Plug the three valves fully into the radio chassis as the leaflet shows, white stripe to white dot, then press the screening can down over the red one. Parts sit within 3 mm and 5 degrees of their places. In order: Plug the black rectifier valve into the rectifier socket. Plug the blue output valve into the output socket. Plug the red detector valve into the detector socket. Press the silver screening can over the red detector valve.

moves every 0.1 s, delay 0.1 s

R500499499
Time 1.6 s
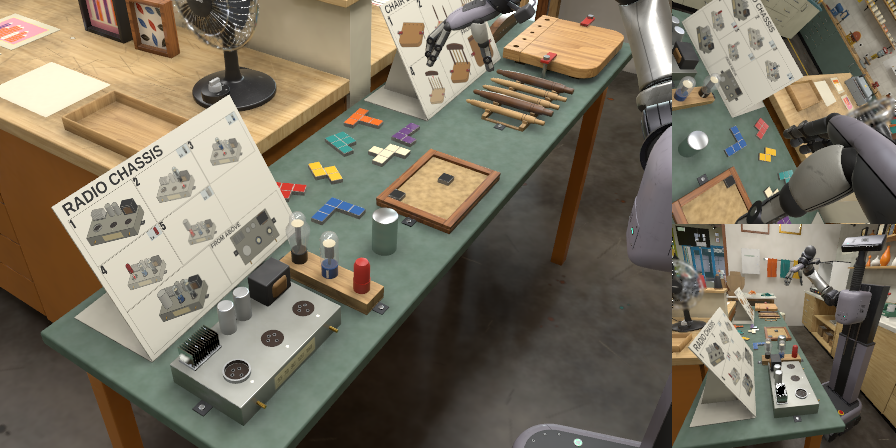C539 R552638528500600500404500527081t513490603i518589604m503590605r489590602e633617565

hold
Ri501500500r500491501
Rm501500500r500464495
Ri502500500m502500500r502447472
Rr502458456
Rr502482465
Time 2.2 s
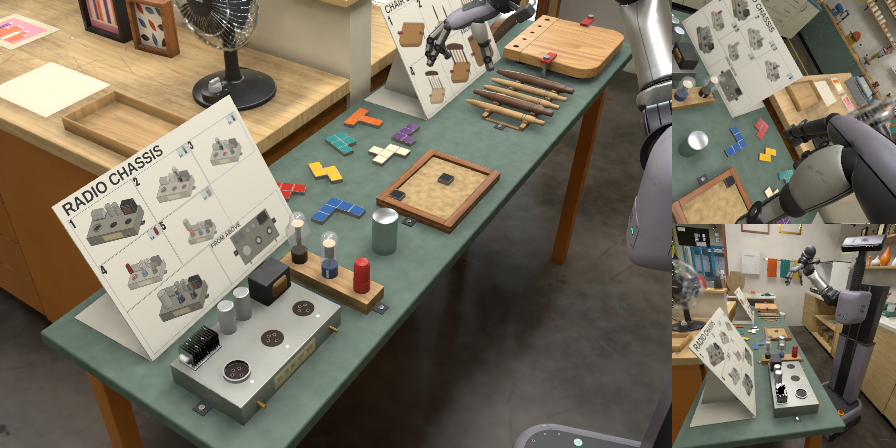C539 R552638528500600500404500527081t513490603i519589604m505590605r490542586e633617565

Rr501497483
Rr500499494
Rr500500495
B501503500
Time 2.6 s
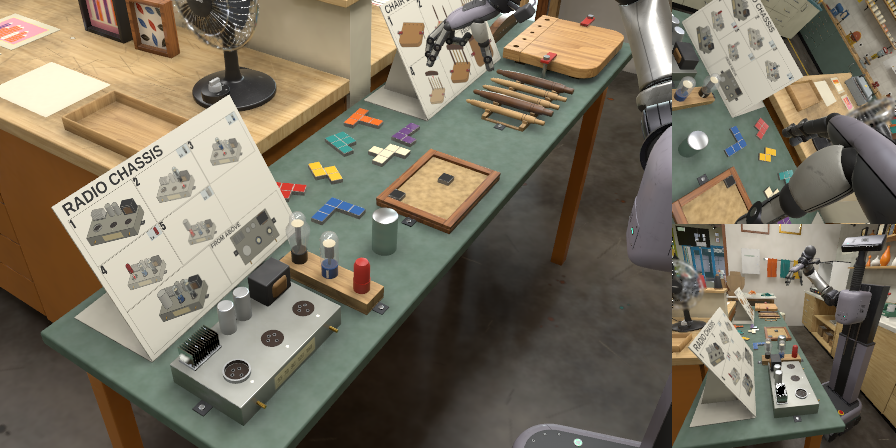C539 R552638528500600500404500527081t513489603i520589604m505590605r492533558e633617565

B505512500
B511524500
R497500495 B516536501
B520546501
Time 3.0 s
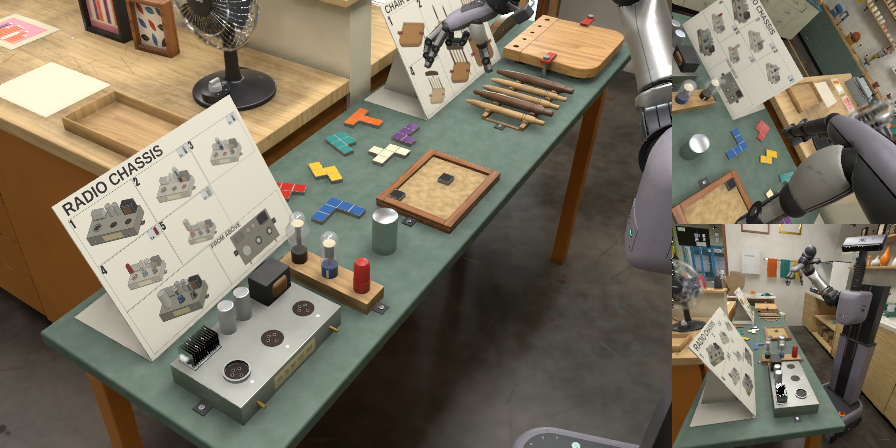C539 R549638524500600500404500527081t513489603i520589604m505590605r491533555e627617557

B524554501
B526559501
B527561501
B527561501
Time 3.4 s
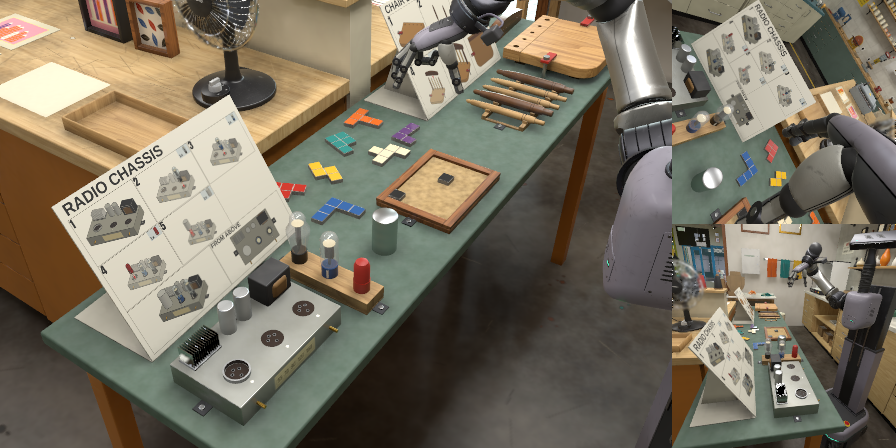C539 R532638504500600500404500527081t513489603i520589604m505590605r491533555e610617538

B526558501
B523553501
B520545501
B516535500
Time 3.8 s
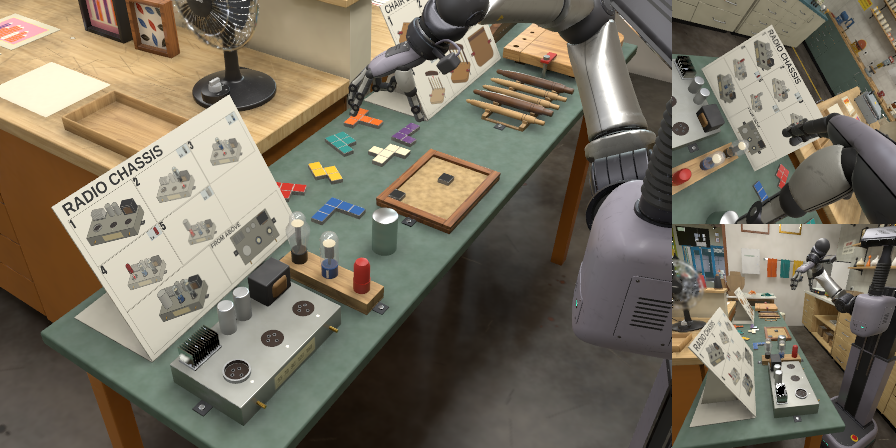C539 R515638484500600500404500526081t513489603i520589604m505590605r491533555e595617519

B511524500
B505512500
hold
hold
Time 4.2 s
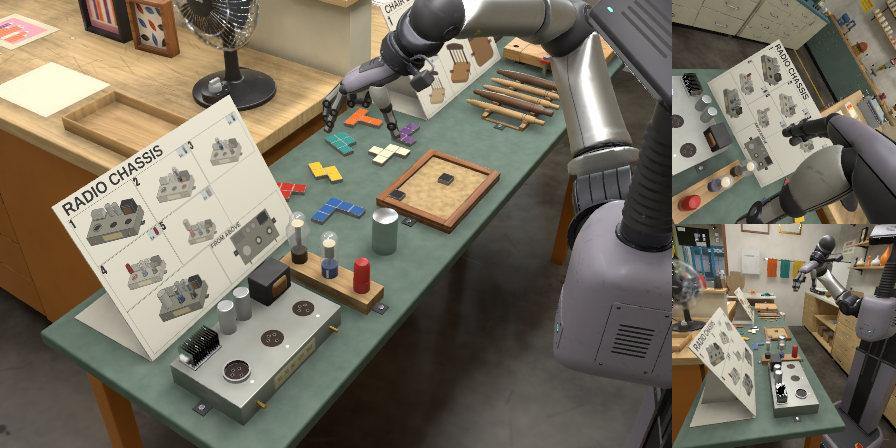C539 R509638476500600500404500526081t513489603i520589604m505590605r491533555e590617513

hold
hold
hold
R492512504500498500500t500506501i500492501m500493500
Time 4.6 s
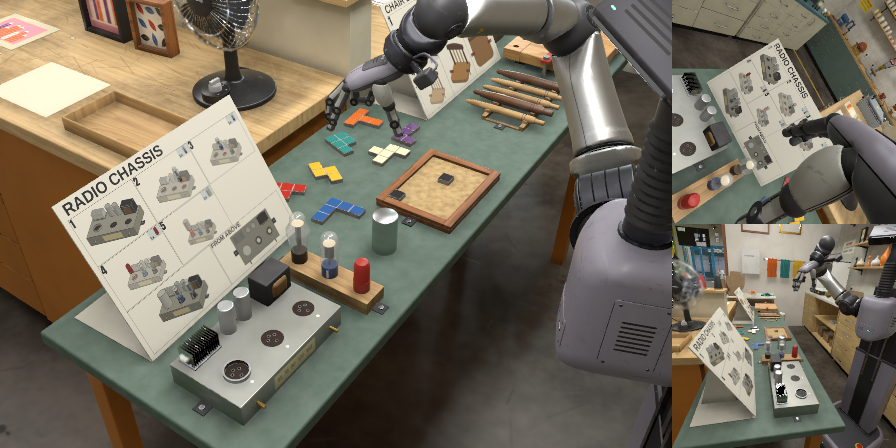C539 R510638477500600500404500526081t513489603i520589604m505590605r491533555e591617514

R485526513500497500500t500511501m500488500
R474545523500495500500t500508501i500494500
R466557530500494500500t500505500i500496500m500495500
R461566533500493500500t500505500
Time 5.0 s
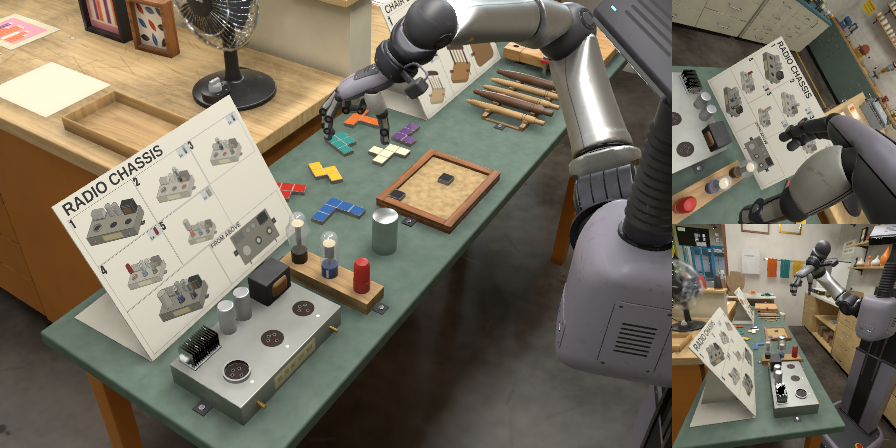C539 R505647481500600500403500523068t513499605i520580605m505579605r491533555e588622517

R460570534501493500500t500514501i500493501m500494500r500501498
R460572534501493500500t500501500i500499500m500499500r500501500
R461572534501493501500t500497500m500501500r500500501
R464568532500494501500t500494499
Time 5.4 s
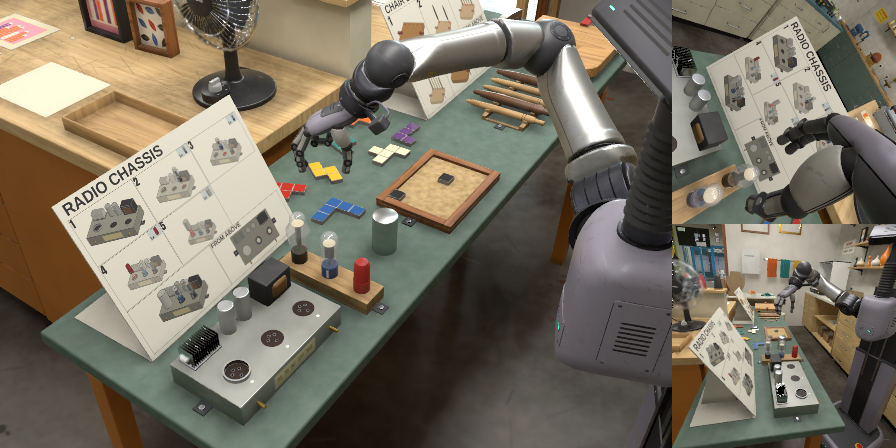C539 R492669492501600500401501515058t513506605i520576606m505576605r491534555e582631521

R469562528500494501500
R477551521
R484539513
R491523507
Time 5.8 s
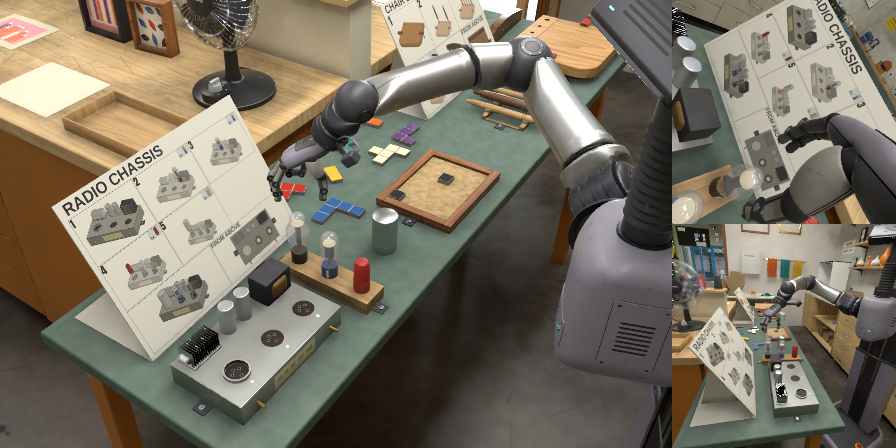C539 R482688501501600500400501509064t513501604i520578605m505577605r492534556e576638521

hold
hold
hold
hold
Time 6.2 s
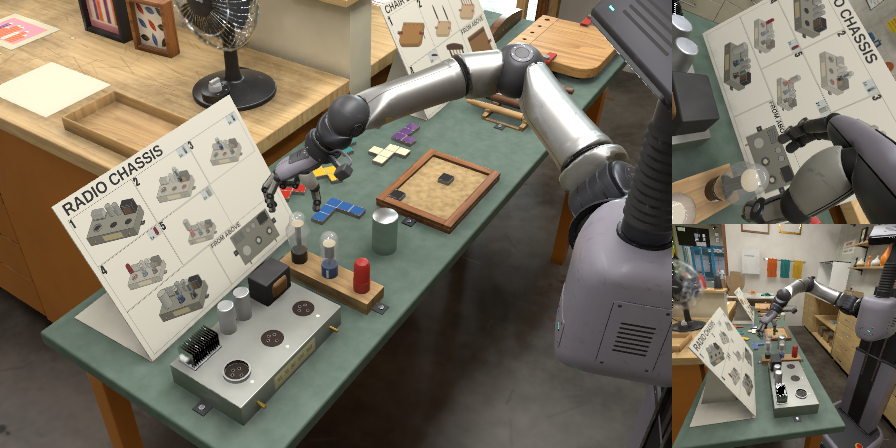C539 R480693503500600500400500509064t513501604i520578605m505577605r492534556e575639521

hold
R501499498
R501498498
R501498498
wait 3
R501509499t500507500i500495500m500495500
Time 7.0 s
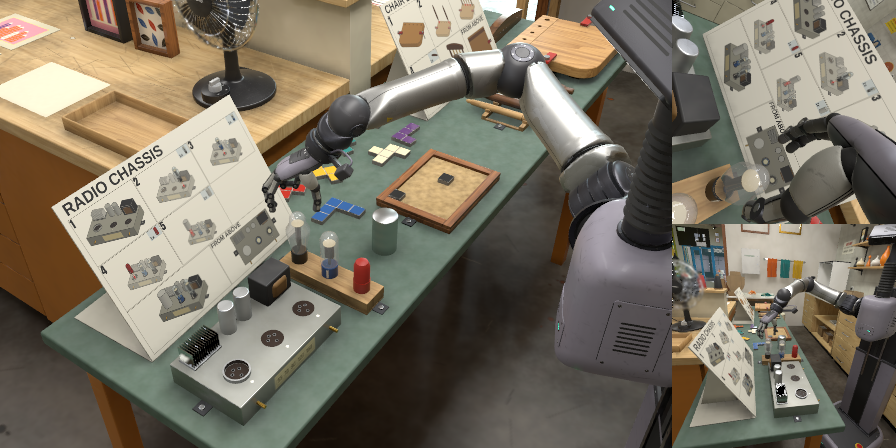C539 R480693503500600500400500509064t513501604i520578605m505577605r492534556e575638521

R501519500
R502528501t500506500i500495500m500495500
R501530501t500505500i500495500m500495500
R501526500t500505500i500495500m500495500
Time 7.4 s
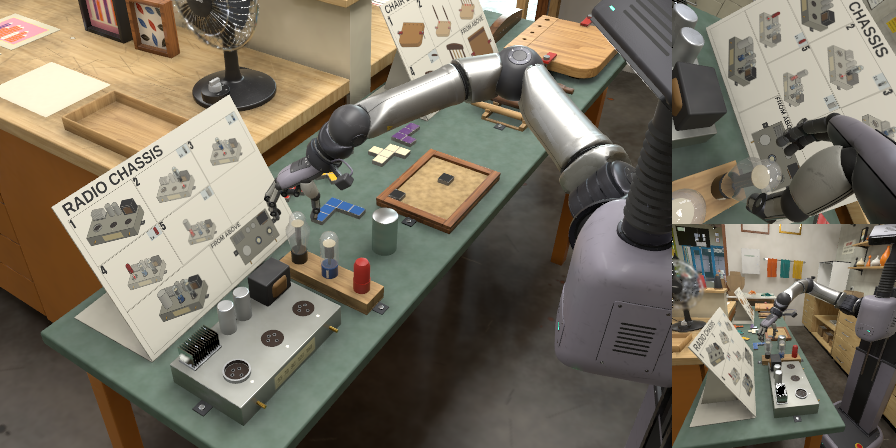C539 R481700503500600500400500509050t513508604i520571605m505571605r492534556e575641522

R501520499t500505500i500495500m500495500
R501512499t500504500i500495500m500495500
R501507499t500504500i500495500m500495500
Rt500504500i500495500m500495500
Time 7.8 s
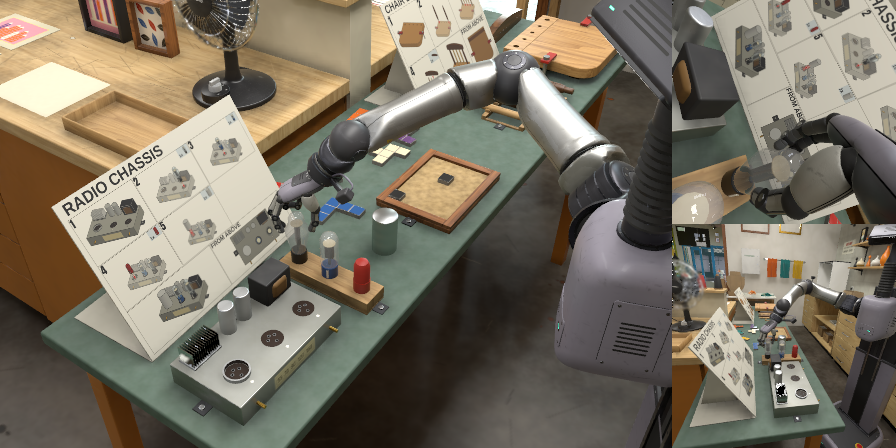C539 R481705503500600500400500509040t513513604i520565605m505565605r492534556e574642522

Rt500499500i501500500m500495500
Rt500504500i500499500m500499500r500500499
R500500499t500510499i499496500m500497499r500500498
R500496499t501516498i499493499m500495498r500500497
R500491499m500494498
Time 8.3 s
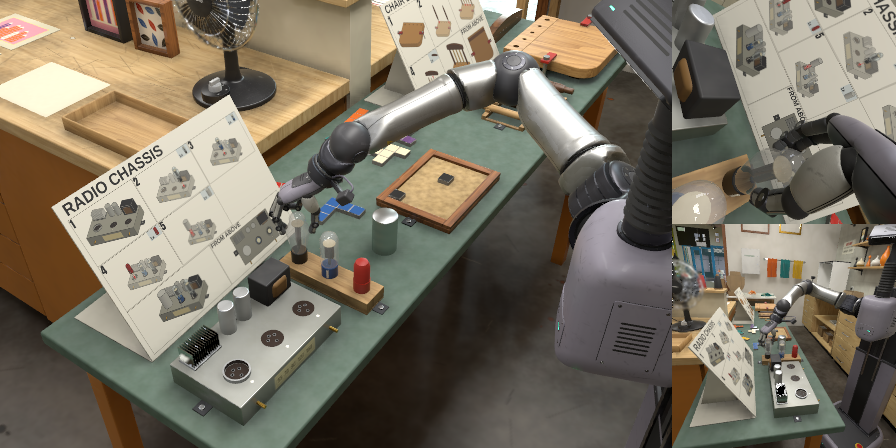C539 R481705503500600500400500509038t513513604i520564606m505564605r492534554e574642522

R500485499t501515497i499492498m500492498r500500498
R500479499t501515497r500500498
R501477498r500500498
R501478499
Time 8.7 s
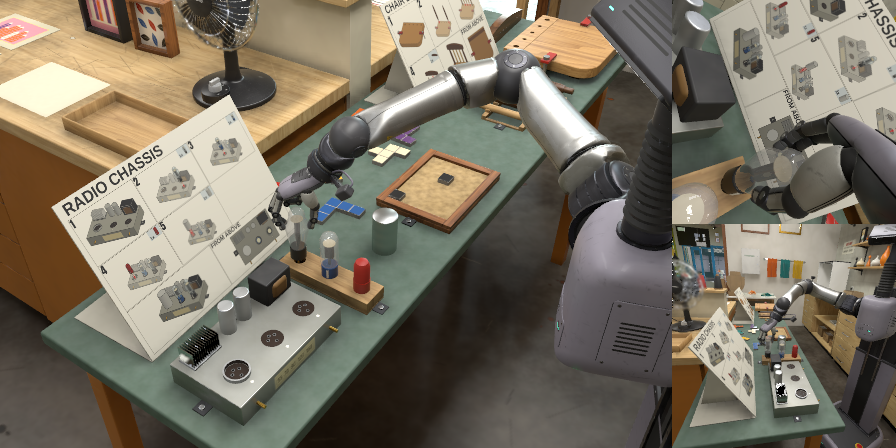C539 R481701503500600500400500509037t513514604i520564605m505563605r492534552e575641522

R500485499i500492499r500500498
R500491499
hold
Rr500501498
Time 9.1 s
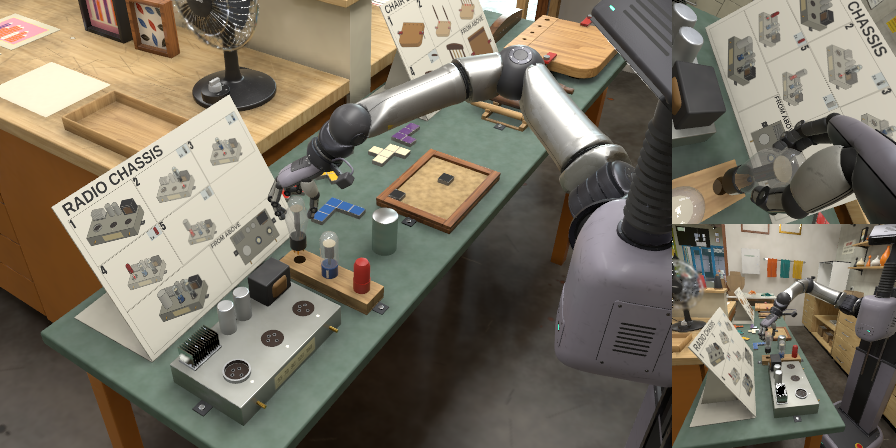C539 R481697503500600500400500509037t513514604i520564605m505563605r492534549e575639522

hold
hold
R500487497500508500500
R501473493501517500500r500501499
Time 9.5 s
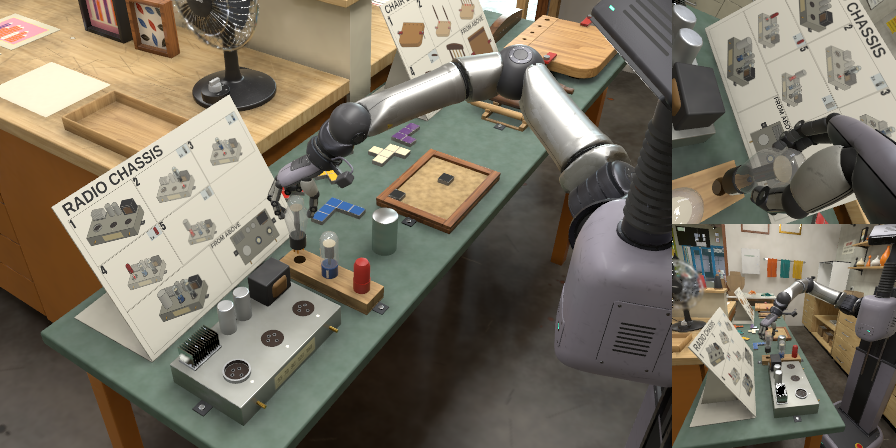C539 R481696503500600500400500509037t513514604i520564605m505563605r492535548e575639522

R502457481501527500500
R503450466501532499500
R505457448501536499500
R506472434501538499500e468464457
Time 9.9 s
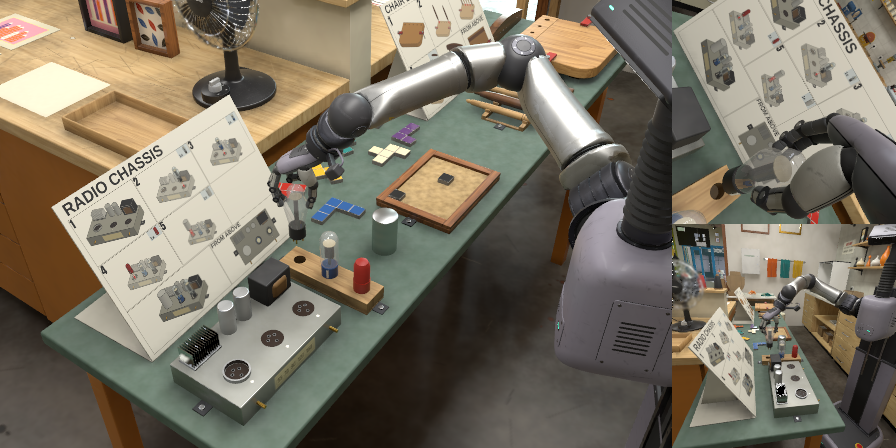C539 R481684497501600500407501537037t513514604i520564605m505563605r491536547e572629515

R507495427501538500500
R507514429501537500500
R506531442501533500500
R504540458501528500500
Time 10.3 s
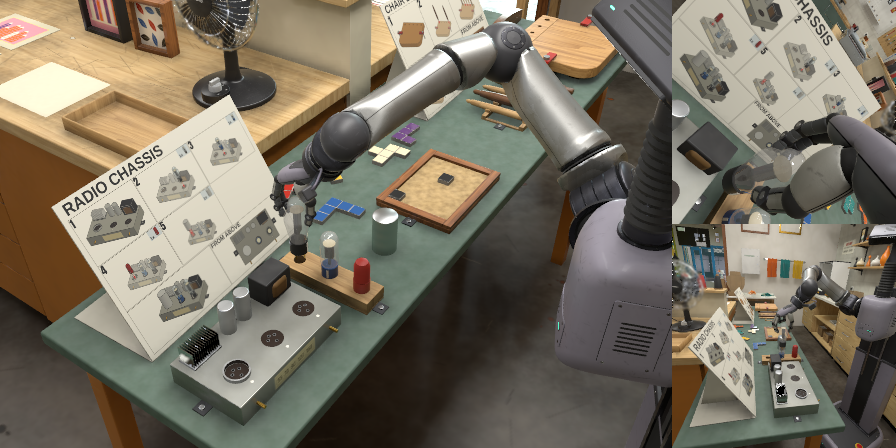C539 R483682475502600501430501571037t513514604i520564605m505563605r491536547e558621499

R502539475500518500500
R502533487
R502521495
hold
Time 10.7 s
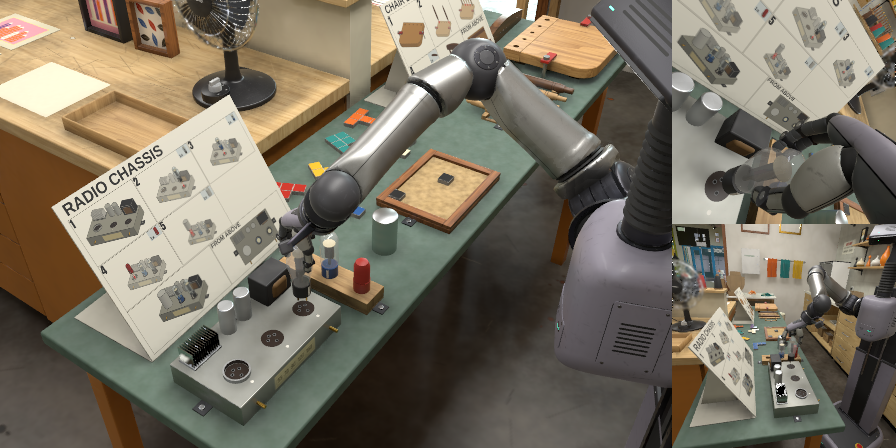C539 R484694467502600501445500584037t513514604i520564605m505563605r491536547e551624492

hold
hold
hold
R500501500500499501500
R500503501500498501500
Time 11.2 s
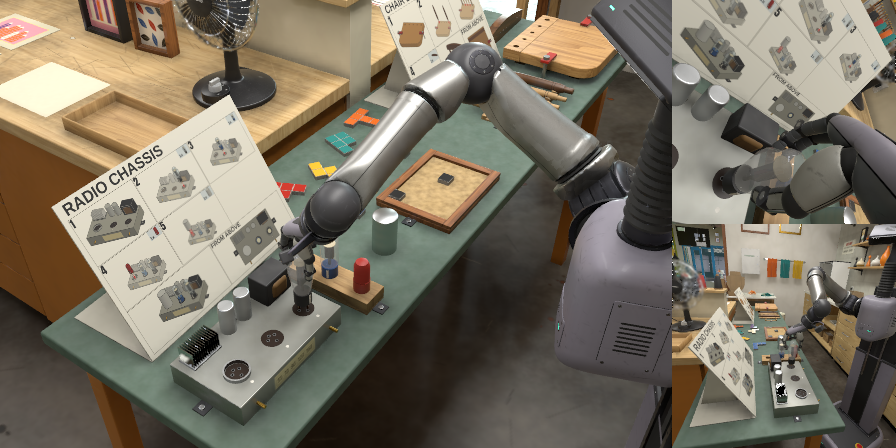C539 R484696467502600501445501584037t513514604i520564605m505563605r491536547e551625492

R500505501
R501506500
R501507500500499500500
R501506499
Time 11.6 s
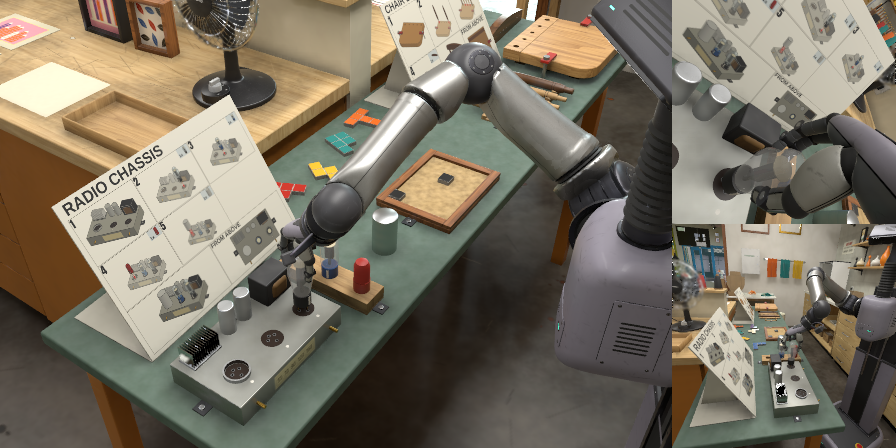C539 R484698467501600500444500583037t513514604i520564605m505563605r491536547e551625493

hold
hold
R500503500
R500503500500500500500
hold
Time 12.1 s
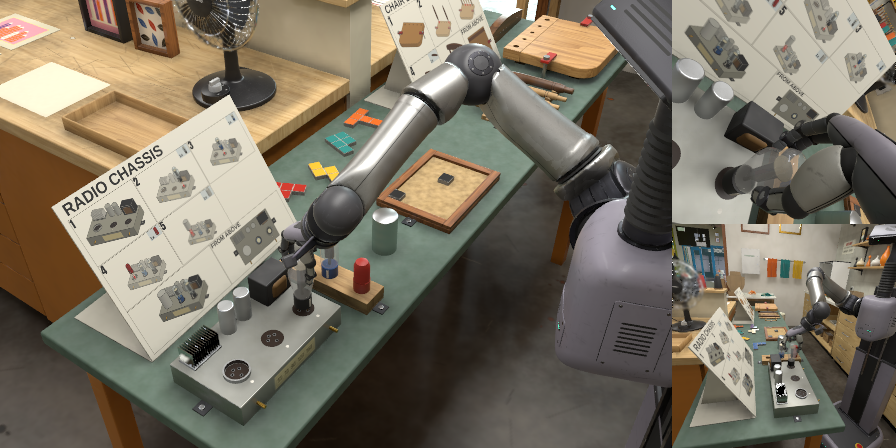C539 R484699467501600500444500583037t513514604i520564605m505563605r491536547e550626493

hold
R500505499t502524494i498488498m499488497
R500507499t503534489i498483496m499484495
R500509499t504534488
R500511499t504534488i498482496m500483494
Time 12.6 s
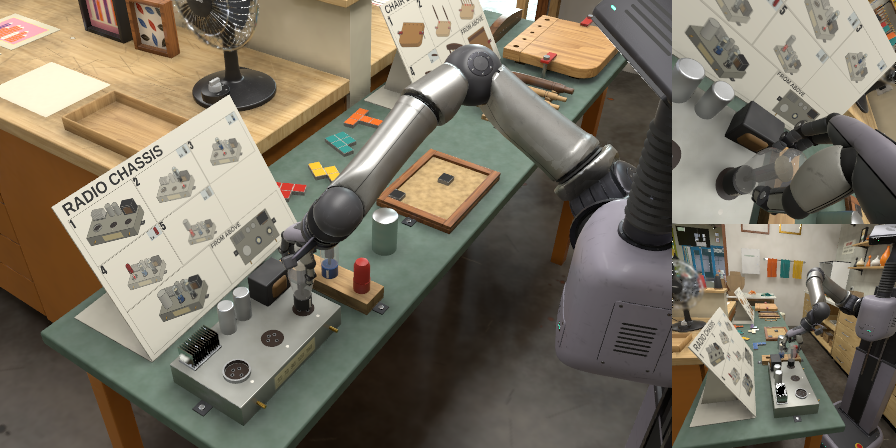C539 R484700467501600500444500583035t512515604i520563605m504563605r491536547e550626493

R501511499
R501513500
R501514500
R500516500
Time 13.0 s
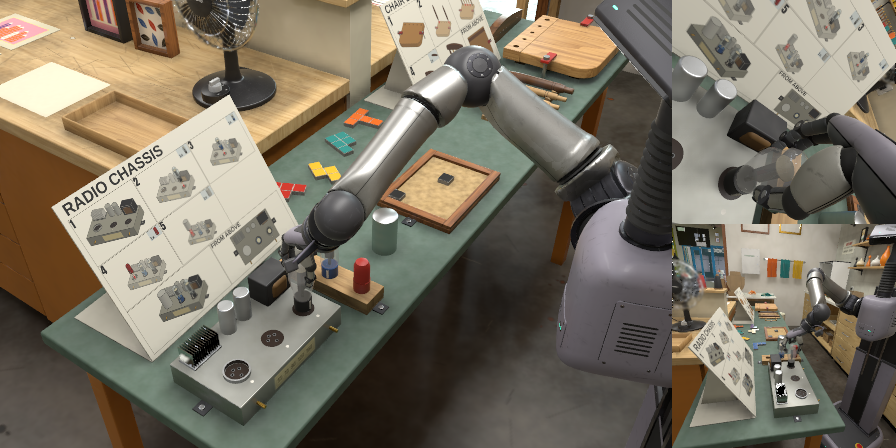C539 R484701467500600500443500582035t512515604i520563605m505563605r491536547e550627493

hold
R500512500
hold
hold
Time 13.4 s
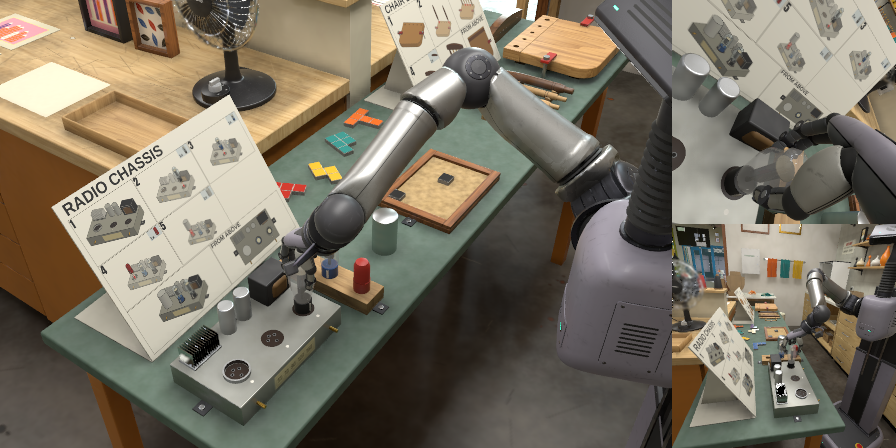C539 R484702467500600500443499582035t512515604i521562605m505563605r491536547e549627493

R500505500500500499500t502518496i499491498m500491498
R500500499500500500500t500501500i500499500m500499500
R500497499t500499500i500502500m500501500
R502495500500503500500t500498500i500503500m500503500
R510488503501513500500t500497500i500504500m500504500
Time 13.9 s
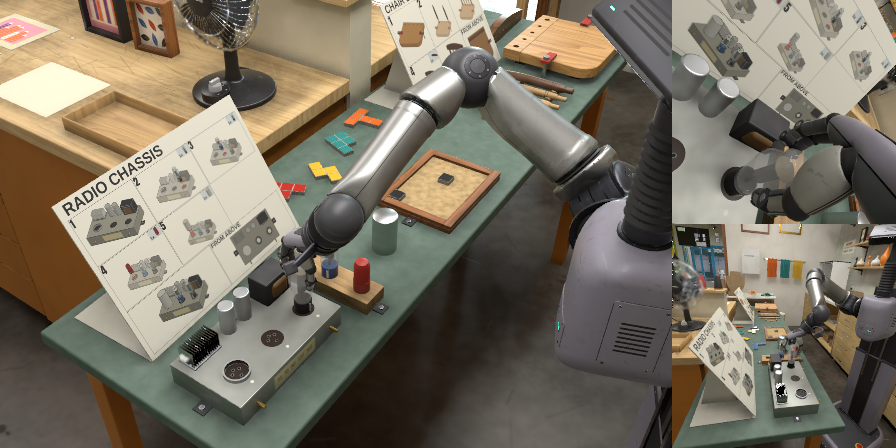C539 R484701467500600500444500583040t512512604i521565605m505565605r491536547e550627493

R519481511501525500500t500493500i500507500m500508500r500499502
R531477528500538500500t501490500i499509500m500510500r500499504
R538479545500546500500t501493500m500507500r500498505
R532485558500548500500r500499505
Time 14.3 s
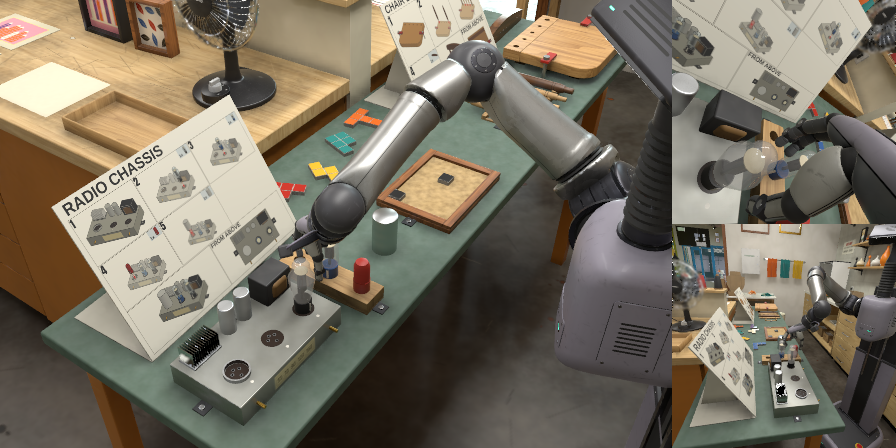C539 R491695474500600501475499597058t512503604i520574605m505574605r492534551e553623494

R521494561500545500500r500499504
R507502551500534499500t500501500i500501500r500500503
R499509537500522499500t500501500
R497508520m501500500
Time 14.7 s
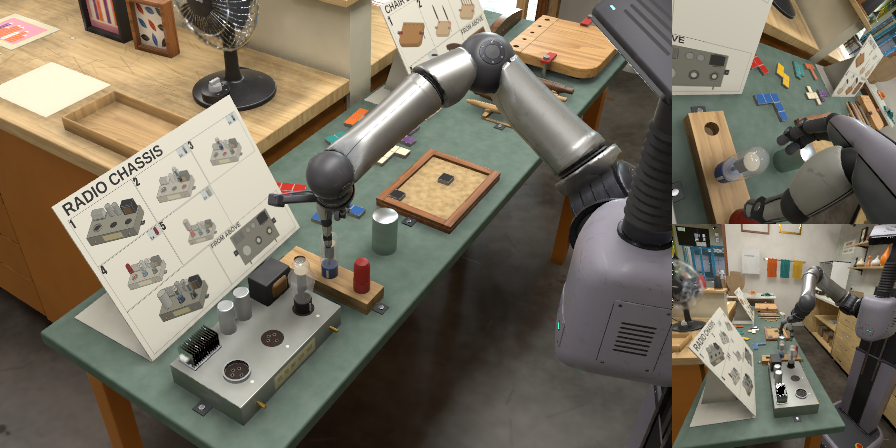C539 R496695491500600500517500599059t513503604i520575605m505575605r492534555e556625499

R498505509
hold
hold
hold
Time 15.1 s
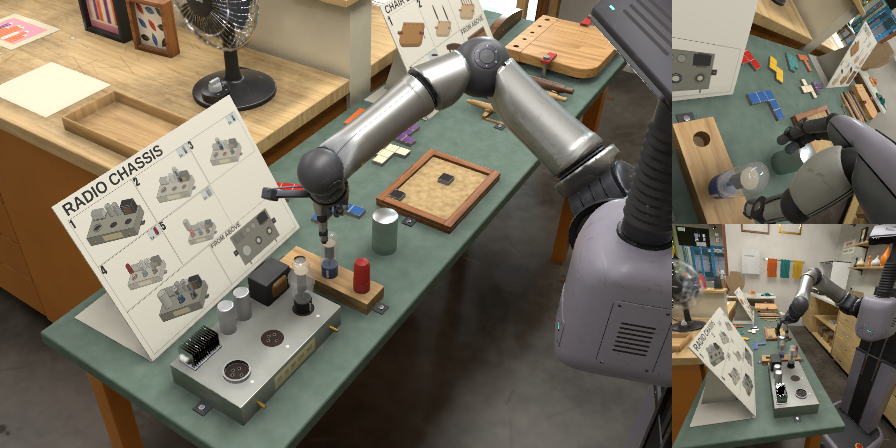C539 R496696494500600500520500598059t513503604i520575605m506575605r492534555e555626500

R500507498t500506500i500496500m500496500
R500515498i500495500m500495500
R501523498t500506500i500495500m500495500
R501525499500500501500t500505500i500495500m500495500
R501522499t500505500i500495500m500495500
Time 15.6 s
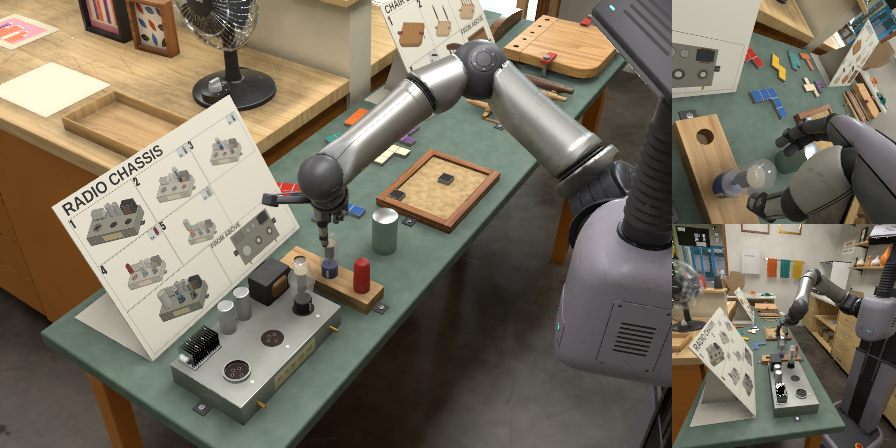C539 R495701494500600500520500598048t513509604i520570605m506570605r492534555e553628500

R500516499t500504500i500495500m500495500
R501509499t500504500i500495500m500495500
R500505499t500504500i500495500m500495500
Rt500504500i500495500m500495500
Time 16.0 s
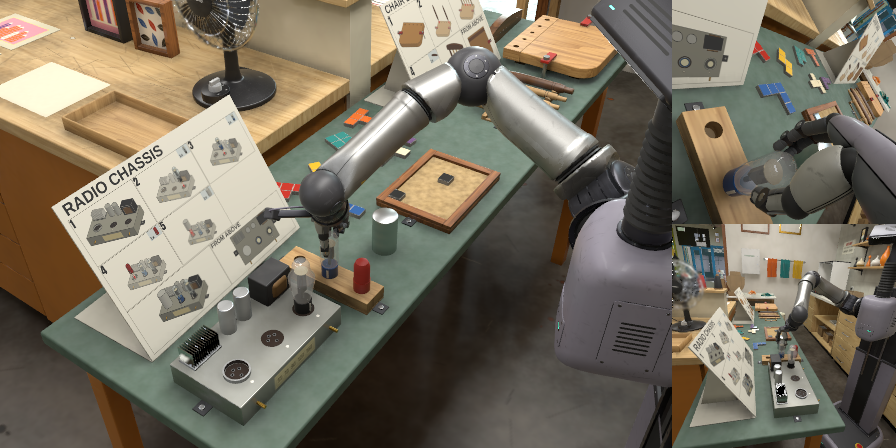C539 R495706494500600500520500598037t513514604i520564605m506563605r492534555e552630500

Ri500495500m500495500
Rt500504500i500495500m500495500
R501499499t500499500i500495500m500498500
R501495499i500497500m500501500
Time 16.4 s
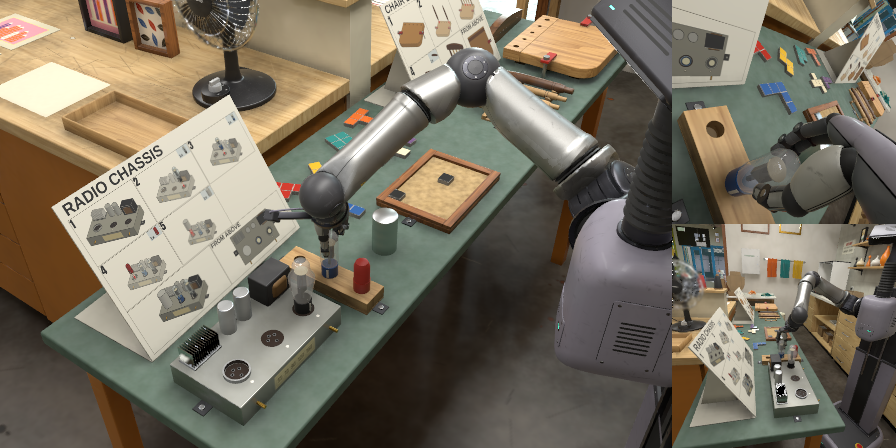C539 R495707494500600500520500598029t513517604i520558605m506559605r492534555e552630500

R501491499t500506499m500498499
R500484499t501513498i499497499m500495499r500500498
R500479498t501510499i499498499m500496499
R501478498t501509499i499496499r500500497
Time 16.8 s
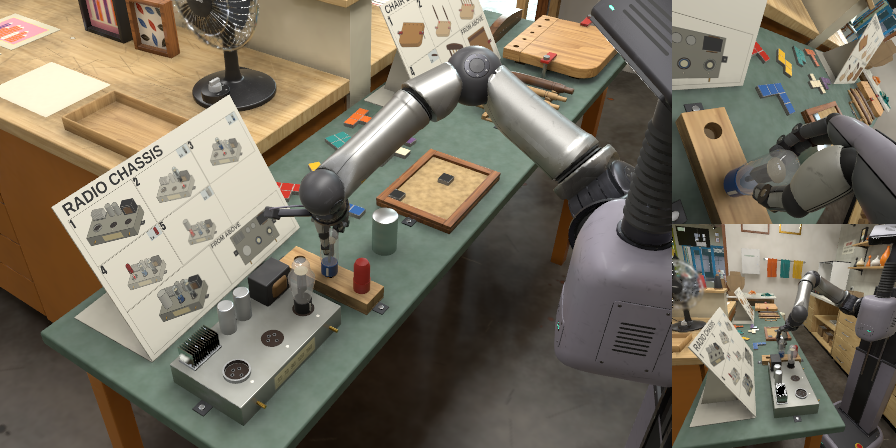C539 R495704494499600500520500598027t513518604i520558606m506558605r492534554e553629500

R501479498t501509498i499495498m499495498
R501485499r500500498
Rt500510498r500500498
Ri500495499r500500498
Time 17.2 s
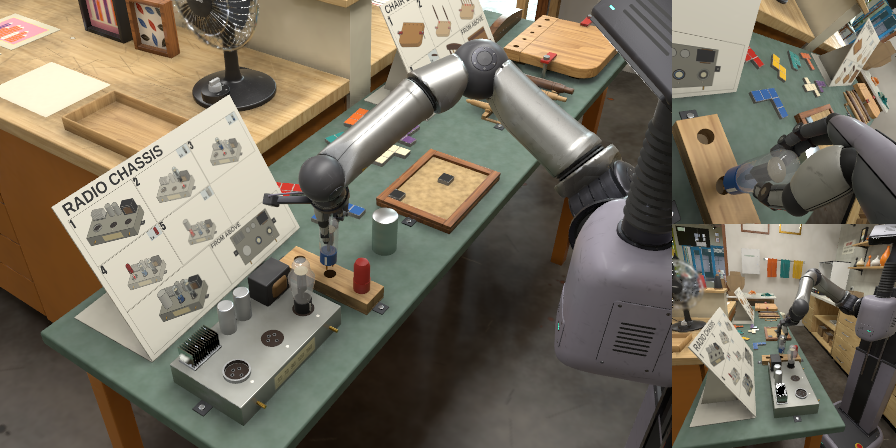C539 R496698494499600500520500598027t513518604i519557605m505558605r492534551e555626500

Rr500500498
Rt500511498r500501498
Rr500501498
R497493498501495500500i499494499
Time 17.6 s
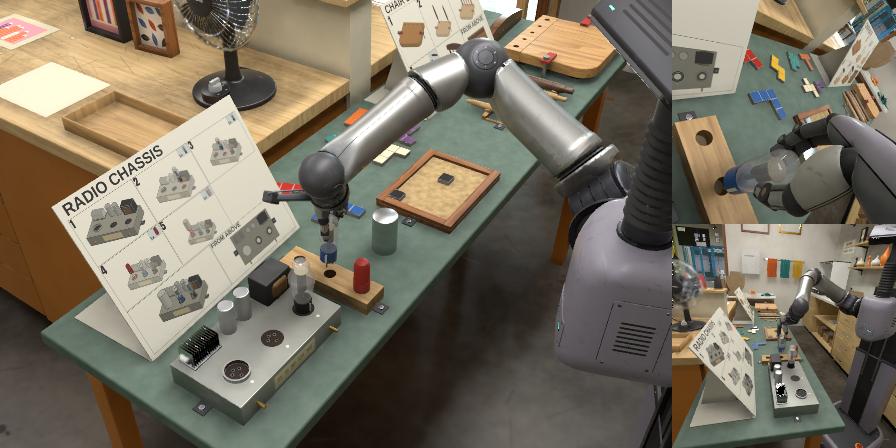C539 R496698494499600500520500598027t513518604i520557605m505558605r492534549e555626500

R491481497501486500500t501512498m500495499r500501499
R478468491501476500500r500501499
R463458483501468499500r500501499
R450457470501463499500t501512497m500494498
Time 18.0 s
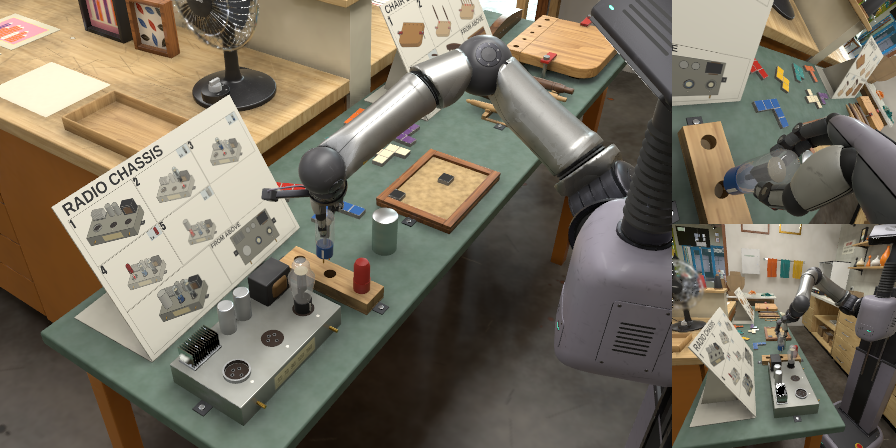C539 R492692493500600501504499600027t513518604i520558605m505558605r492536547e556624498

R445460457501459499500i499493498
R449470443501457500500t501513497
R458479432501456500500
R472494425501456500500
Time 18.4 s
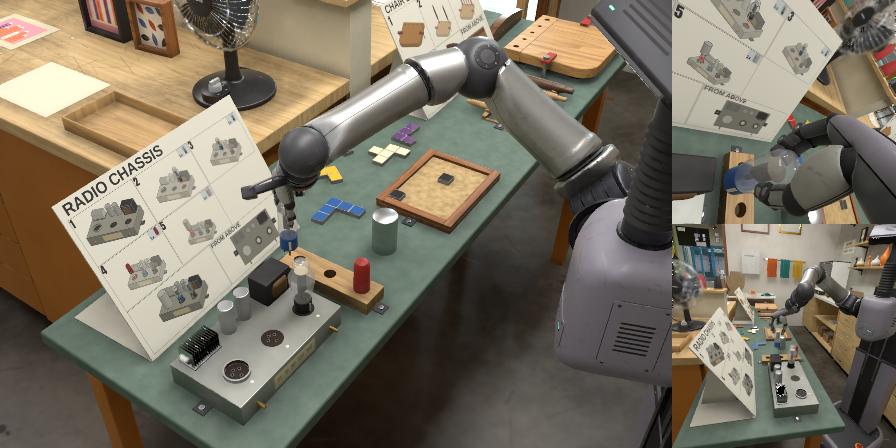C539 R475680479501600502460499592026t513518604i520557605m505558605r492536547e550623489

R487512423501458499500
R499530432501461499500
R507543447500466499500
R510546465500474499500
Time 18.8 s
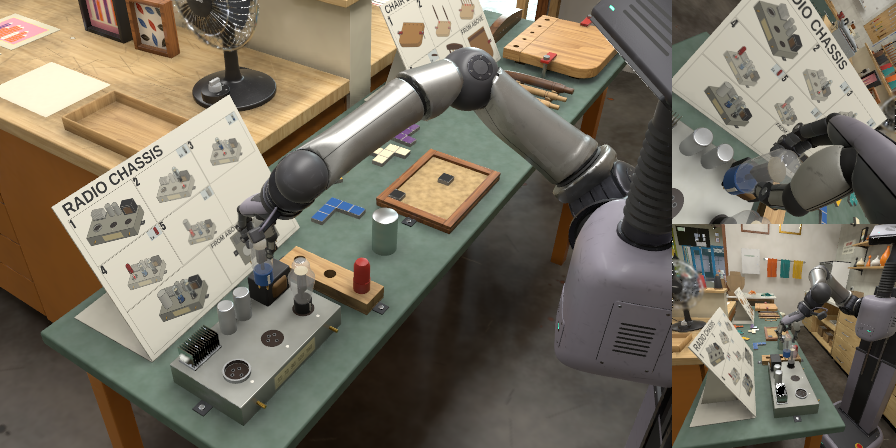C539 R470684456501600504424498565026t513518604i520557605m505558605r492536547e547625485

R508541481499484500500
R506530491
R503517496
hold
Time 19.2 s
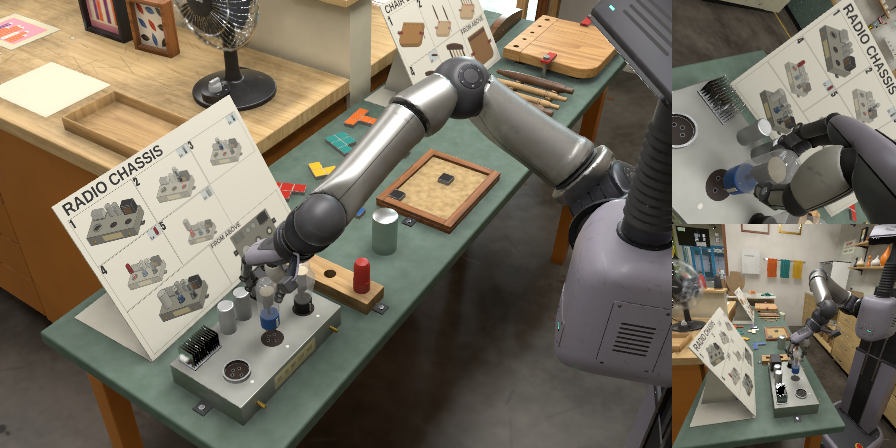C539 R472697450500600503413499550026t513518604i520557605m505558605r492536547e545628486

hold
hold
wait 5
R501501500501500500500
R501502500
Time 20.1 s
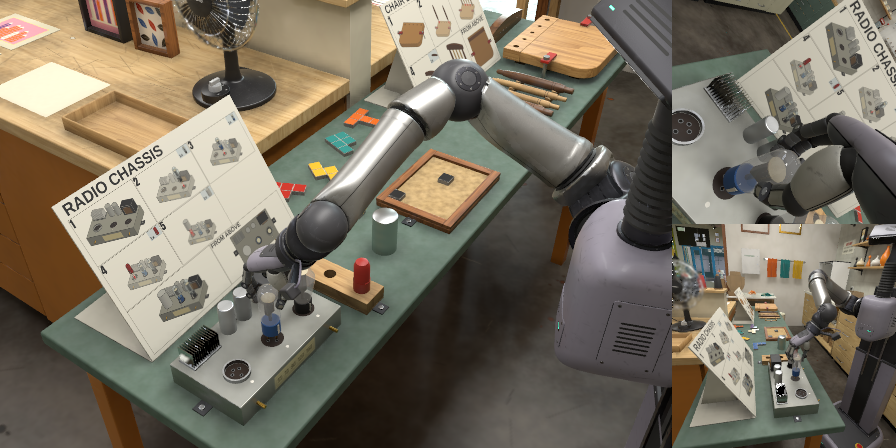C539 R472698450500600503413499550026t513518604i520557605m505558605r492536547e545628486

R501504500501500501500
R501505499
R501506499
R501506499t500513497
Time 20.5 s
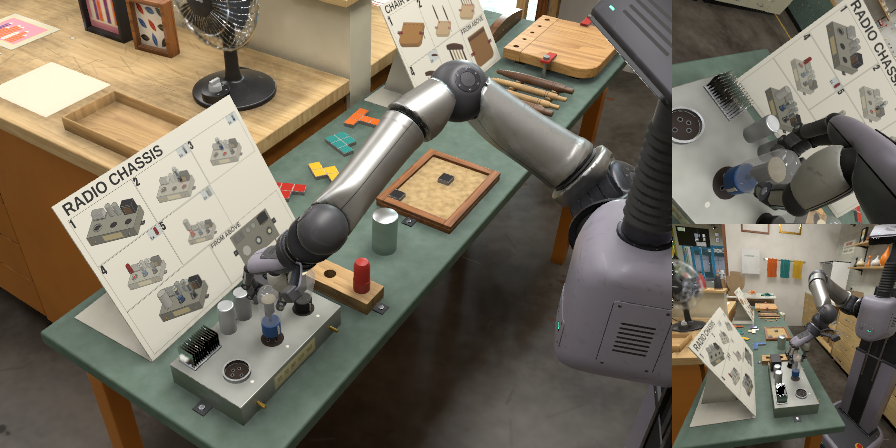C539 R472699450500600504413498550026t513518604i520557605m505558605r492536547e545629485

hold
hold
hold
R500505500t500516496i499492498m500492497
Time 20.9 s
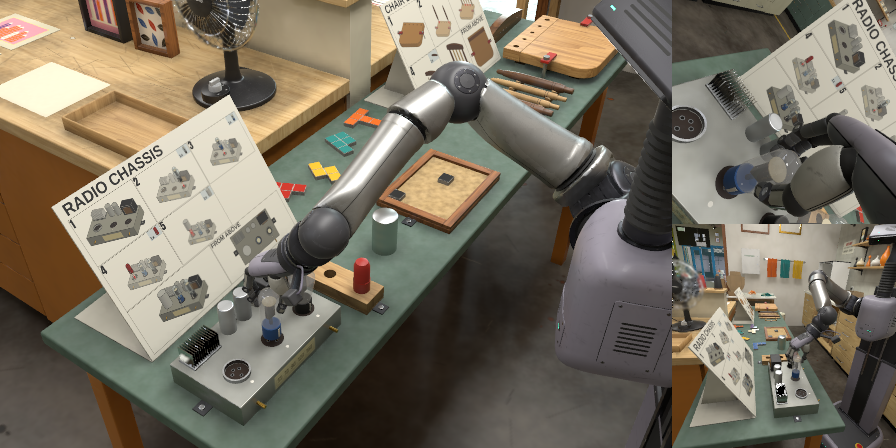C539 R472700450499600504413498550026t512518604i520557605m505558605r492536547e544629485

R500507500t502527491i498487496m500487495r500500501
R501509500t503531488i498484495m500485494
R501511499t503532488i498483495m500484494
R501512499r500500499
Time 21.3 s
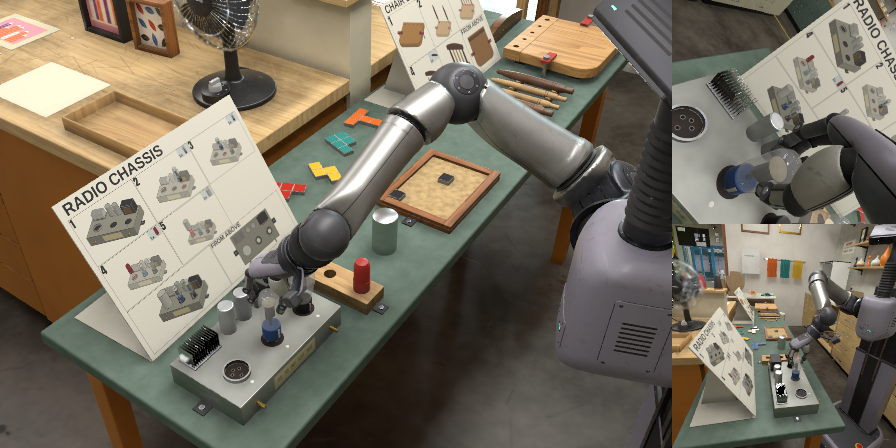C539 R472701450499600504413497550025t512520604i520557605m505557604r492536548e544629485

R501512499
R500514500t503532487i498483494
R500516500
hold
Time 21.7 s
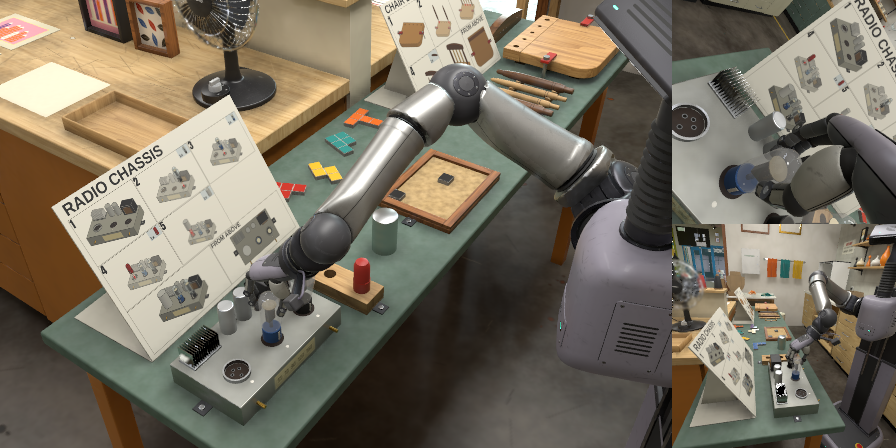C539 R472702450498600504413496550024t512520604i520557605m505557604r492536547e544630485

hold
hold
R500505500t503525492i498487496m499488496
R501499500500500500500t501509498i499495499m500496499
R500497500t500499500i500501500m500501500
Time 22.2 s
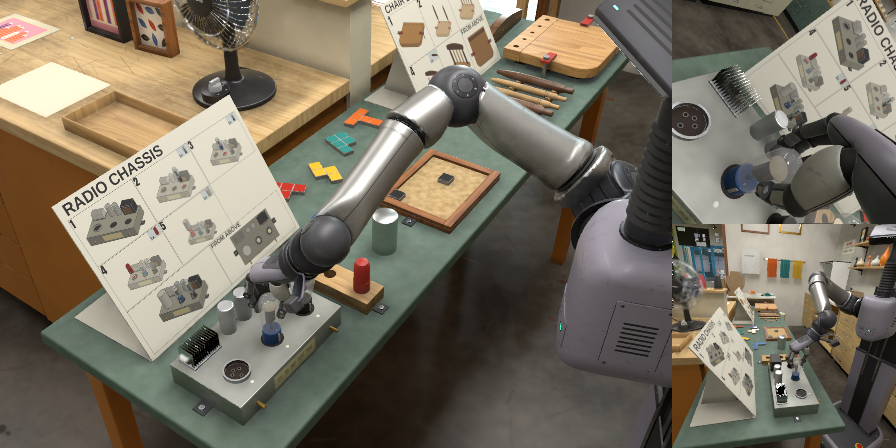C539 R472703450499600504413497550025t512520604i520557605m505557605r492536547e544630485

R501496500500502500500t500498500i500502500m501502500
R501492500500511500500t500498500i500503500m500503500
R502487500500522501500t500497500i500504500m500504500
R504478502500533501500t500490500i500510500m500510500r500499504
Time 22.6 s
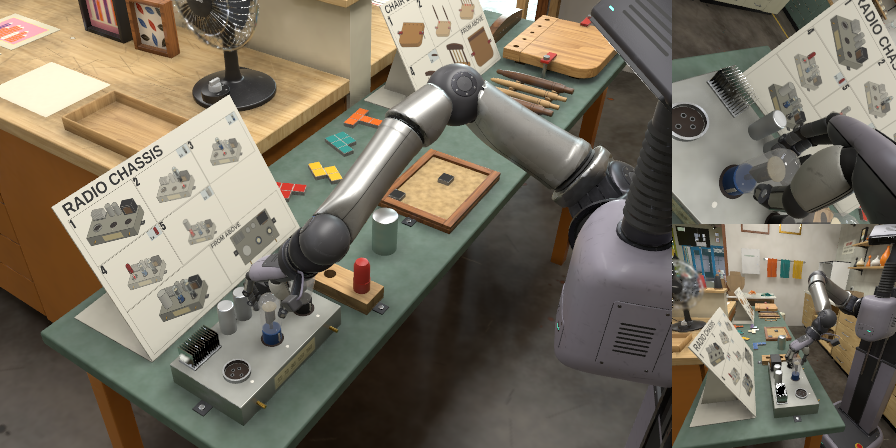C539 R472702450499600504416497555031t512516604i520560605m505560605r492536547e543629483

R508471505499540501500t501492500r500498505
R515467512499545501500t501495500r500498506
R522467518499548502500r500499505
R529471524499551501500
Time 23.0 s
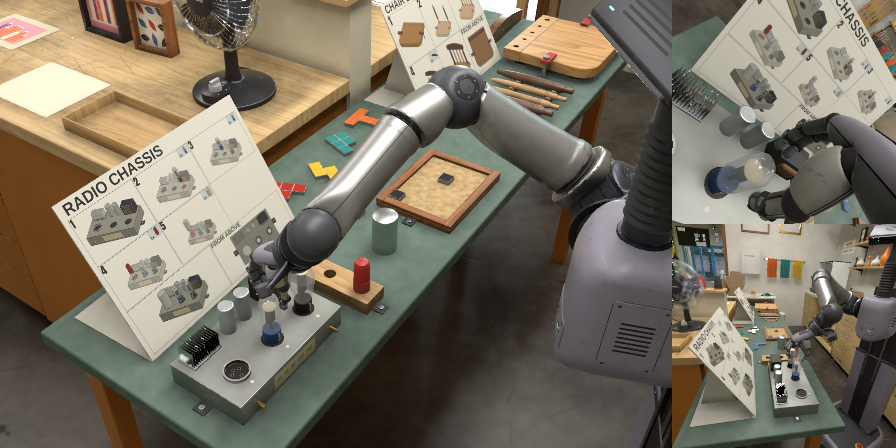C539 R475693452499600503448497585048t513508604i520569605m505569605r492534552e543626478

R533476528499554501500t500501500r500500502
R536484531499556500500
R538490532499557500500e507492504
R539495533499558500500e509489502
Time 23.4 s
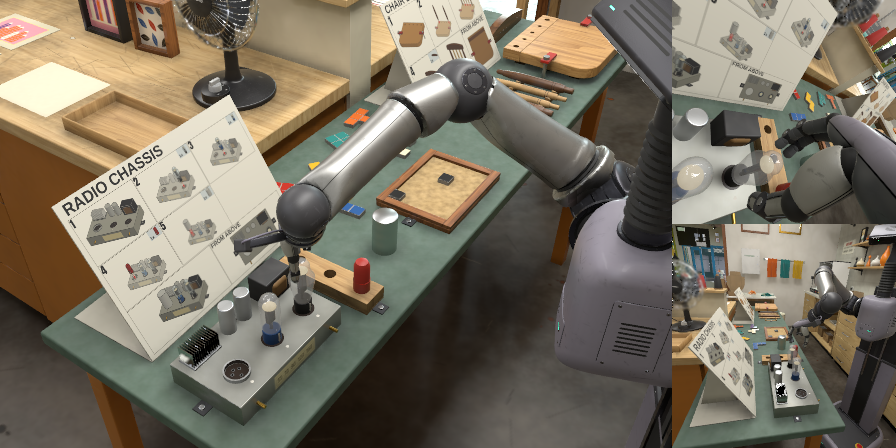C539 R485686461499600502504498600048t513509604i520569605m505569605r492534555e545624479

R539499533499559500500e510490507
R538504533500558500500
R537509533500557500500
R535516531499555500500
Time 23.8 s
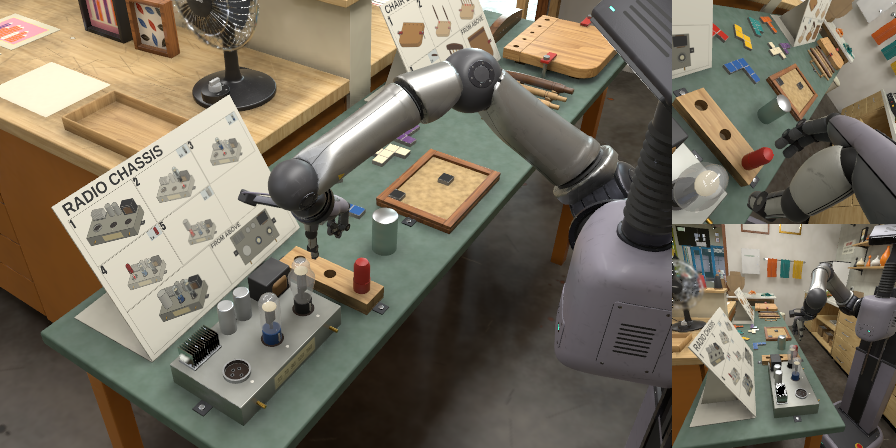C539 R497686472499600501563500577048t513509604i520569605m505569605r492534555e548621482

R533521528499553499500
R528525523499550499500
R522528517499547499500
R514527511500541500500e504517525
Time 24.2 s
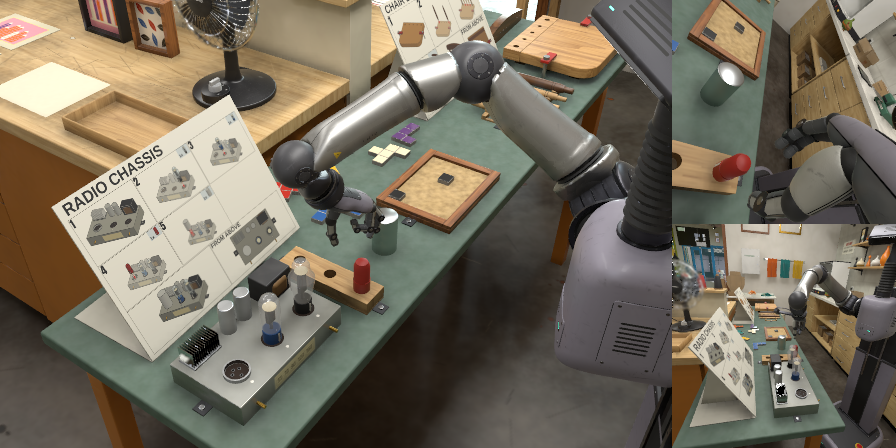C539 R507693481500600500596500529048t513509604i520569605m505569605r492534555e551624492

R509525506500535500500e502516520
R505521503500524500500
R503516501
R501510499
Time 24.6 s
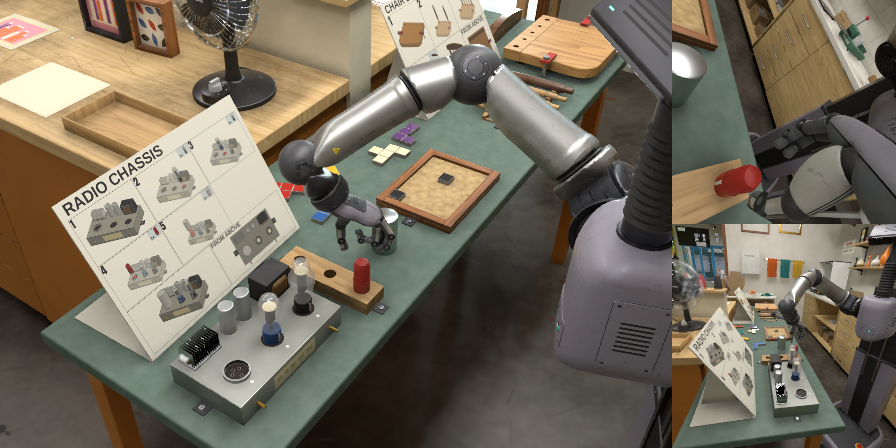C539 R510701483500600500600500493048t513509604i520569605m505569605r492534555e552629498

hold
hold
hold
R501499499
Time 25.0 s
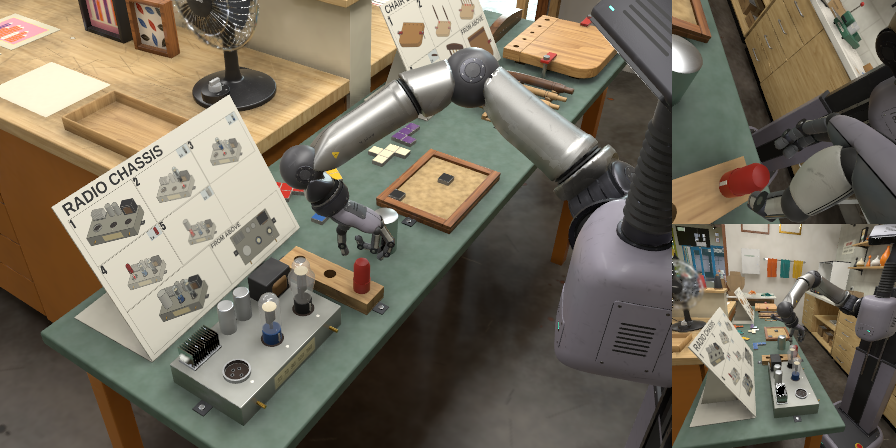C539 R510703483500600500600500491048t513509604i520569605m505569605r492534555e551629498

hold
R501503499t500506500i500495500m500495500
R501509498
R501517498i500495500
R500521498t500504500i500495500m500496500
R500520498t500504500i500495500m500496500
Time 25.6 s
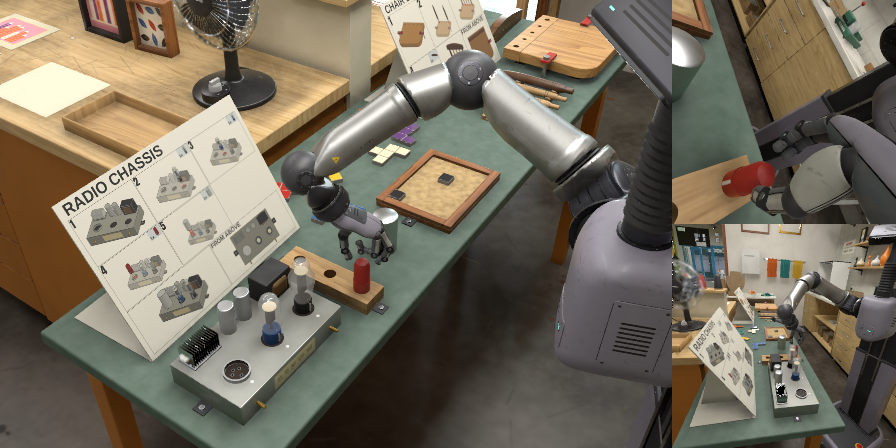C539 R510707483500600500600500491036t513515604i520563605m505564605r492534555e550631498

R501516498i500495500m500496500
R501511499t500504500i500495500m500496500
R501507499i500495500m500496500
Rt500504500i500495500m500496500
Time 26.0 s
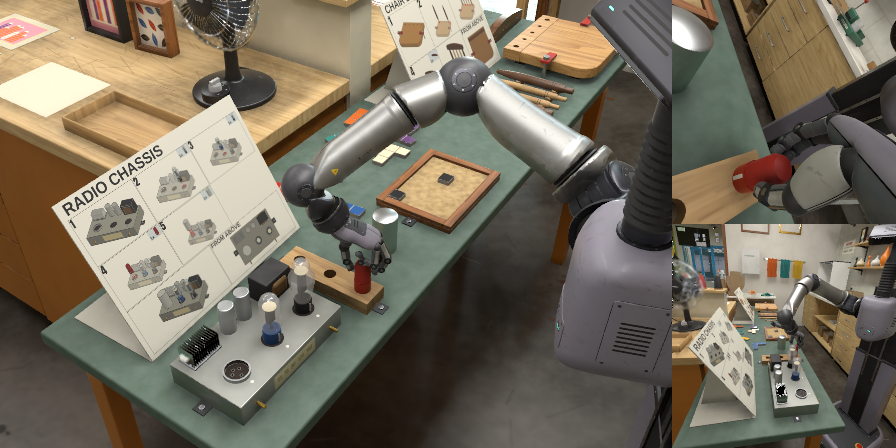C539 R510712483500600500600500491026t513519604i520557605m505559605r492534555e549633498

Rt500501500i500495500m500496500
R500498499t500499500i500501500m500496500
R500494499t500501500i500499500m500501500
R500488499t500507499i499496499m500499500
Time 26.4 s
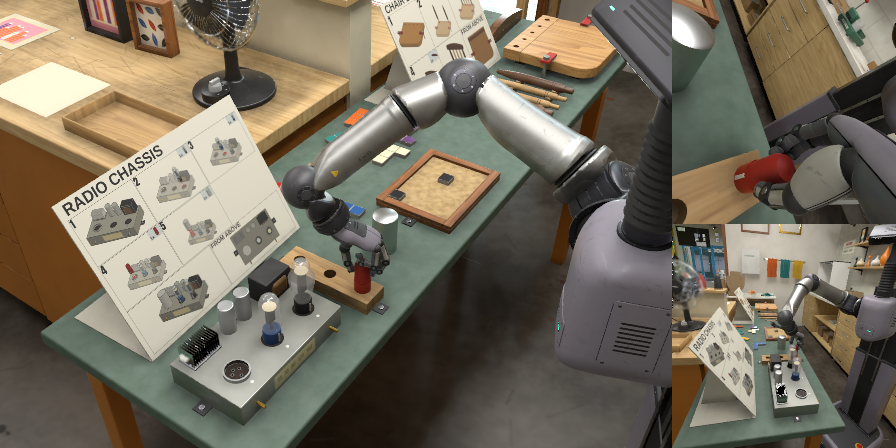C539 R510712483500600500600500491025t513518605i520556606m505556605r492534555e549633498

R501482499t501512498i499493499m500497499r500500498
R501478499t501509498i499495499m500497499
R501478499t501509498i499494498m500496498r500500497
R500482499t501509498
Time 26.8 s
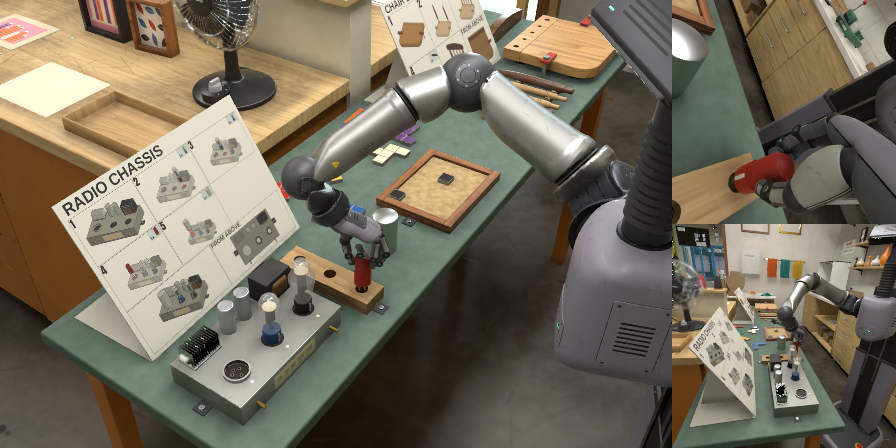C539 R510706483500600500600500491022t513520604i520555606m505556605r492534553e551631498

R501489499500500499500r500500498
Rt501510498m500497499r500500498
Rr500500498
hold
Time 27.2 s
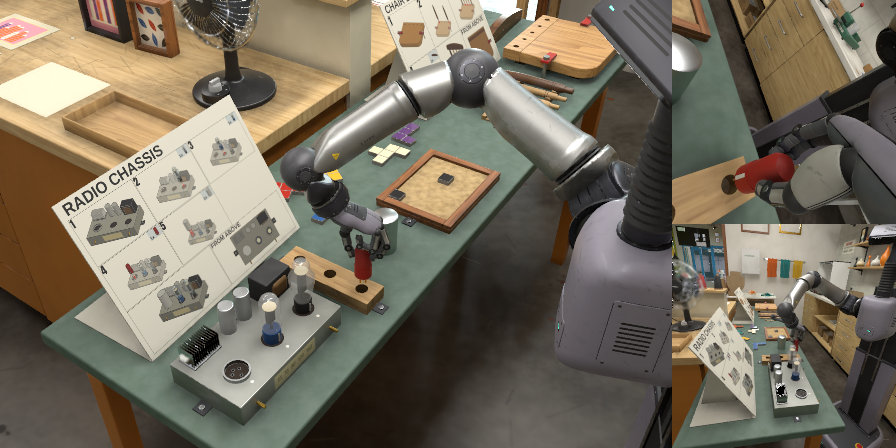C539 R510703483500600500600499491022t513520604i520555605m505555605r492534550e551630498

R500499498r500501498
R500499497500498500500
R497497493500489500500
R495496487500477500500r500501499
R493493478500466500500
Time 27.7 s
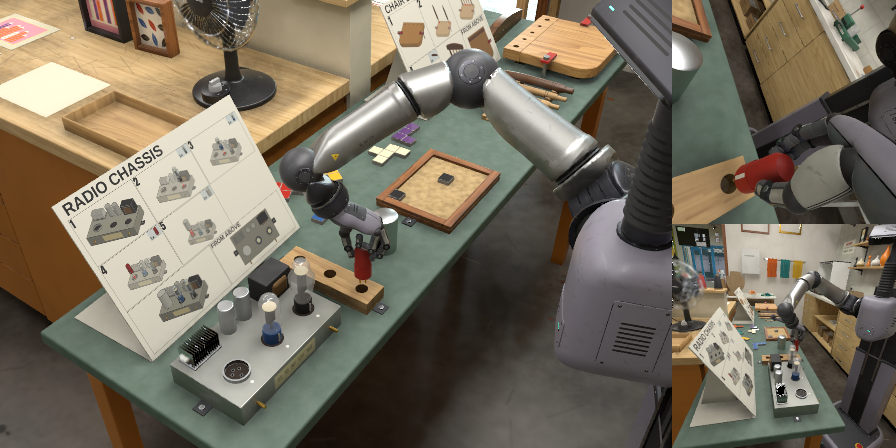C539 R510703482501600499600499496022t513520604i520555605m505555605r492535548e550630496

R492492470500459501500
R490489462500454501500
R488489457500451501500
R485488455500448500500t501512497i499493498r500501499
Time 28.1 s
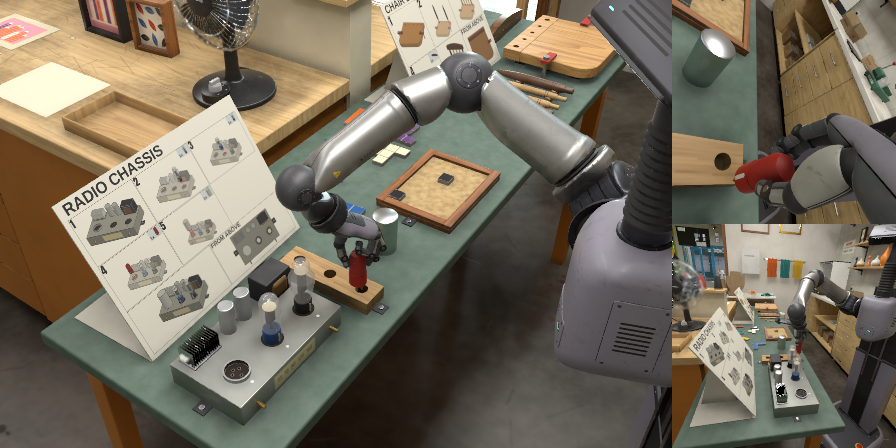C539 R507701473500600499592500540022t513520604i520555605m505555605r492535548e547627488

R483488454500445500500t502514497m499496499
R479488456500442500500i499492498m499495499
R477488457499441501500e498489471
R474489459499439501500m500495498
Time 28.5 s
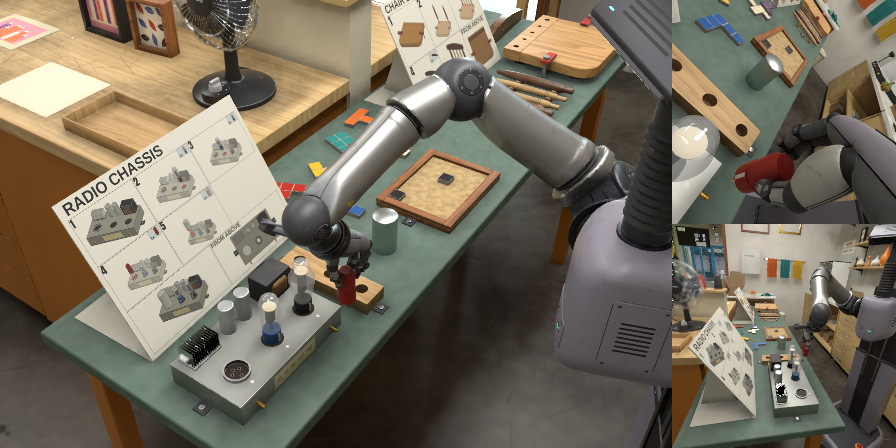C539 R501697459501600499551500586021t513521604i520555606m505555605r492536547e544624477

R472489461499438501500t501512497i499492498m500496498
R469490463500437500500t501513496i499491497m500495498
R466491465499438501500
R463493468499438501500
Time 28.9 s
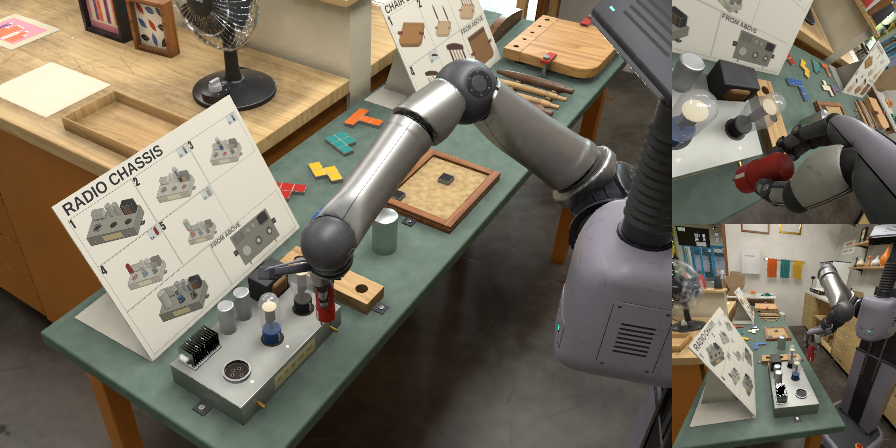C539 R492694447501600499485501599021t513521604i520555605m505555605r492536547e545622473

R461494471499439501500i499492498
R459496474499440501500
R457499477499441501500
R456502480499443501500
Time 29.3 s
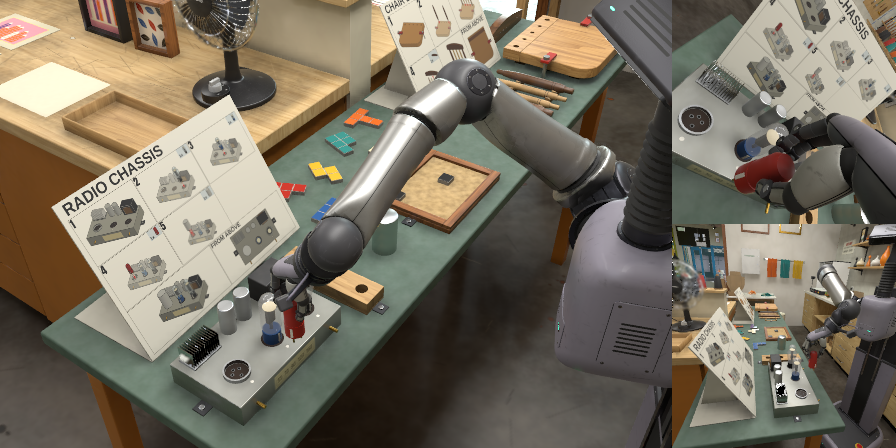C539 R479692437502600499426502568021t513521604i520555605m505555605r492536547e544624476

R457507485499446501500
R461512490498450502500
R467516495498453502500
R475519499498457502500
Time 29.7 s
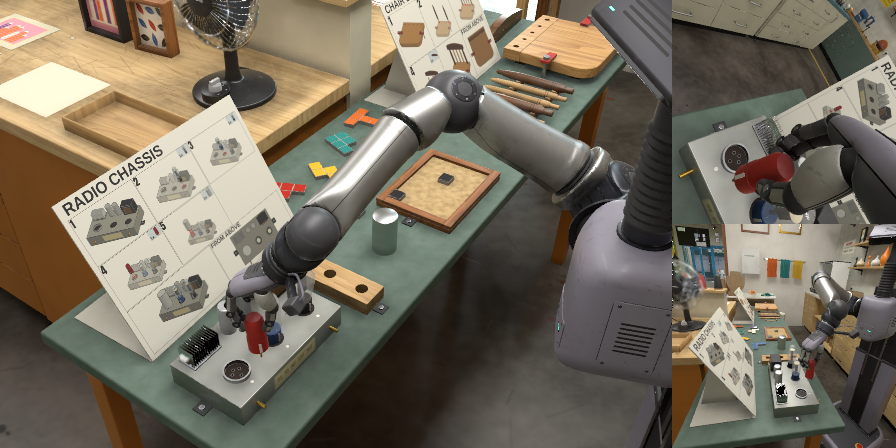C539 R466695432502600499401502514021t513521604i520555606m505555605r492536547e541633481

R483519501499462501500
R490518501499474501500
R495515501
hold
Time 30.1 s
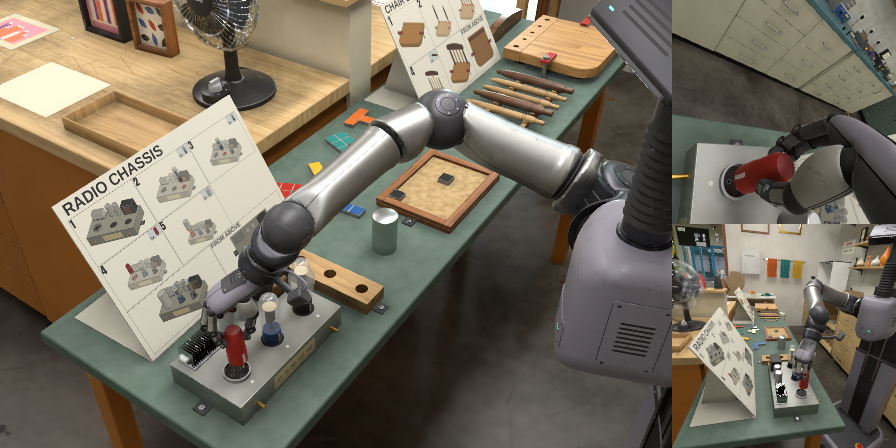C539 R460701432502600499403501475021t513521604i520555606m505555605r492536547e539642485

R500505500t501509498i499494498m501498499
hold
hold
hold
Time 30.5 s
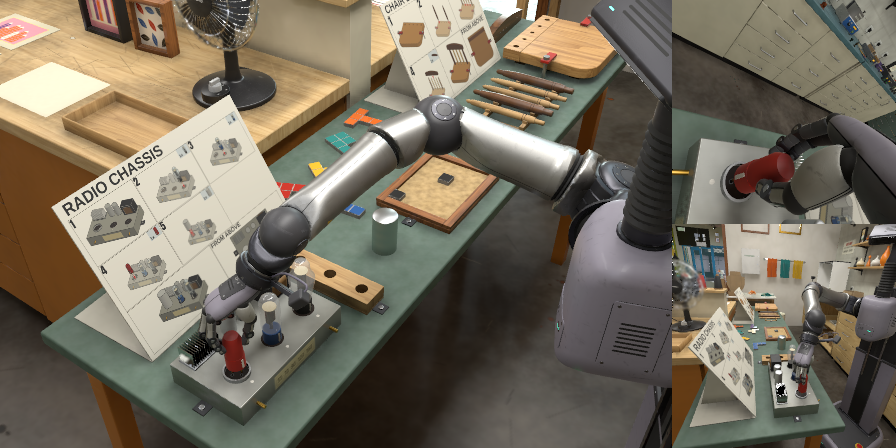C539 R460703432501600499404501473022t513521604i520555605m506556605r492536547e538643486

hold
R501501499500500501500
R501503500501500502500
R501505500
R501505500
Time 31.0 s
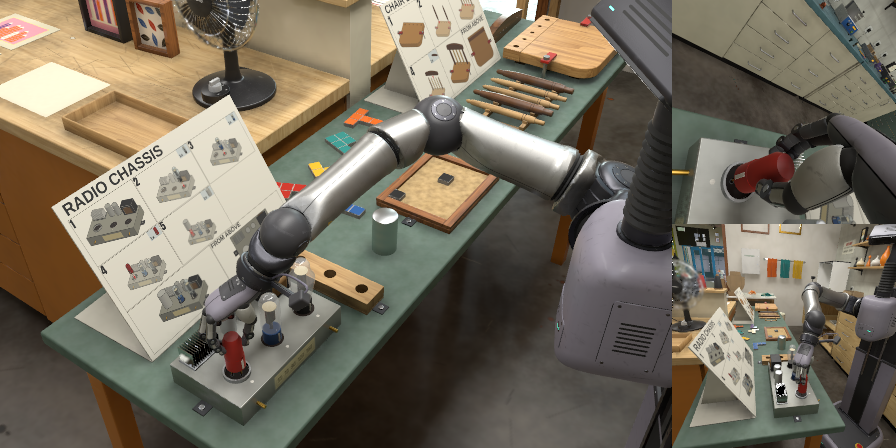C539 R459704432500600499404500473022t513521604i520555605m506556605r492536547e539643486

R501506499
R501506499
hold
hold
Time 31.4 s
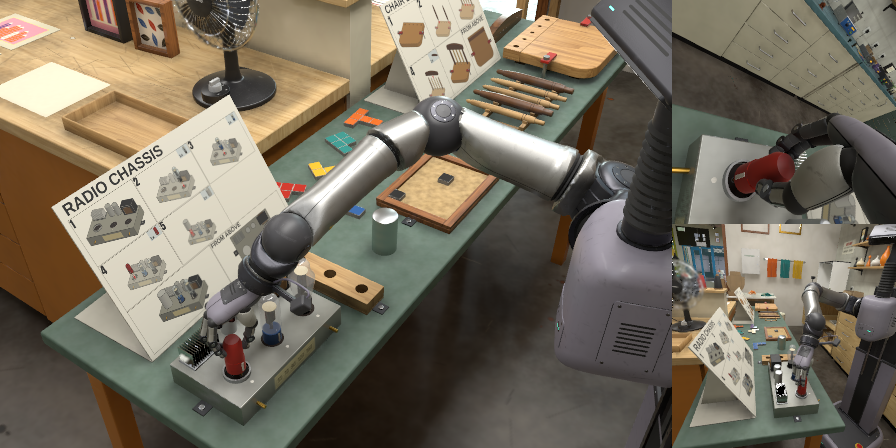C539 R459705432500600499404499473022t513521604i520555605m506556605r492536547e538643486

Rt501511498i499492498m499496499
Rt501513497m499495499
hold
Ri498492498
R501503499t503522493i498487496m500492497
R501506499t504531487i497483493m500487494
R501508499t504531487i497482493
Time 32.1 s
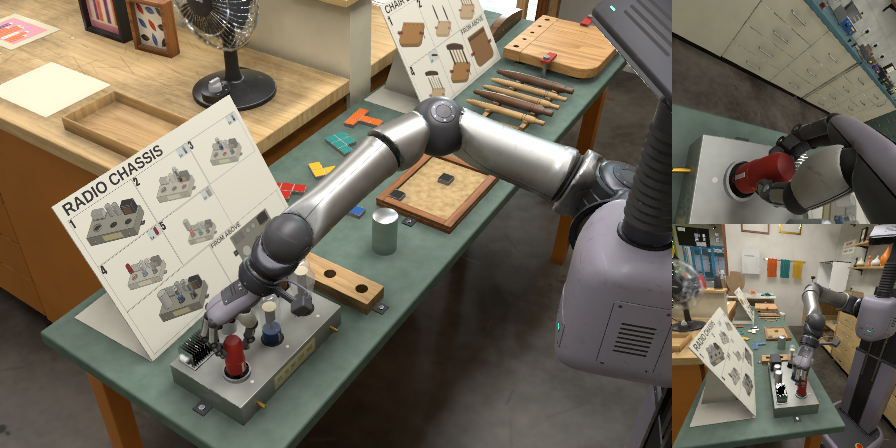C539 R460706432499600499404499473020t512522604i520555605m505555605r492536547e538643486

R501510500t504532487i497481493m500486494
R501512500
R500512500
R501514500
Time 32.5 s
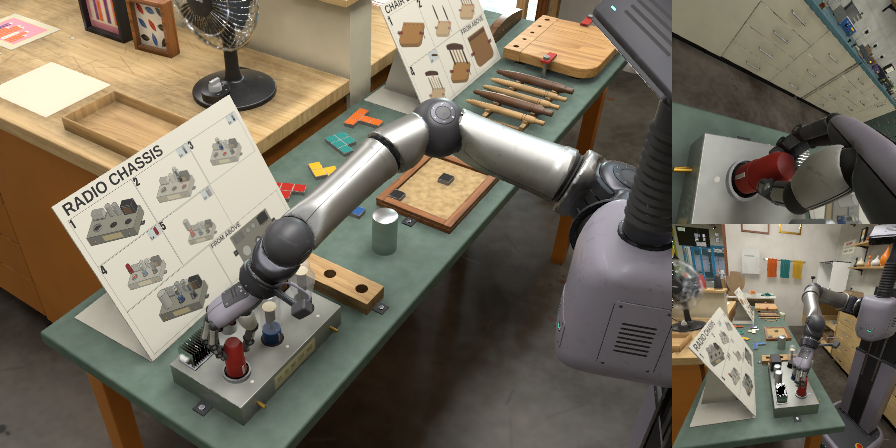C539 R460707432499600499404499473020t512522604i520554605m506554604r492536547e538644486

R501515499
R501516500
hold
hold
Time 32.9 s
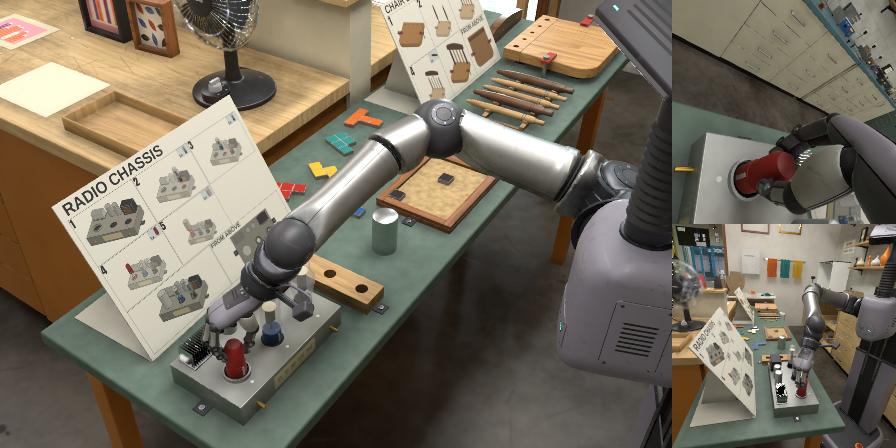C539 R460708432498600499404498473020t512522604i520554605m506555604r492536547e538645485

R501511499
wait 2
R501505499500500499500t503525491i498486496m499489496
R501499499t501509498i500495499m500496499
R500497499500500500500t500499500i500501500m500501500
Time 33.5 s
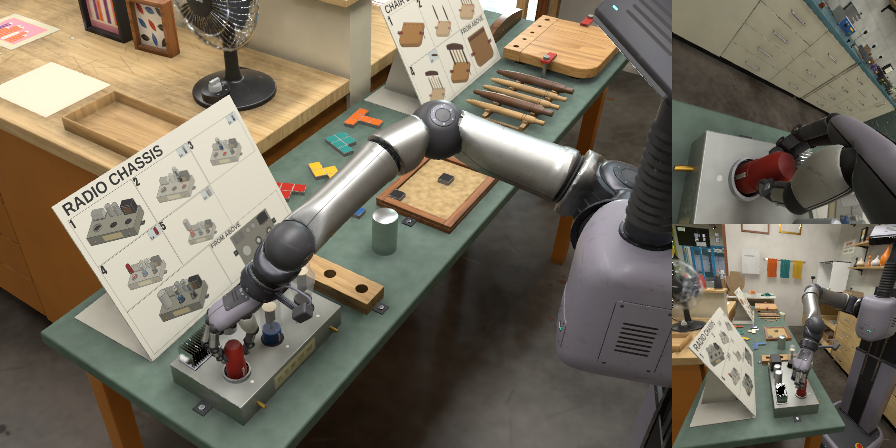C539 R460708432498600499404498473020t512522604i520555605m506555605r492536547e538645486

R500494499t500498500i500502500m500502500
R502483501500503500500t500497500i499503500m500503500
R504468504500506500500t500497500i500504500m500504500
R511450514500510500500t501490500i500512500m500512500r500499504
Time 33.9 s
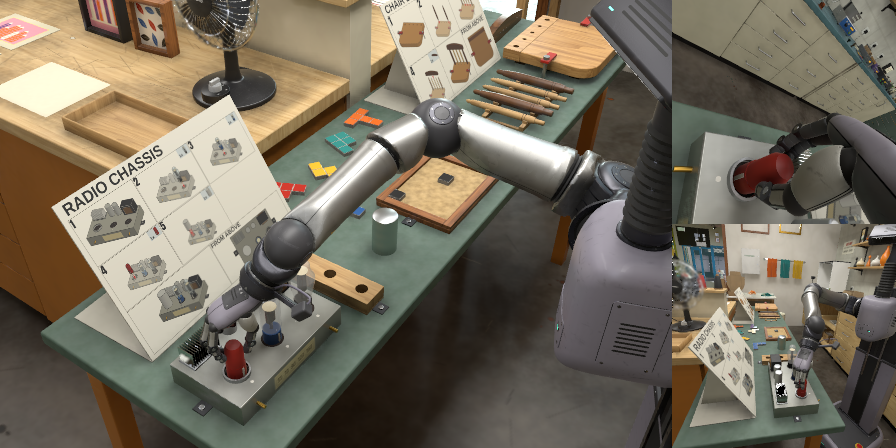C539 R460706432499600499403498474026t512518604i520557606m506557605r492536547e539642486

R520440527500512500500t501483500i500519500m500519500r500498505
R532444543500514499500t501482500i500520499m500520500r500498506
R542456557500514499500i500513499r500499504
R549474566500515499500t500494500r500499503
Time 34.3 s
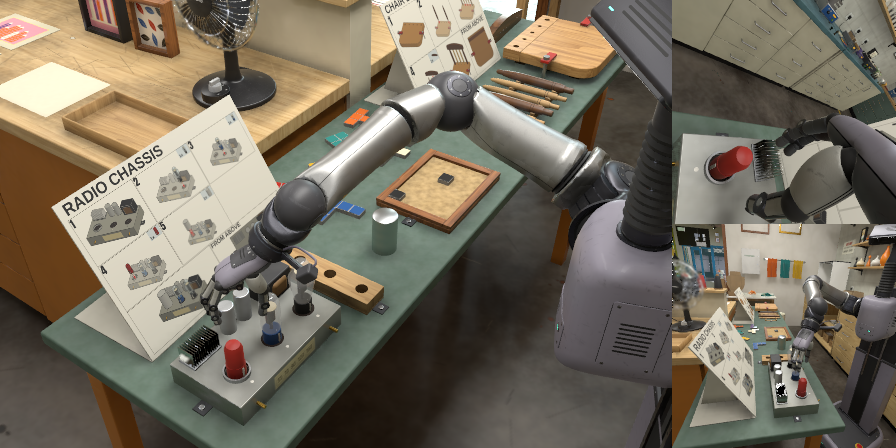C539 R466689441498600499401498487064t513501605i520578605m506578605r492534553e549631495

R552488571500516499500r500500502
R553499573500517499500
R554507573501517499500
R553513572501517498500
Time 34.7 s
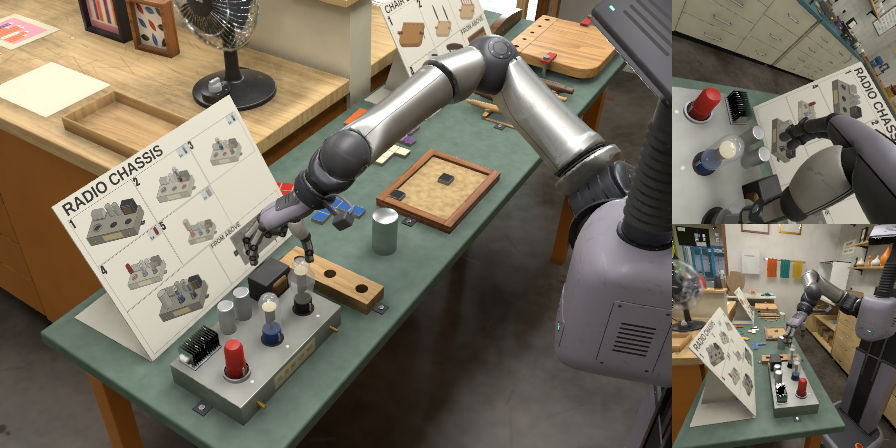C539 R482684464498600499400499505071t513497605i520581605m506581605r492534555e567629512

R553518571501517498500
R552522571500516498500
R552525570500516499500
R551527570501515499500
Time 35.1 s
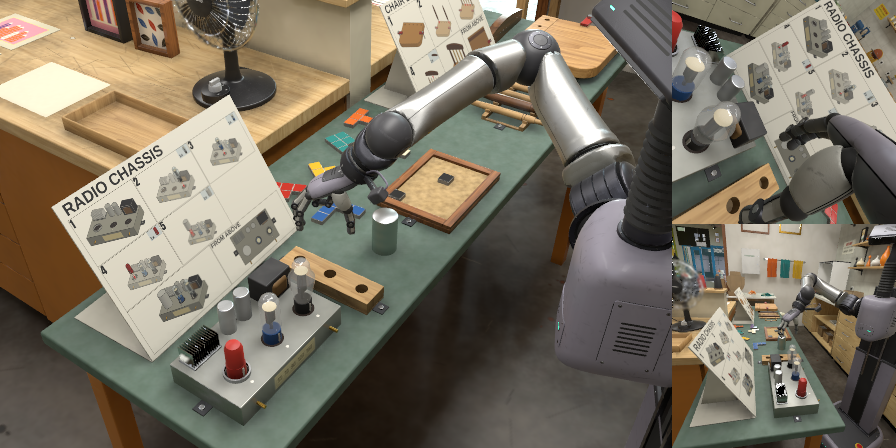C539 R499690488499600499403499523071t513497605i520581605m506581605r492534555e588637525

R550529567501514499500
R546530562501513499500
R541531555500511499500
R532528543
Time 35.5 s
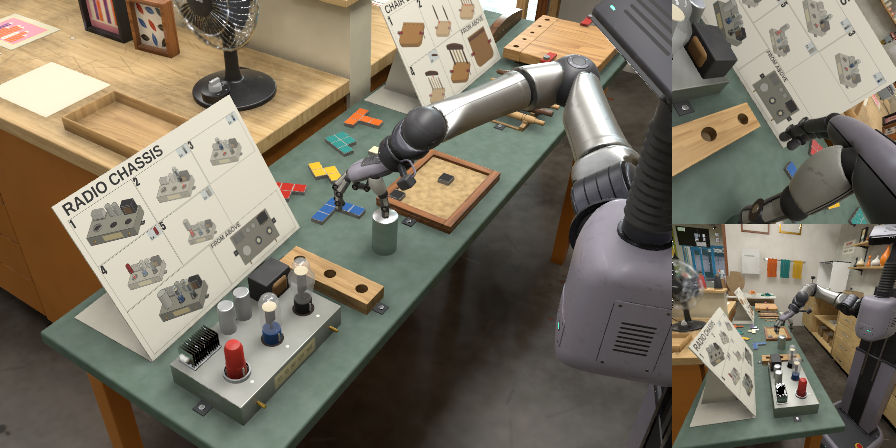C539 R514698509499600499408499538071t513497605i520581605m506581605r492534555e608656530

R523524530501504499500
R513516517
R506509507501501499500
R502503502
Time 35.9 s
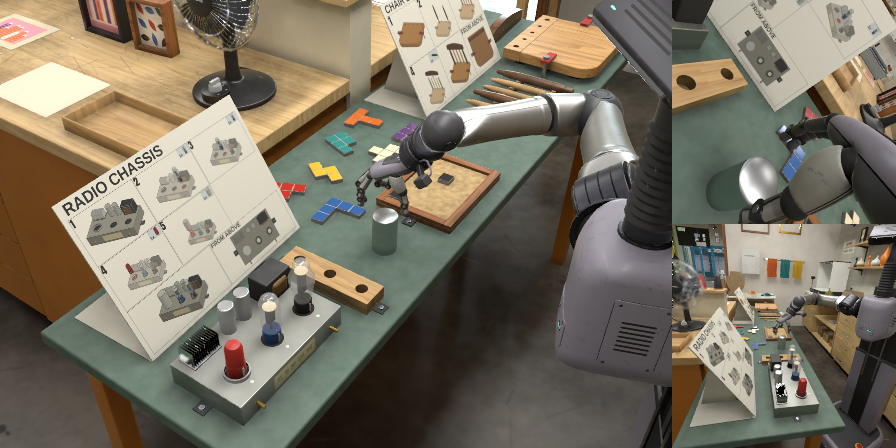C539 R521706519499600500409500543071t513497605i520581605m506581605r492534555e616666529

hold
hold
hold
R499507499t500505500i500494500m499494500
R499514499
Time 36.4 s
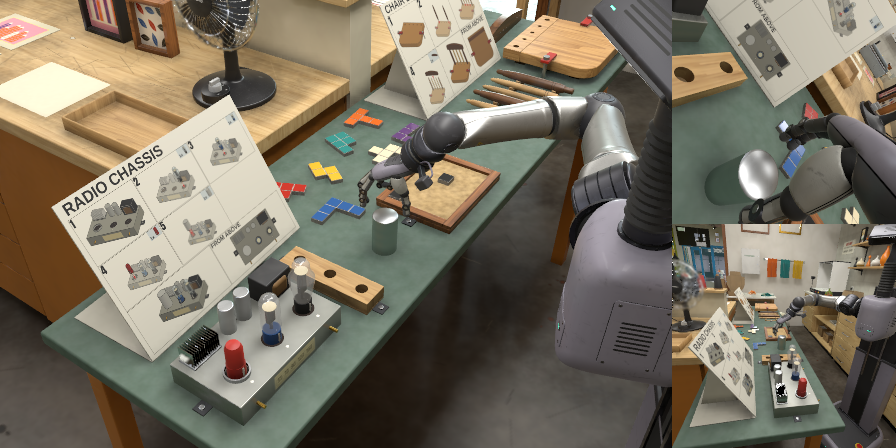C539 R522706520500600500410500543071t513498605i520581605m506581605r492534555e616666529

R499521499t500504500i500494500m500495500
R499522499t500504499i500494500m500495500
R499519499t500504500i500494500m500495500
R500515499t500505500i500494500m500495500
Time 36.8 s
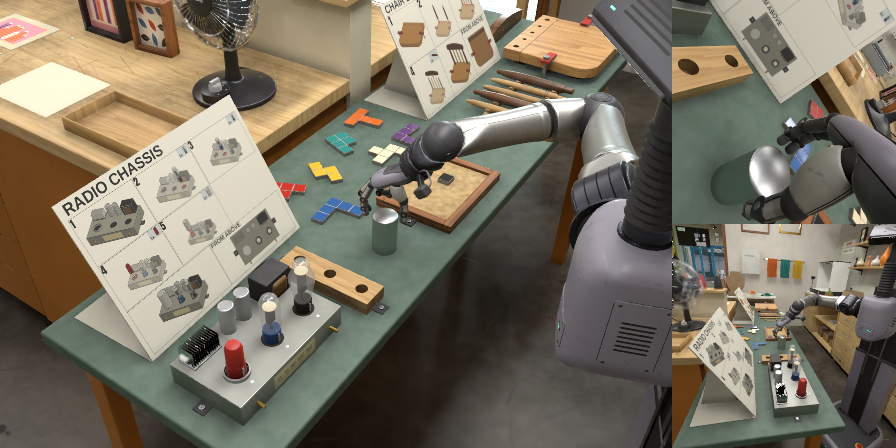C539 R522712520500600500410500543056t513504604i520572605m505574605r492534555e616666529

R500509499t500505500i500494500m500495500
R500505499t500505500i500495500m500495500
Rt500505500i500495500m500495500
Rt499500500i500501500m500495500
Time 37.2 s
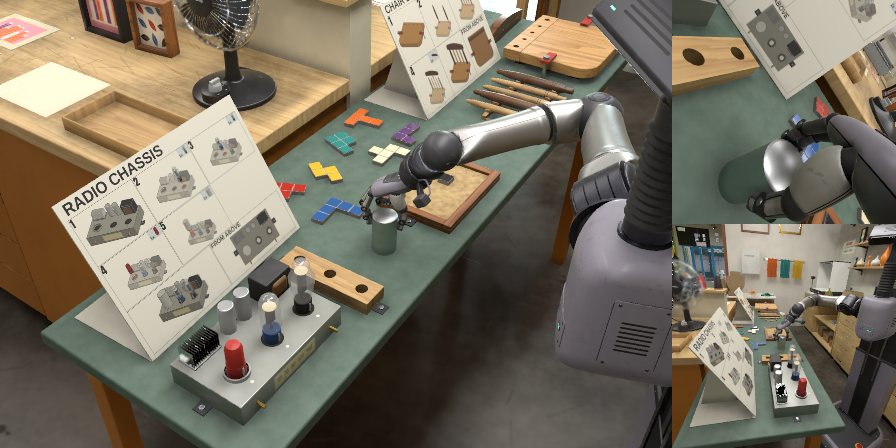C539 R522716520500600500410500543046t513508604i520566605m505567605r492534555e616666529

Rt500499500i500501500m500495500
Rt500506500i500497500m500499500
R500496499t501513499i500494500m500497499r500500498
R500492499t501518498i499492499m500495498
R499485499t501515498i499493499r500500498
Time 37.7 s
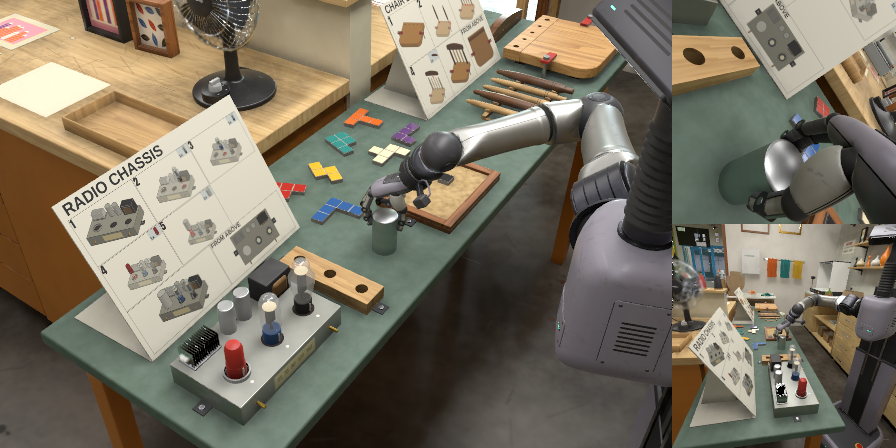C539 R522715520500600500410500543043t513510604i520566605m505566605r492534554e616666529

R499480499t501516498i499491499m500492498r500500498
R500478499r500500498
R500479499r500500498
R500485499
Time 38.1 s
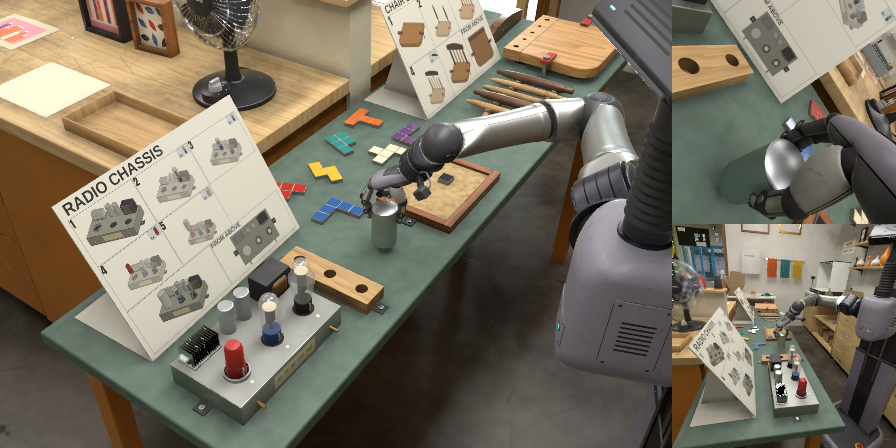C539 R522710520500600500410500543042t513510604i520565605m505565605r492534552e616666529

Rm500493499r500500498
hold
hold
Rr500501498
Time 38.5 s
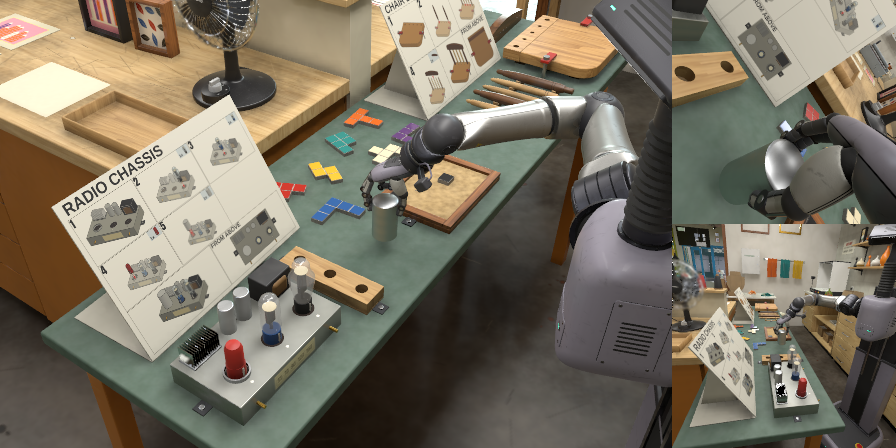C539 R522707520500600500410500543042t513510604i520565605m505565605r492534550e616666529

hold
hold
hold
R499500499r500501499
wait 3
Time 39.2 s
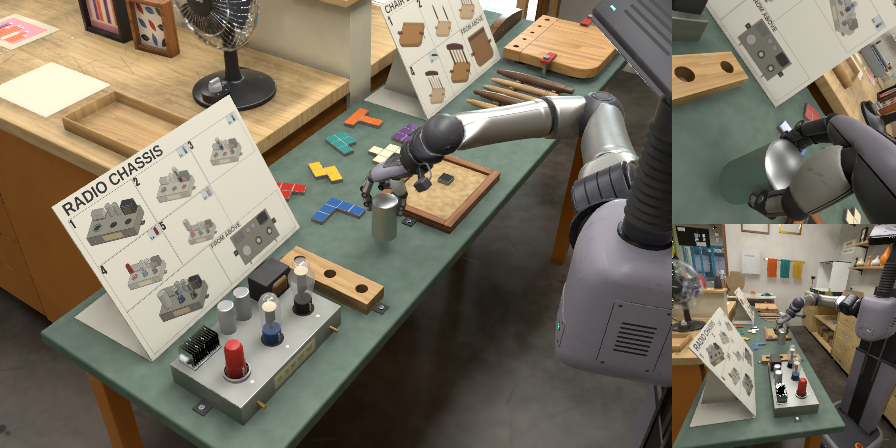C539 R521707520500600500410500543042t513510604i520565605m505565605r492536547e616666529

R496489490
R492477479
R484464462
R477458448
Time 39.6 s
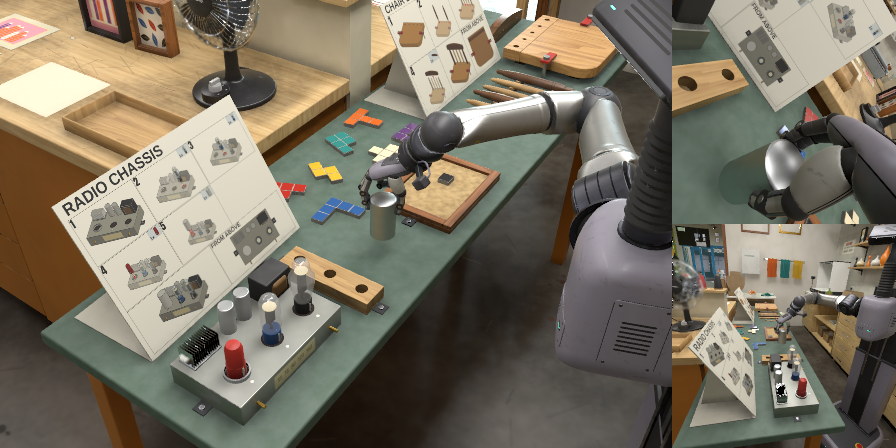C539 R519702515500600500410500543042t513510604i520565605m505565605r492536547e612660530

R471455438e448435494
R467456433
R464458432
R461459431
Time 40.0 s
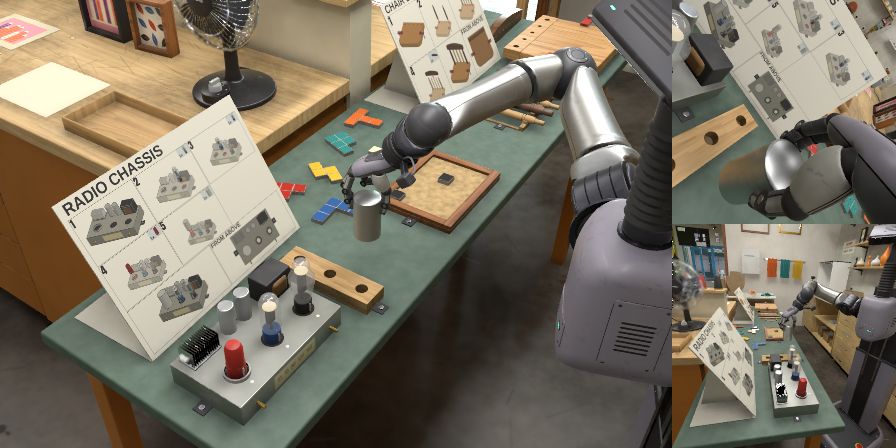C539 R509688495500600500410500543042t513510604i520565605m505565605r492536547e594639526

R459461431
R458462431
R456465432
R454467432500499501500
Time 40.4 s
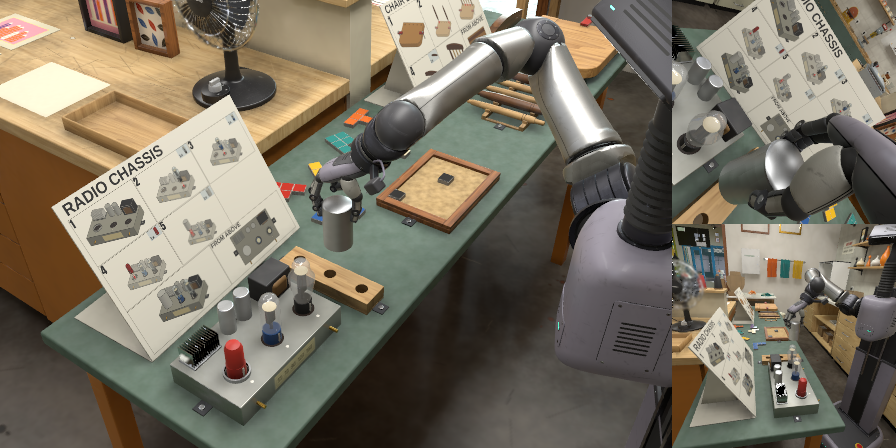C539 R496675474501600500410501543042t513510604i520565605m505565605r492536547e575622512

R451471432
R449475432
R446482433
R445491435
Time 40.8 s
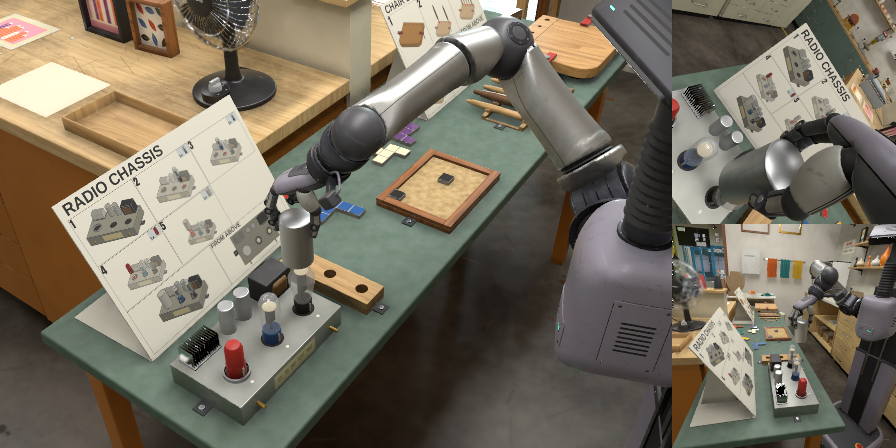C539 R479667452500600500410500543042t513510604i520565605m505565605r492536547e558617493

R446508440
R449526448
R460549462
R473565477
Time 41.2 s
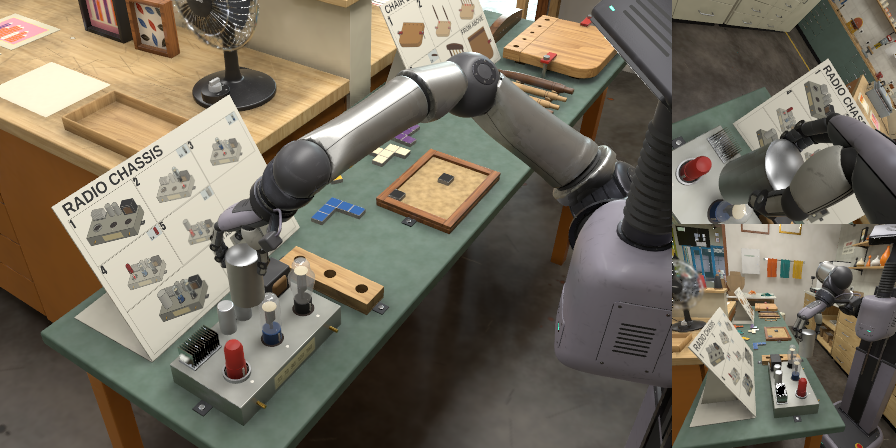C539 R463673435501600500409501542042t513510604i520565605m505565605r492536547e543624473

R486572490
R495568498
R499556500
R501542500
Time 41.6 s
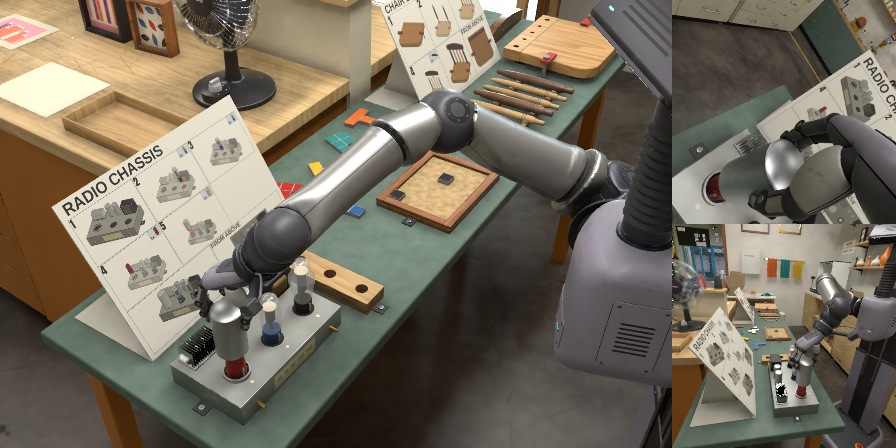C539 R459695432500600500409500542042t513510604i520565605m505565605r492536547e538634470

R501525499
R501512500
hold
hold
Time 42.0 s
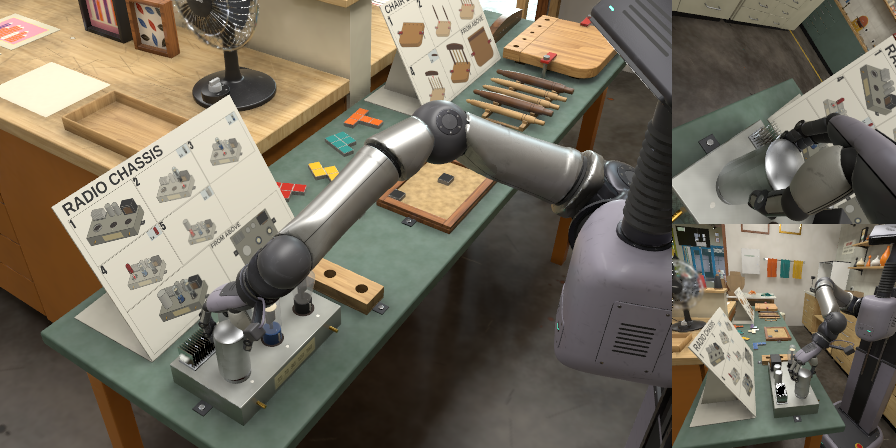C539 R459701432500600500409500542042t513510604i520565605m505565605r492536547e537636470

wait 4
R502498500
hold
hold
hold
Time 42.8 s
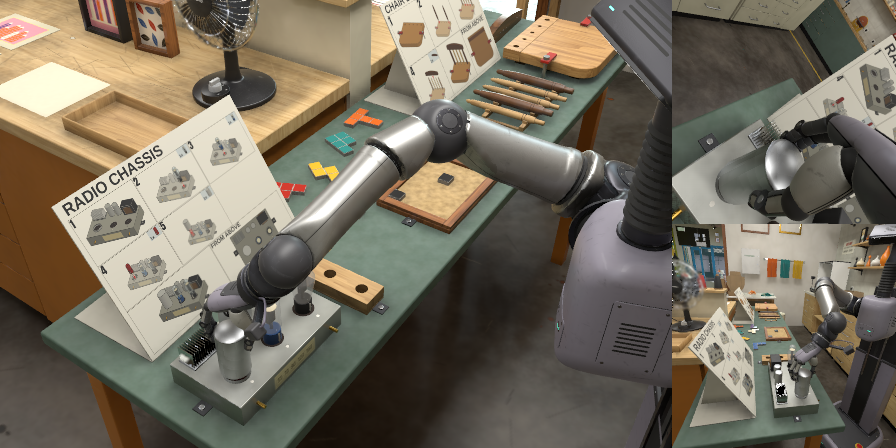C539 R459701432500600500409500542042t513510604i520565605m505565605r492536547e537636470

hold
R501501499
R502503499
R502506499
R501506499
R501506499
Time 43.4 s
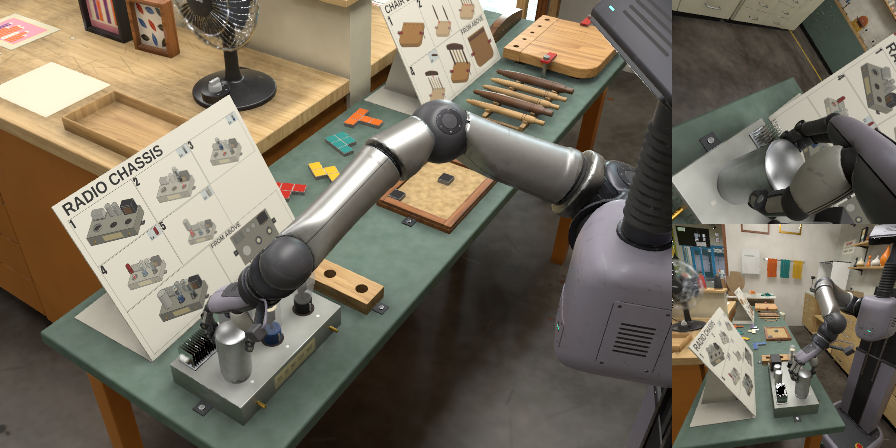C539 R460702432500600500409500542042t513510604i520565605m505565605r492536547e536636470

R500506500
hold
hold
R501500499
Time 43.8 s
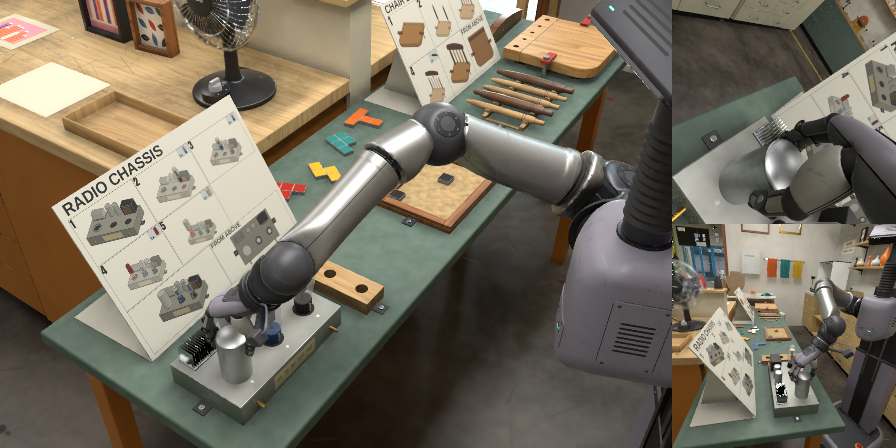C539 R459704432500600500409500542042t513510604i520565605m505565605r492536547e536637470

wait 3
R501502499t502519497i499490498m500491498
R501504499t503530493i498484497m500486496
R501507500t504535490i498482496m500483495
R501508500t504536490i498481496
R501510500500500500500m499483495
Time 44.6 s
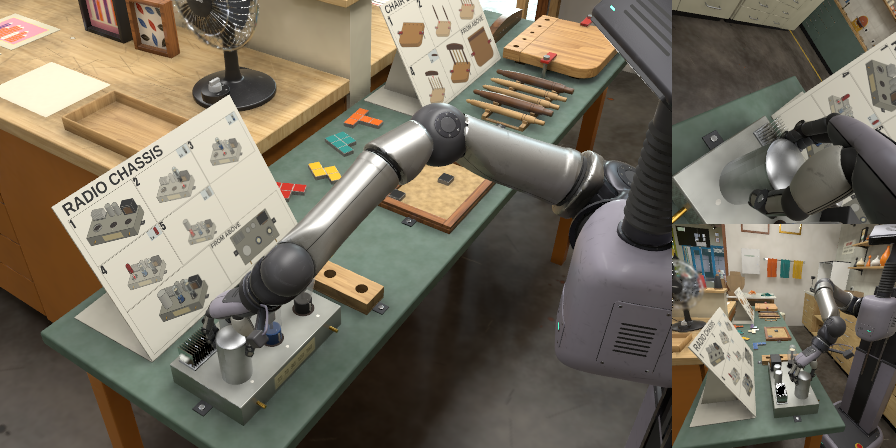C539 R460704432499600500409499542041t513511604i520565605m506565605r492536547e536637470

R501511499
R500512499
R500513500
Rt503535489i498482496
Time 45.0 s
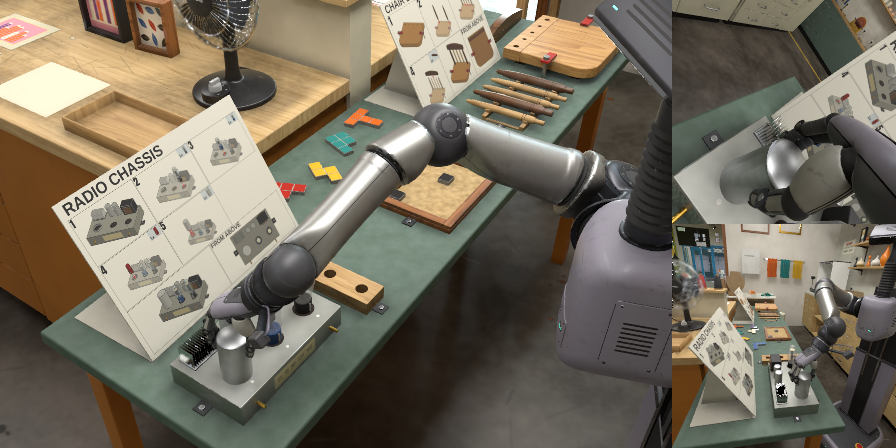C539 R460705432498600500409498542041t513511604i520564605m505565605r492536547e536638470

hold
hold
R501505499500500499500t501518497i499491499m500491498
R501500499500500500500t500500501i500499500m500499500
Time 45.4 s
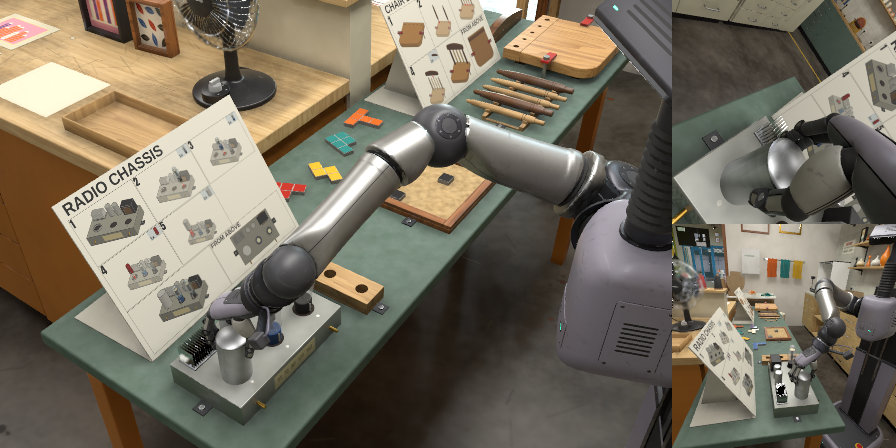C539 R460705432498600500409498542041t513511604i520565605m505565605r492536547e536638470

R501497499t500498500i500501500m500501500
R501495499t500498500i500502500m500502500
R502484499t500497500i500504500m500503500
R504470497500500500500t500493500i500508500m500508500r500499502
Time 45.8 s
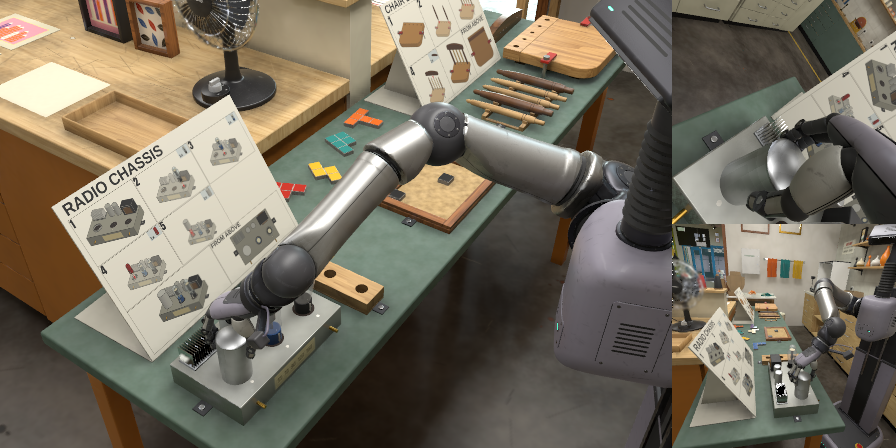C539 R460704432498600500409498542047t513508605i521568606m505568605r492536547e536637470

R509452494500500499500t500488500i499514500m500515500r500499504
R515439489m500511500r500499504
R521436485t499495500m501506500r500499505
R524443483500500499500r500499504
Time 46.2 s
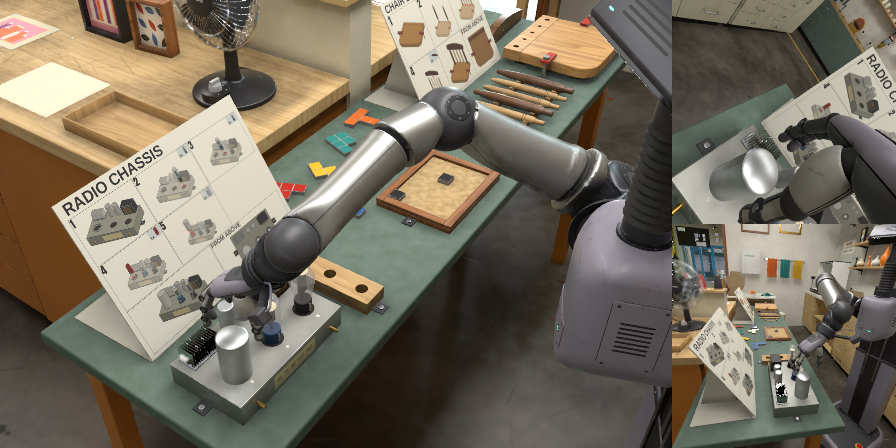C539 R463687429499600500409499542072t513497605i520581606m505581605r492534552e540629470

R522462485r500499503
R518480488r500500502
R511492492
hold
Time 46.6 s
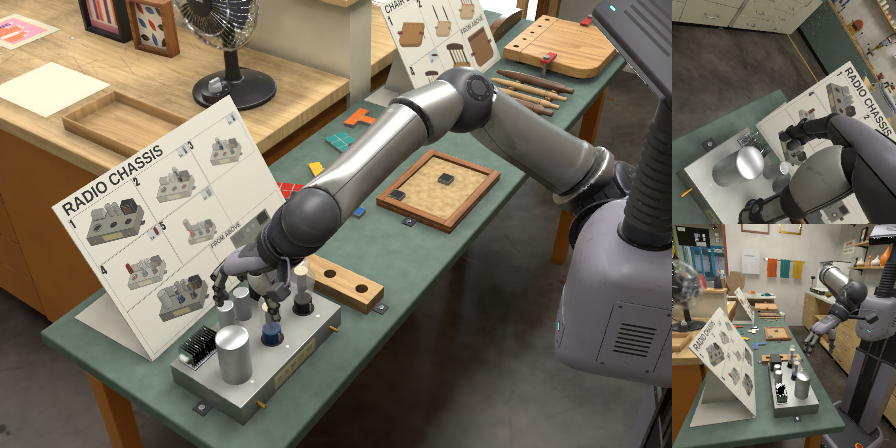C539 R469678425499600500409500542072t512497605i520582606m506581605r492534555e544623470

hold
hold
hold
hold
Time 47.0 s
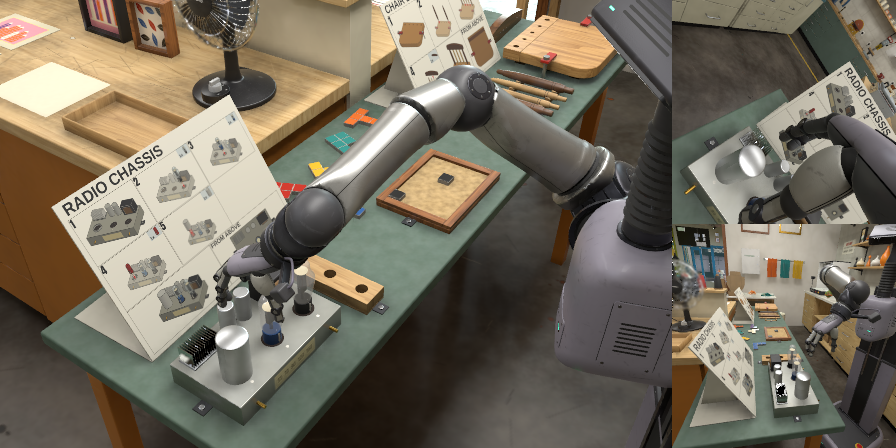C539 R470677425500600500409500542072t512497605i520582606m506581605r492534555e544623470

hold
hold
hold
hold
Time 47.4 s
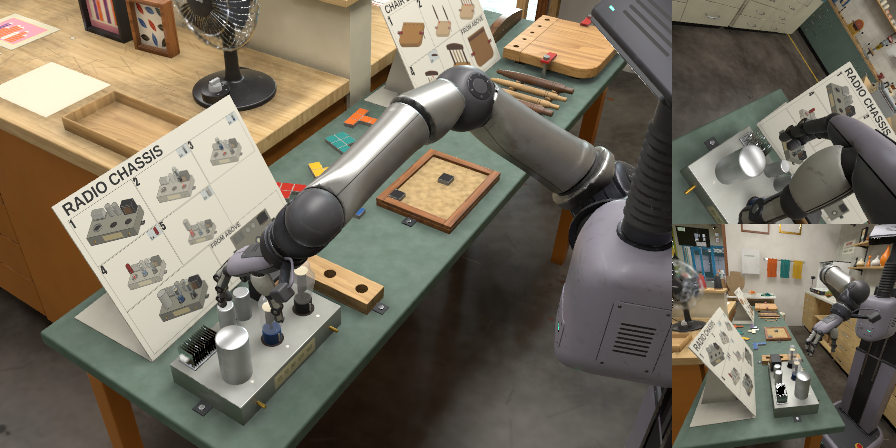C539 R470677425500600500409500542072t512497605i520582606m506581605r492534555e544623470

hold
hold
hold
hold
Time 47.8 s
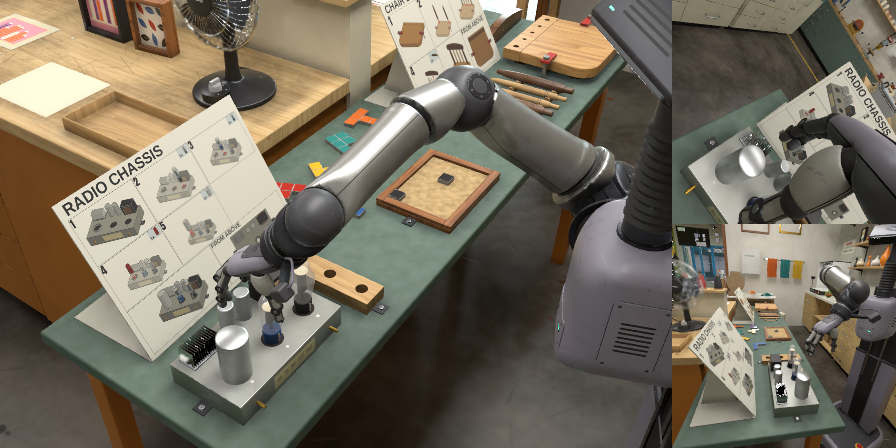C539 R470677425500600500409500542072t512497605i520582606m506581605r492534555e544623470

done
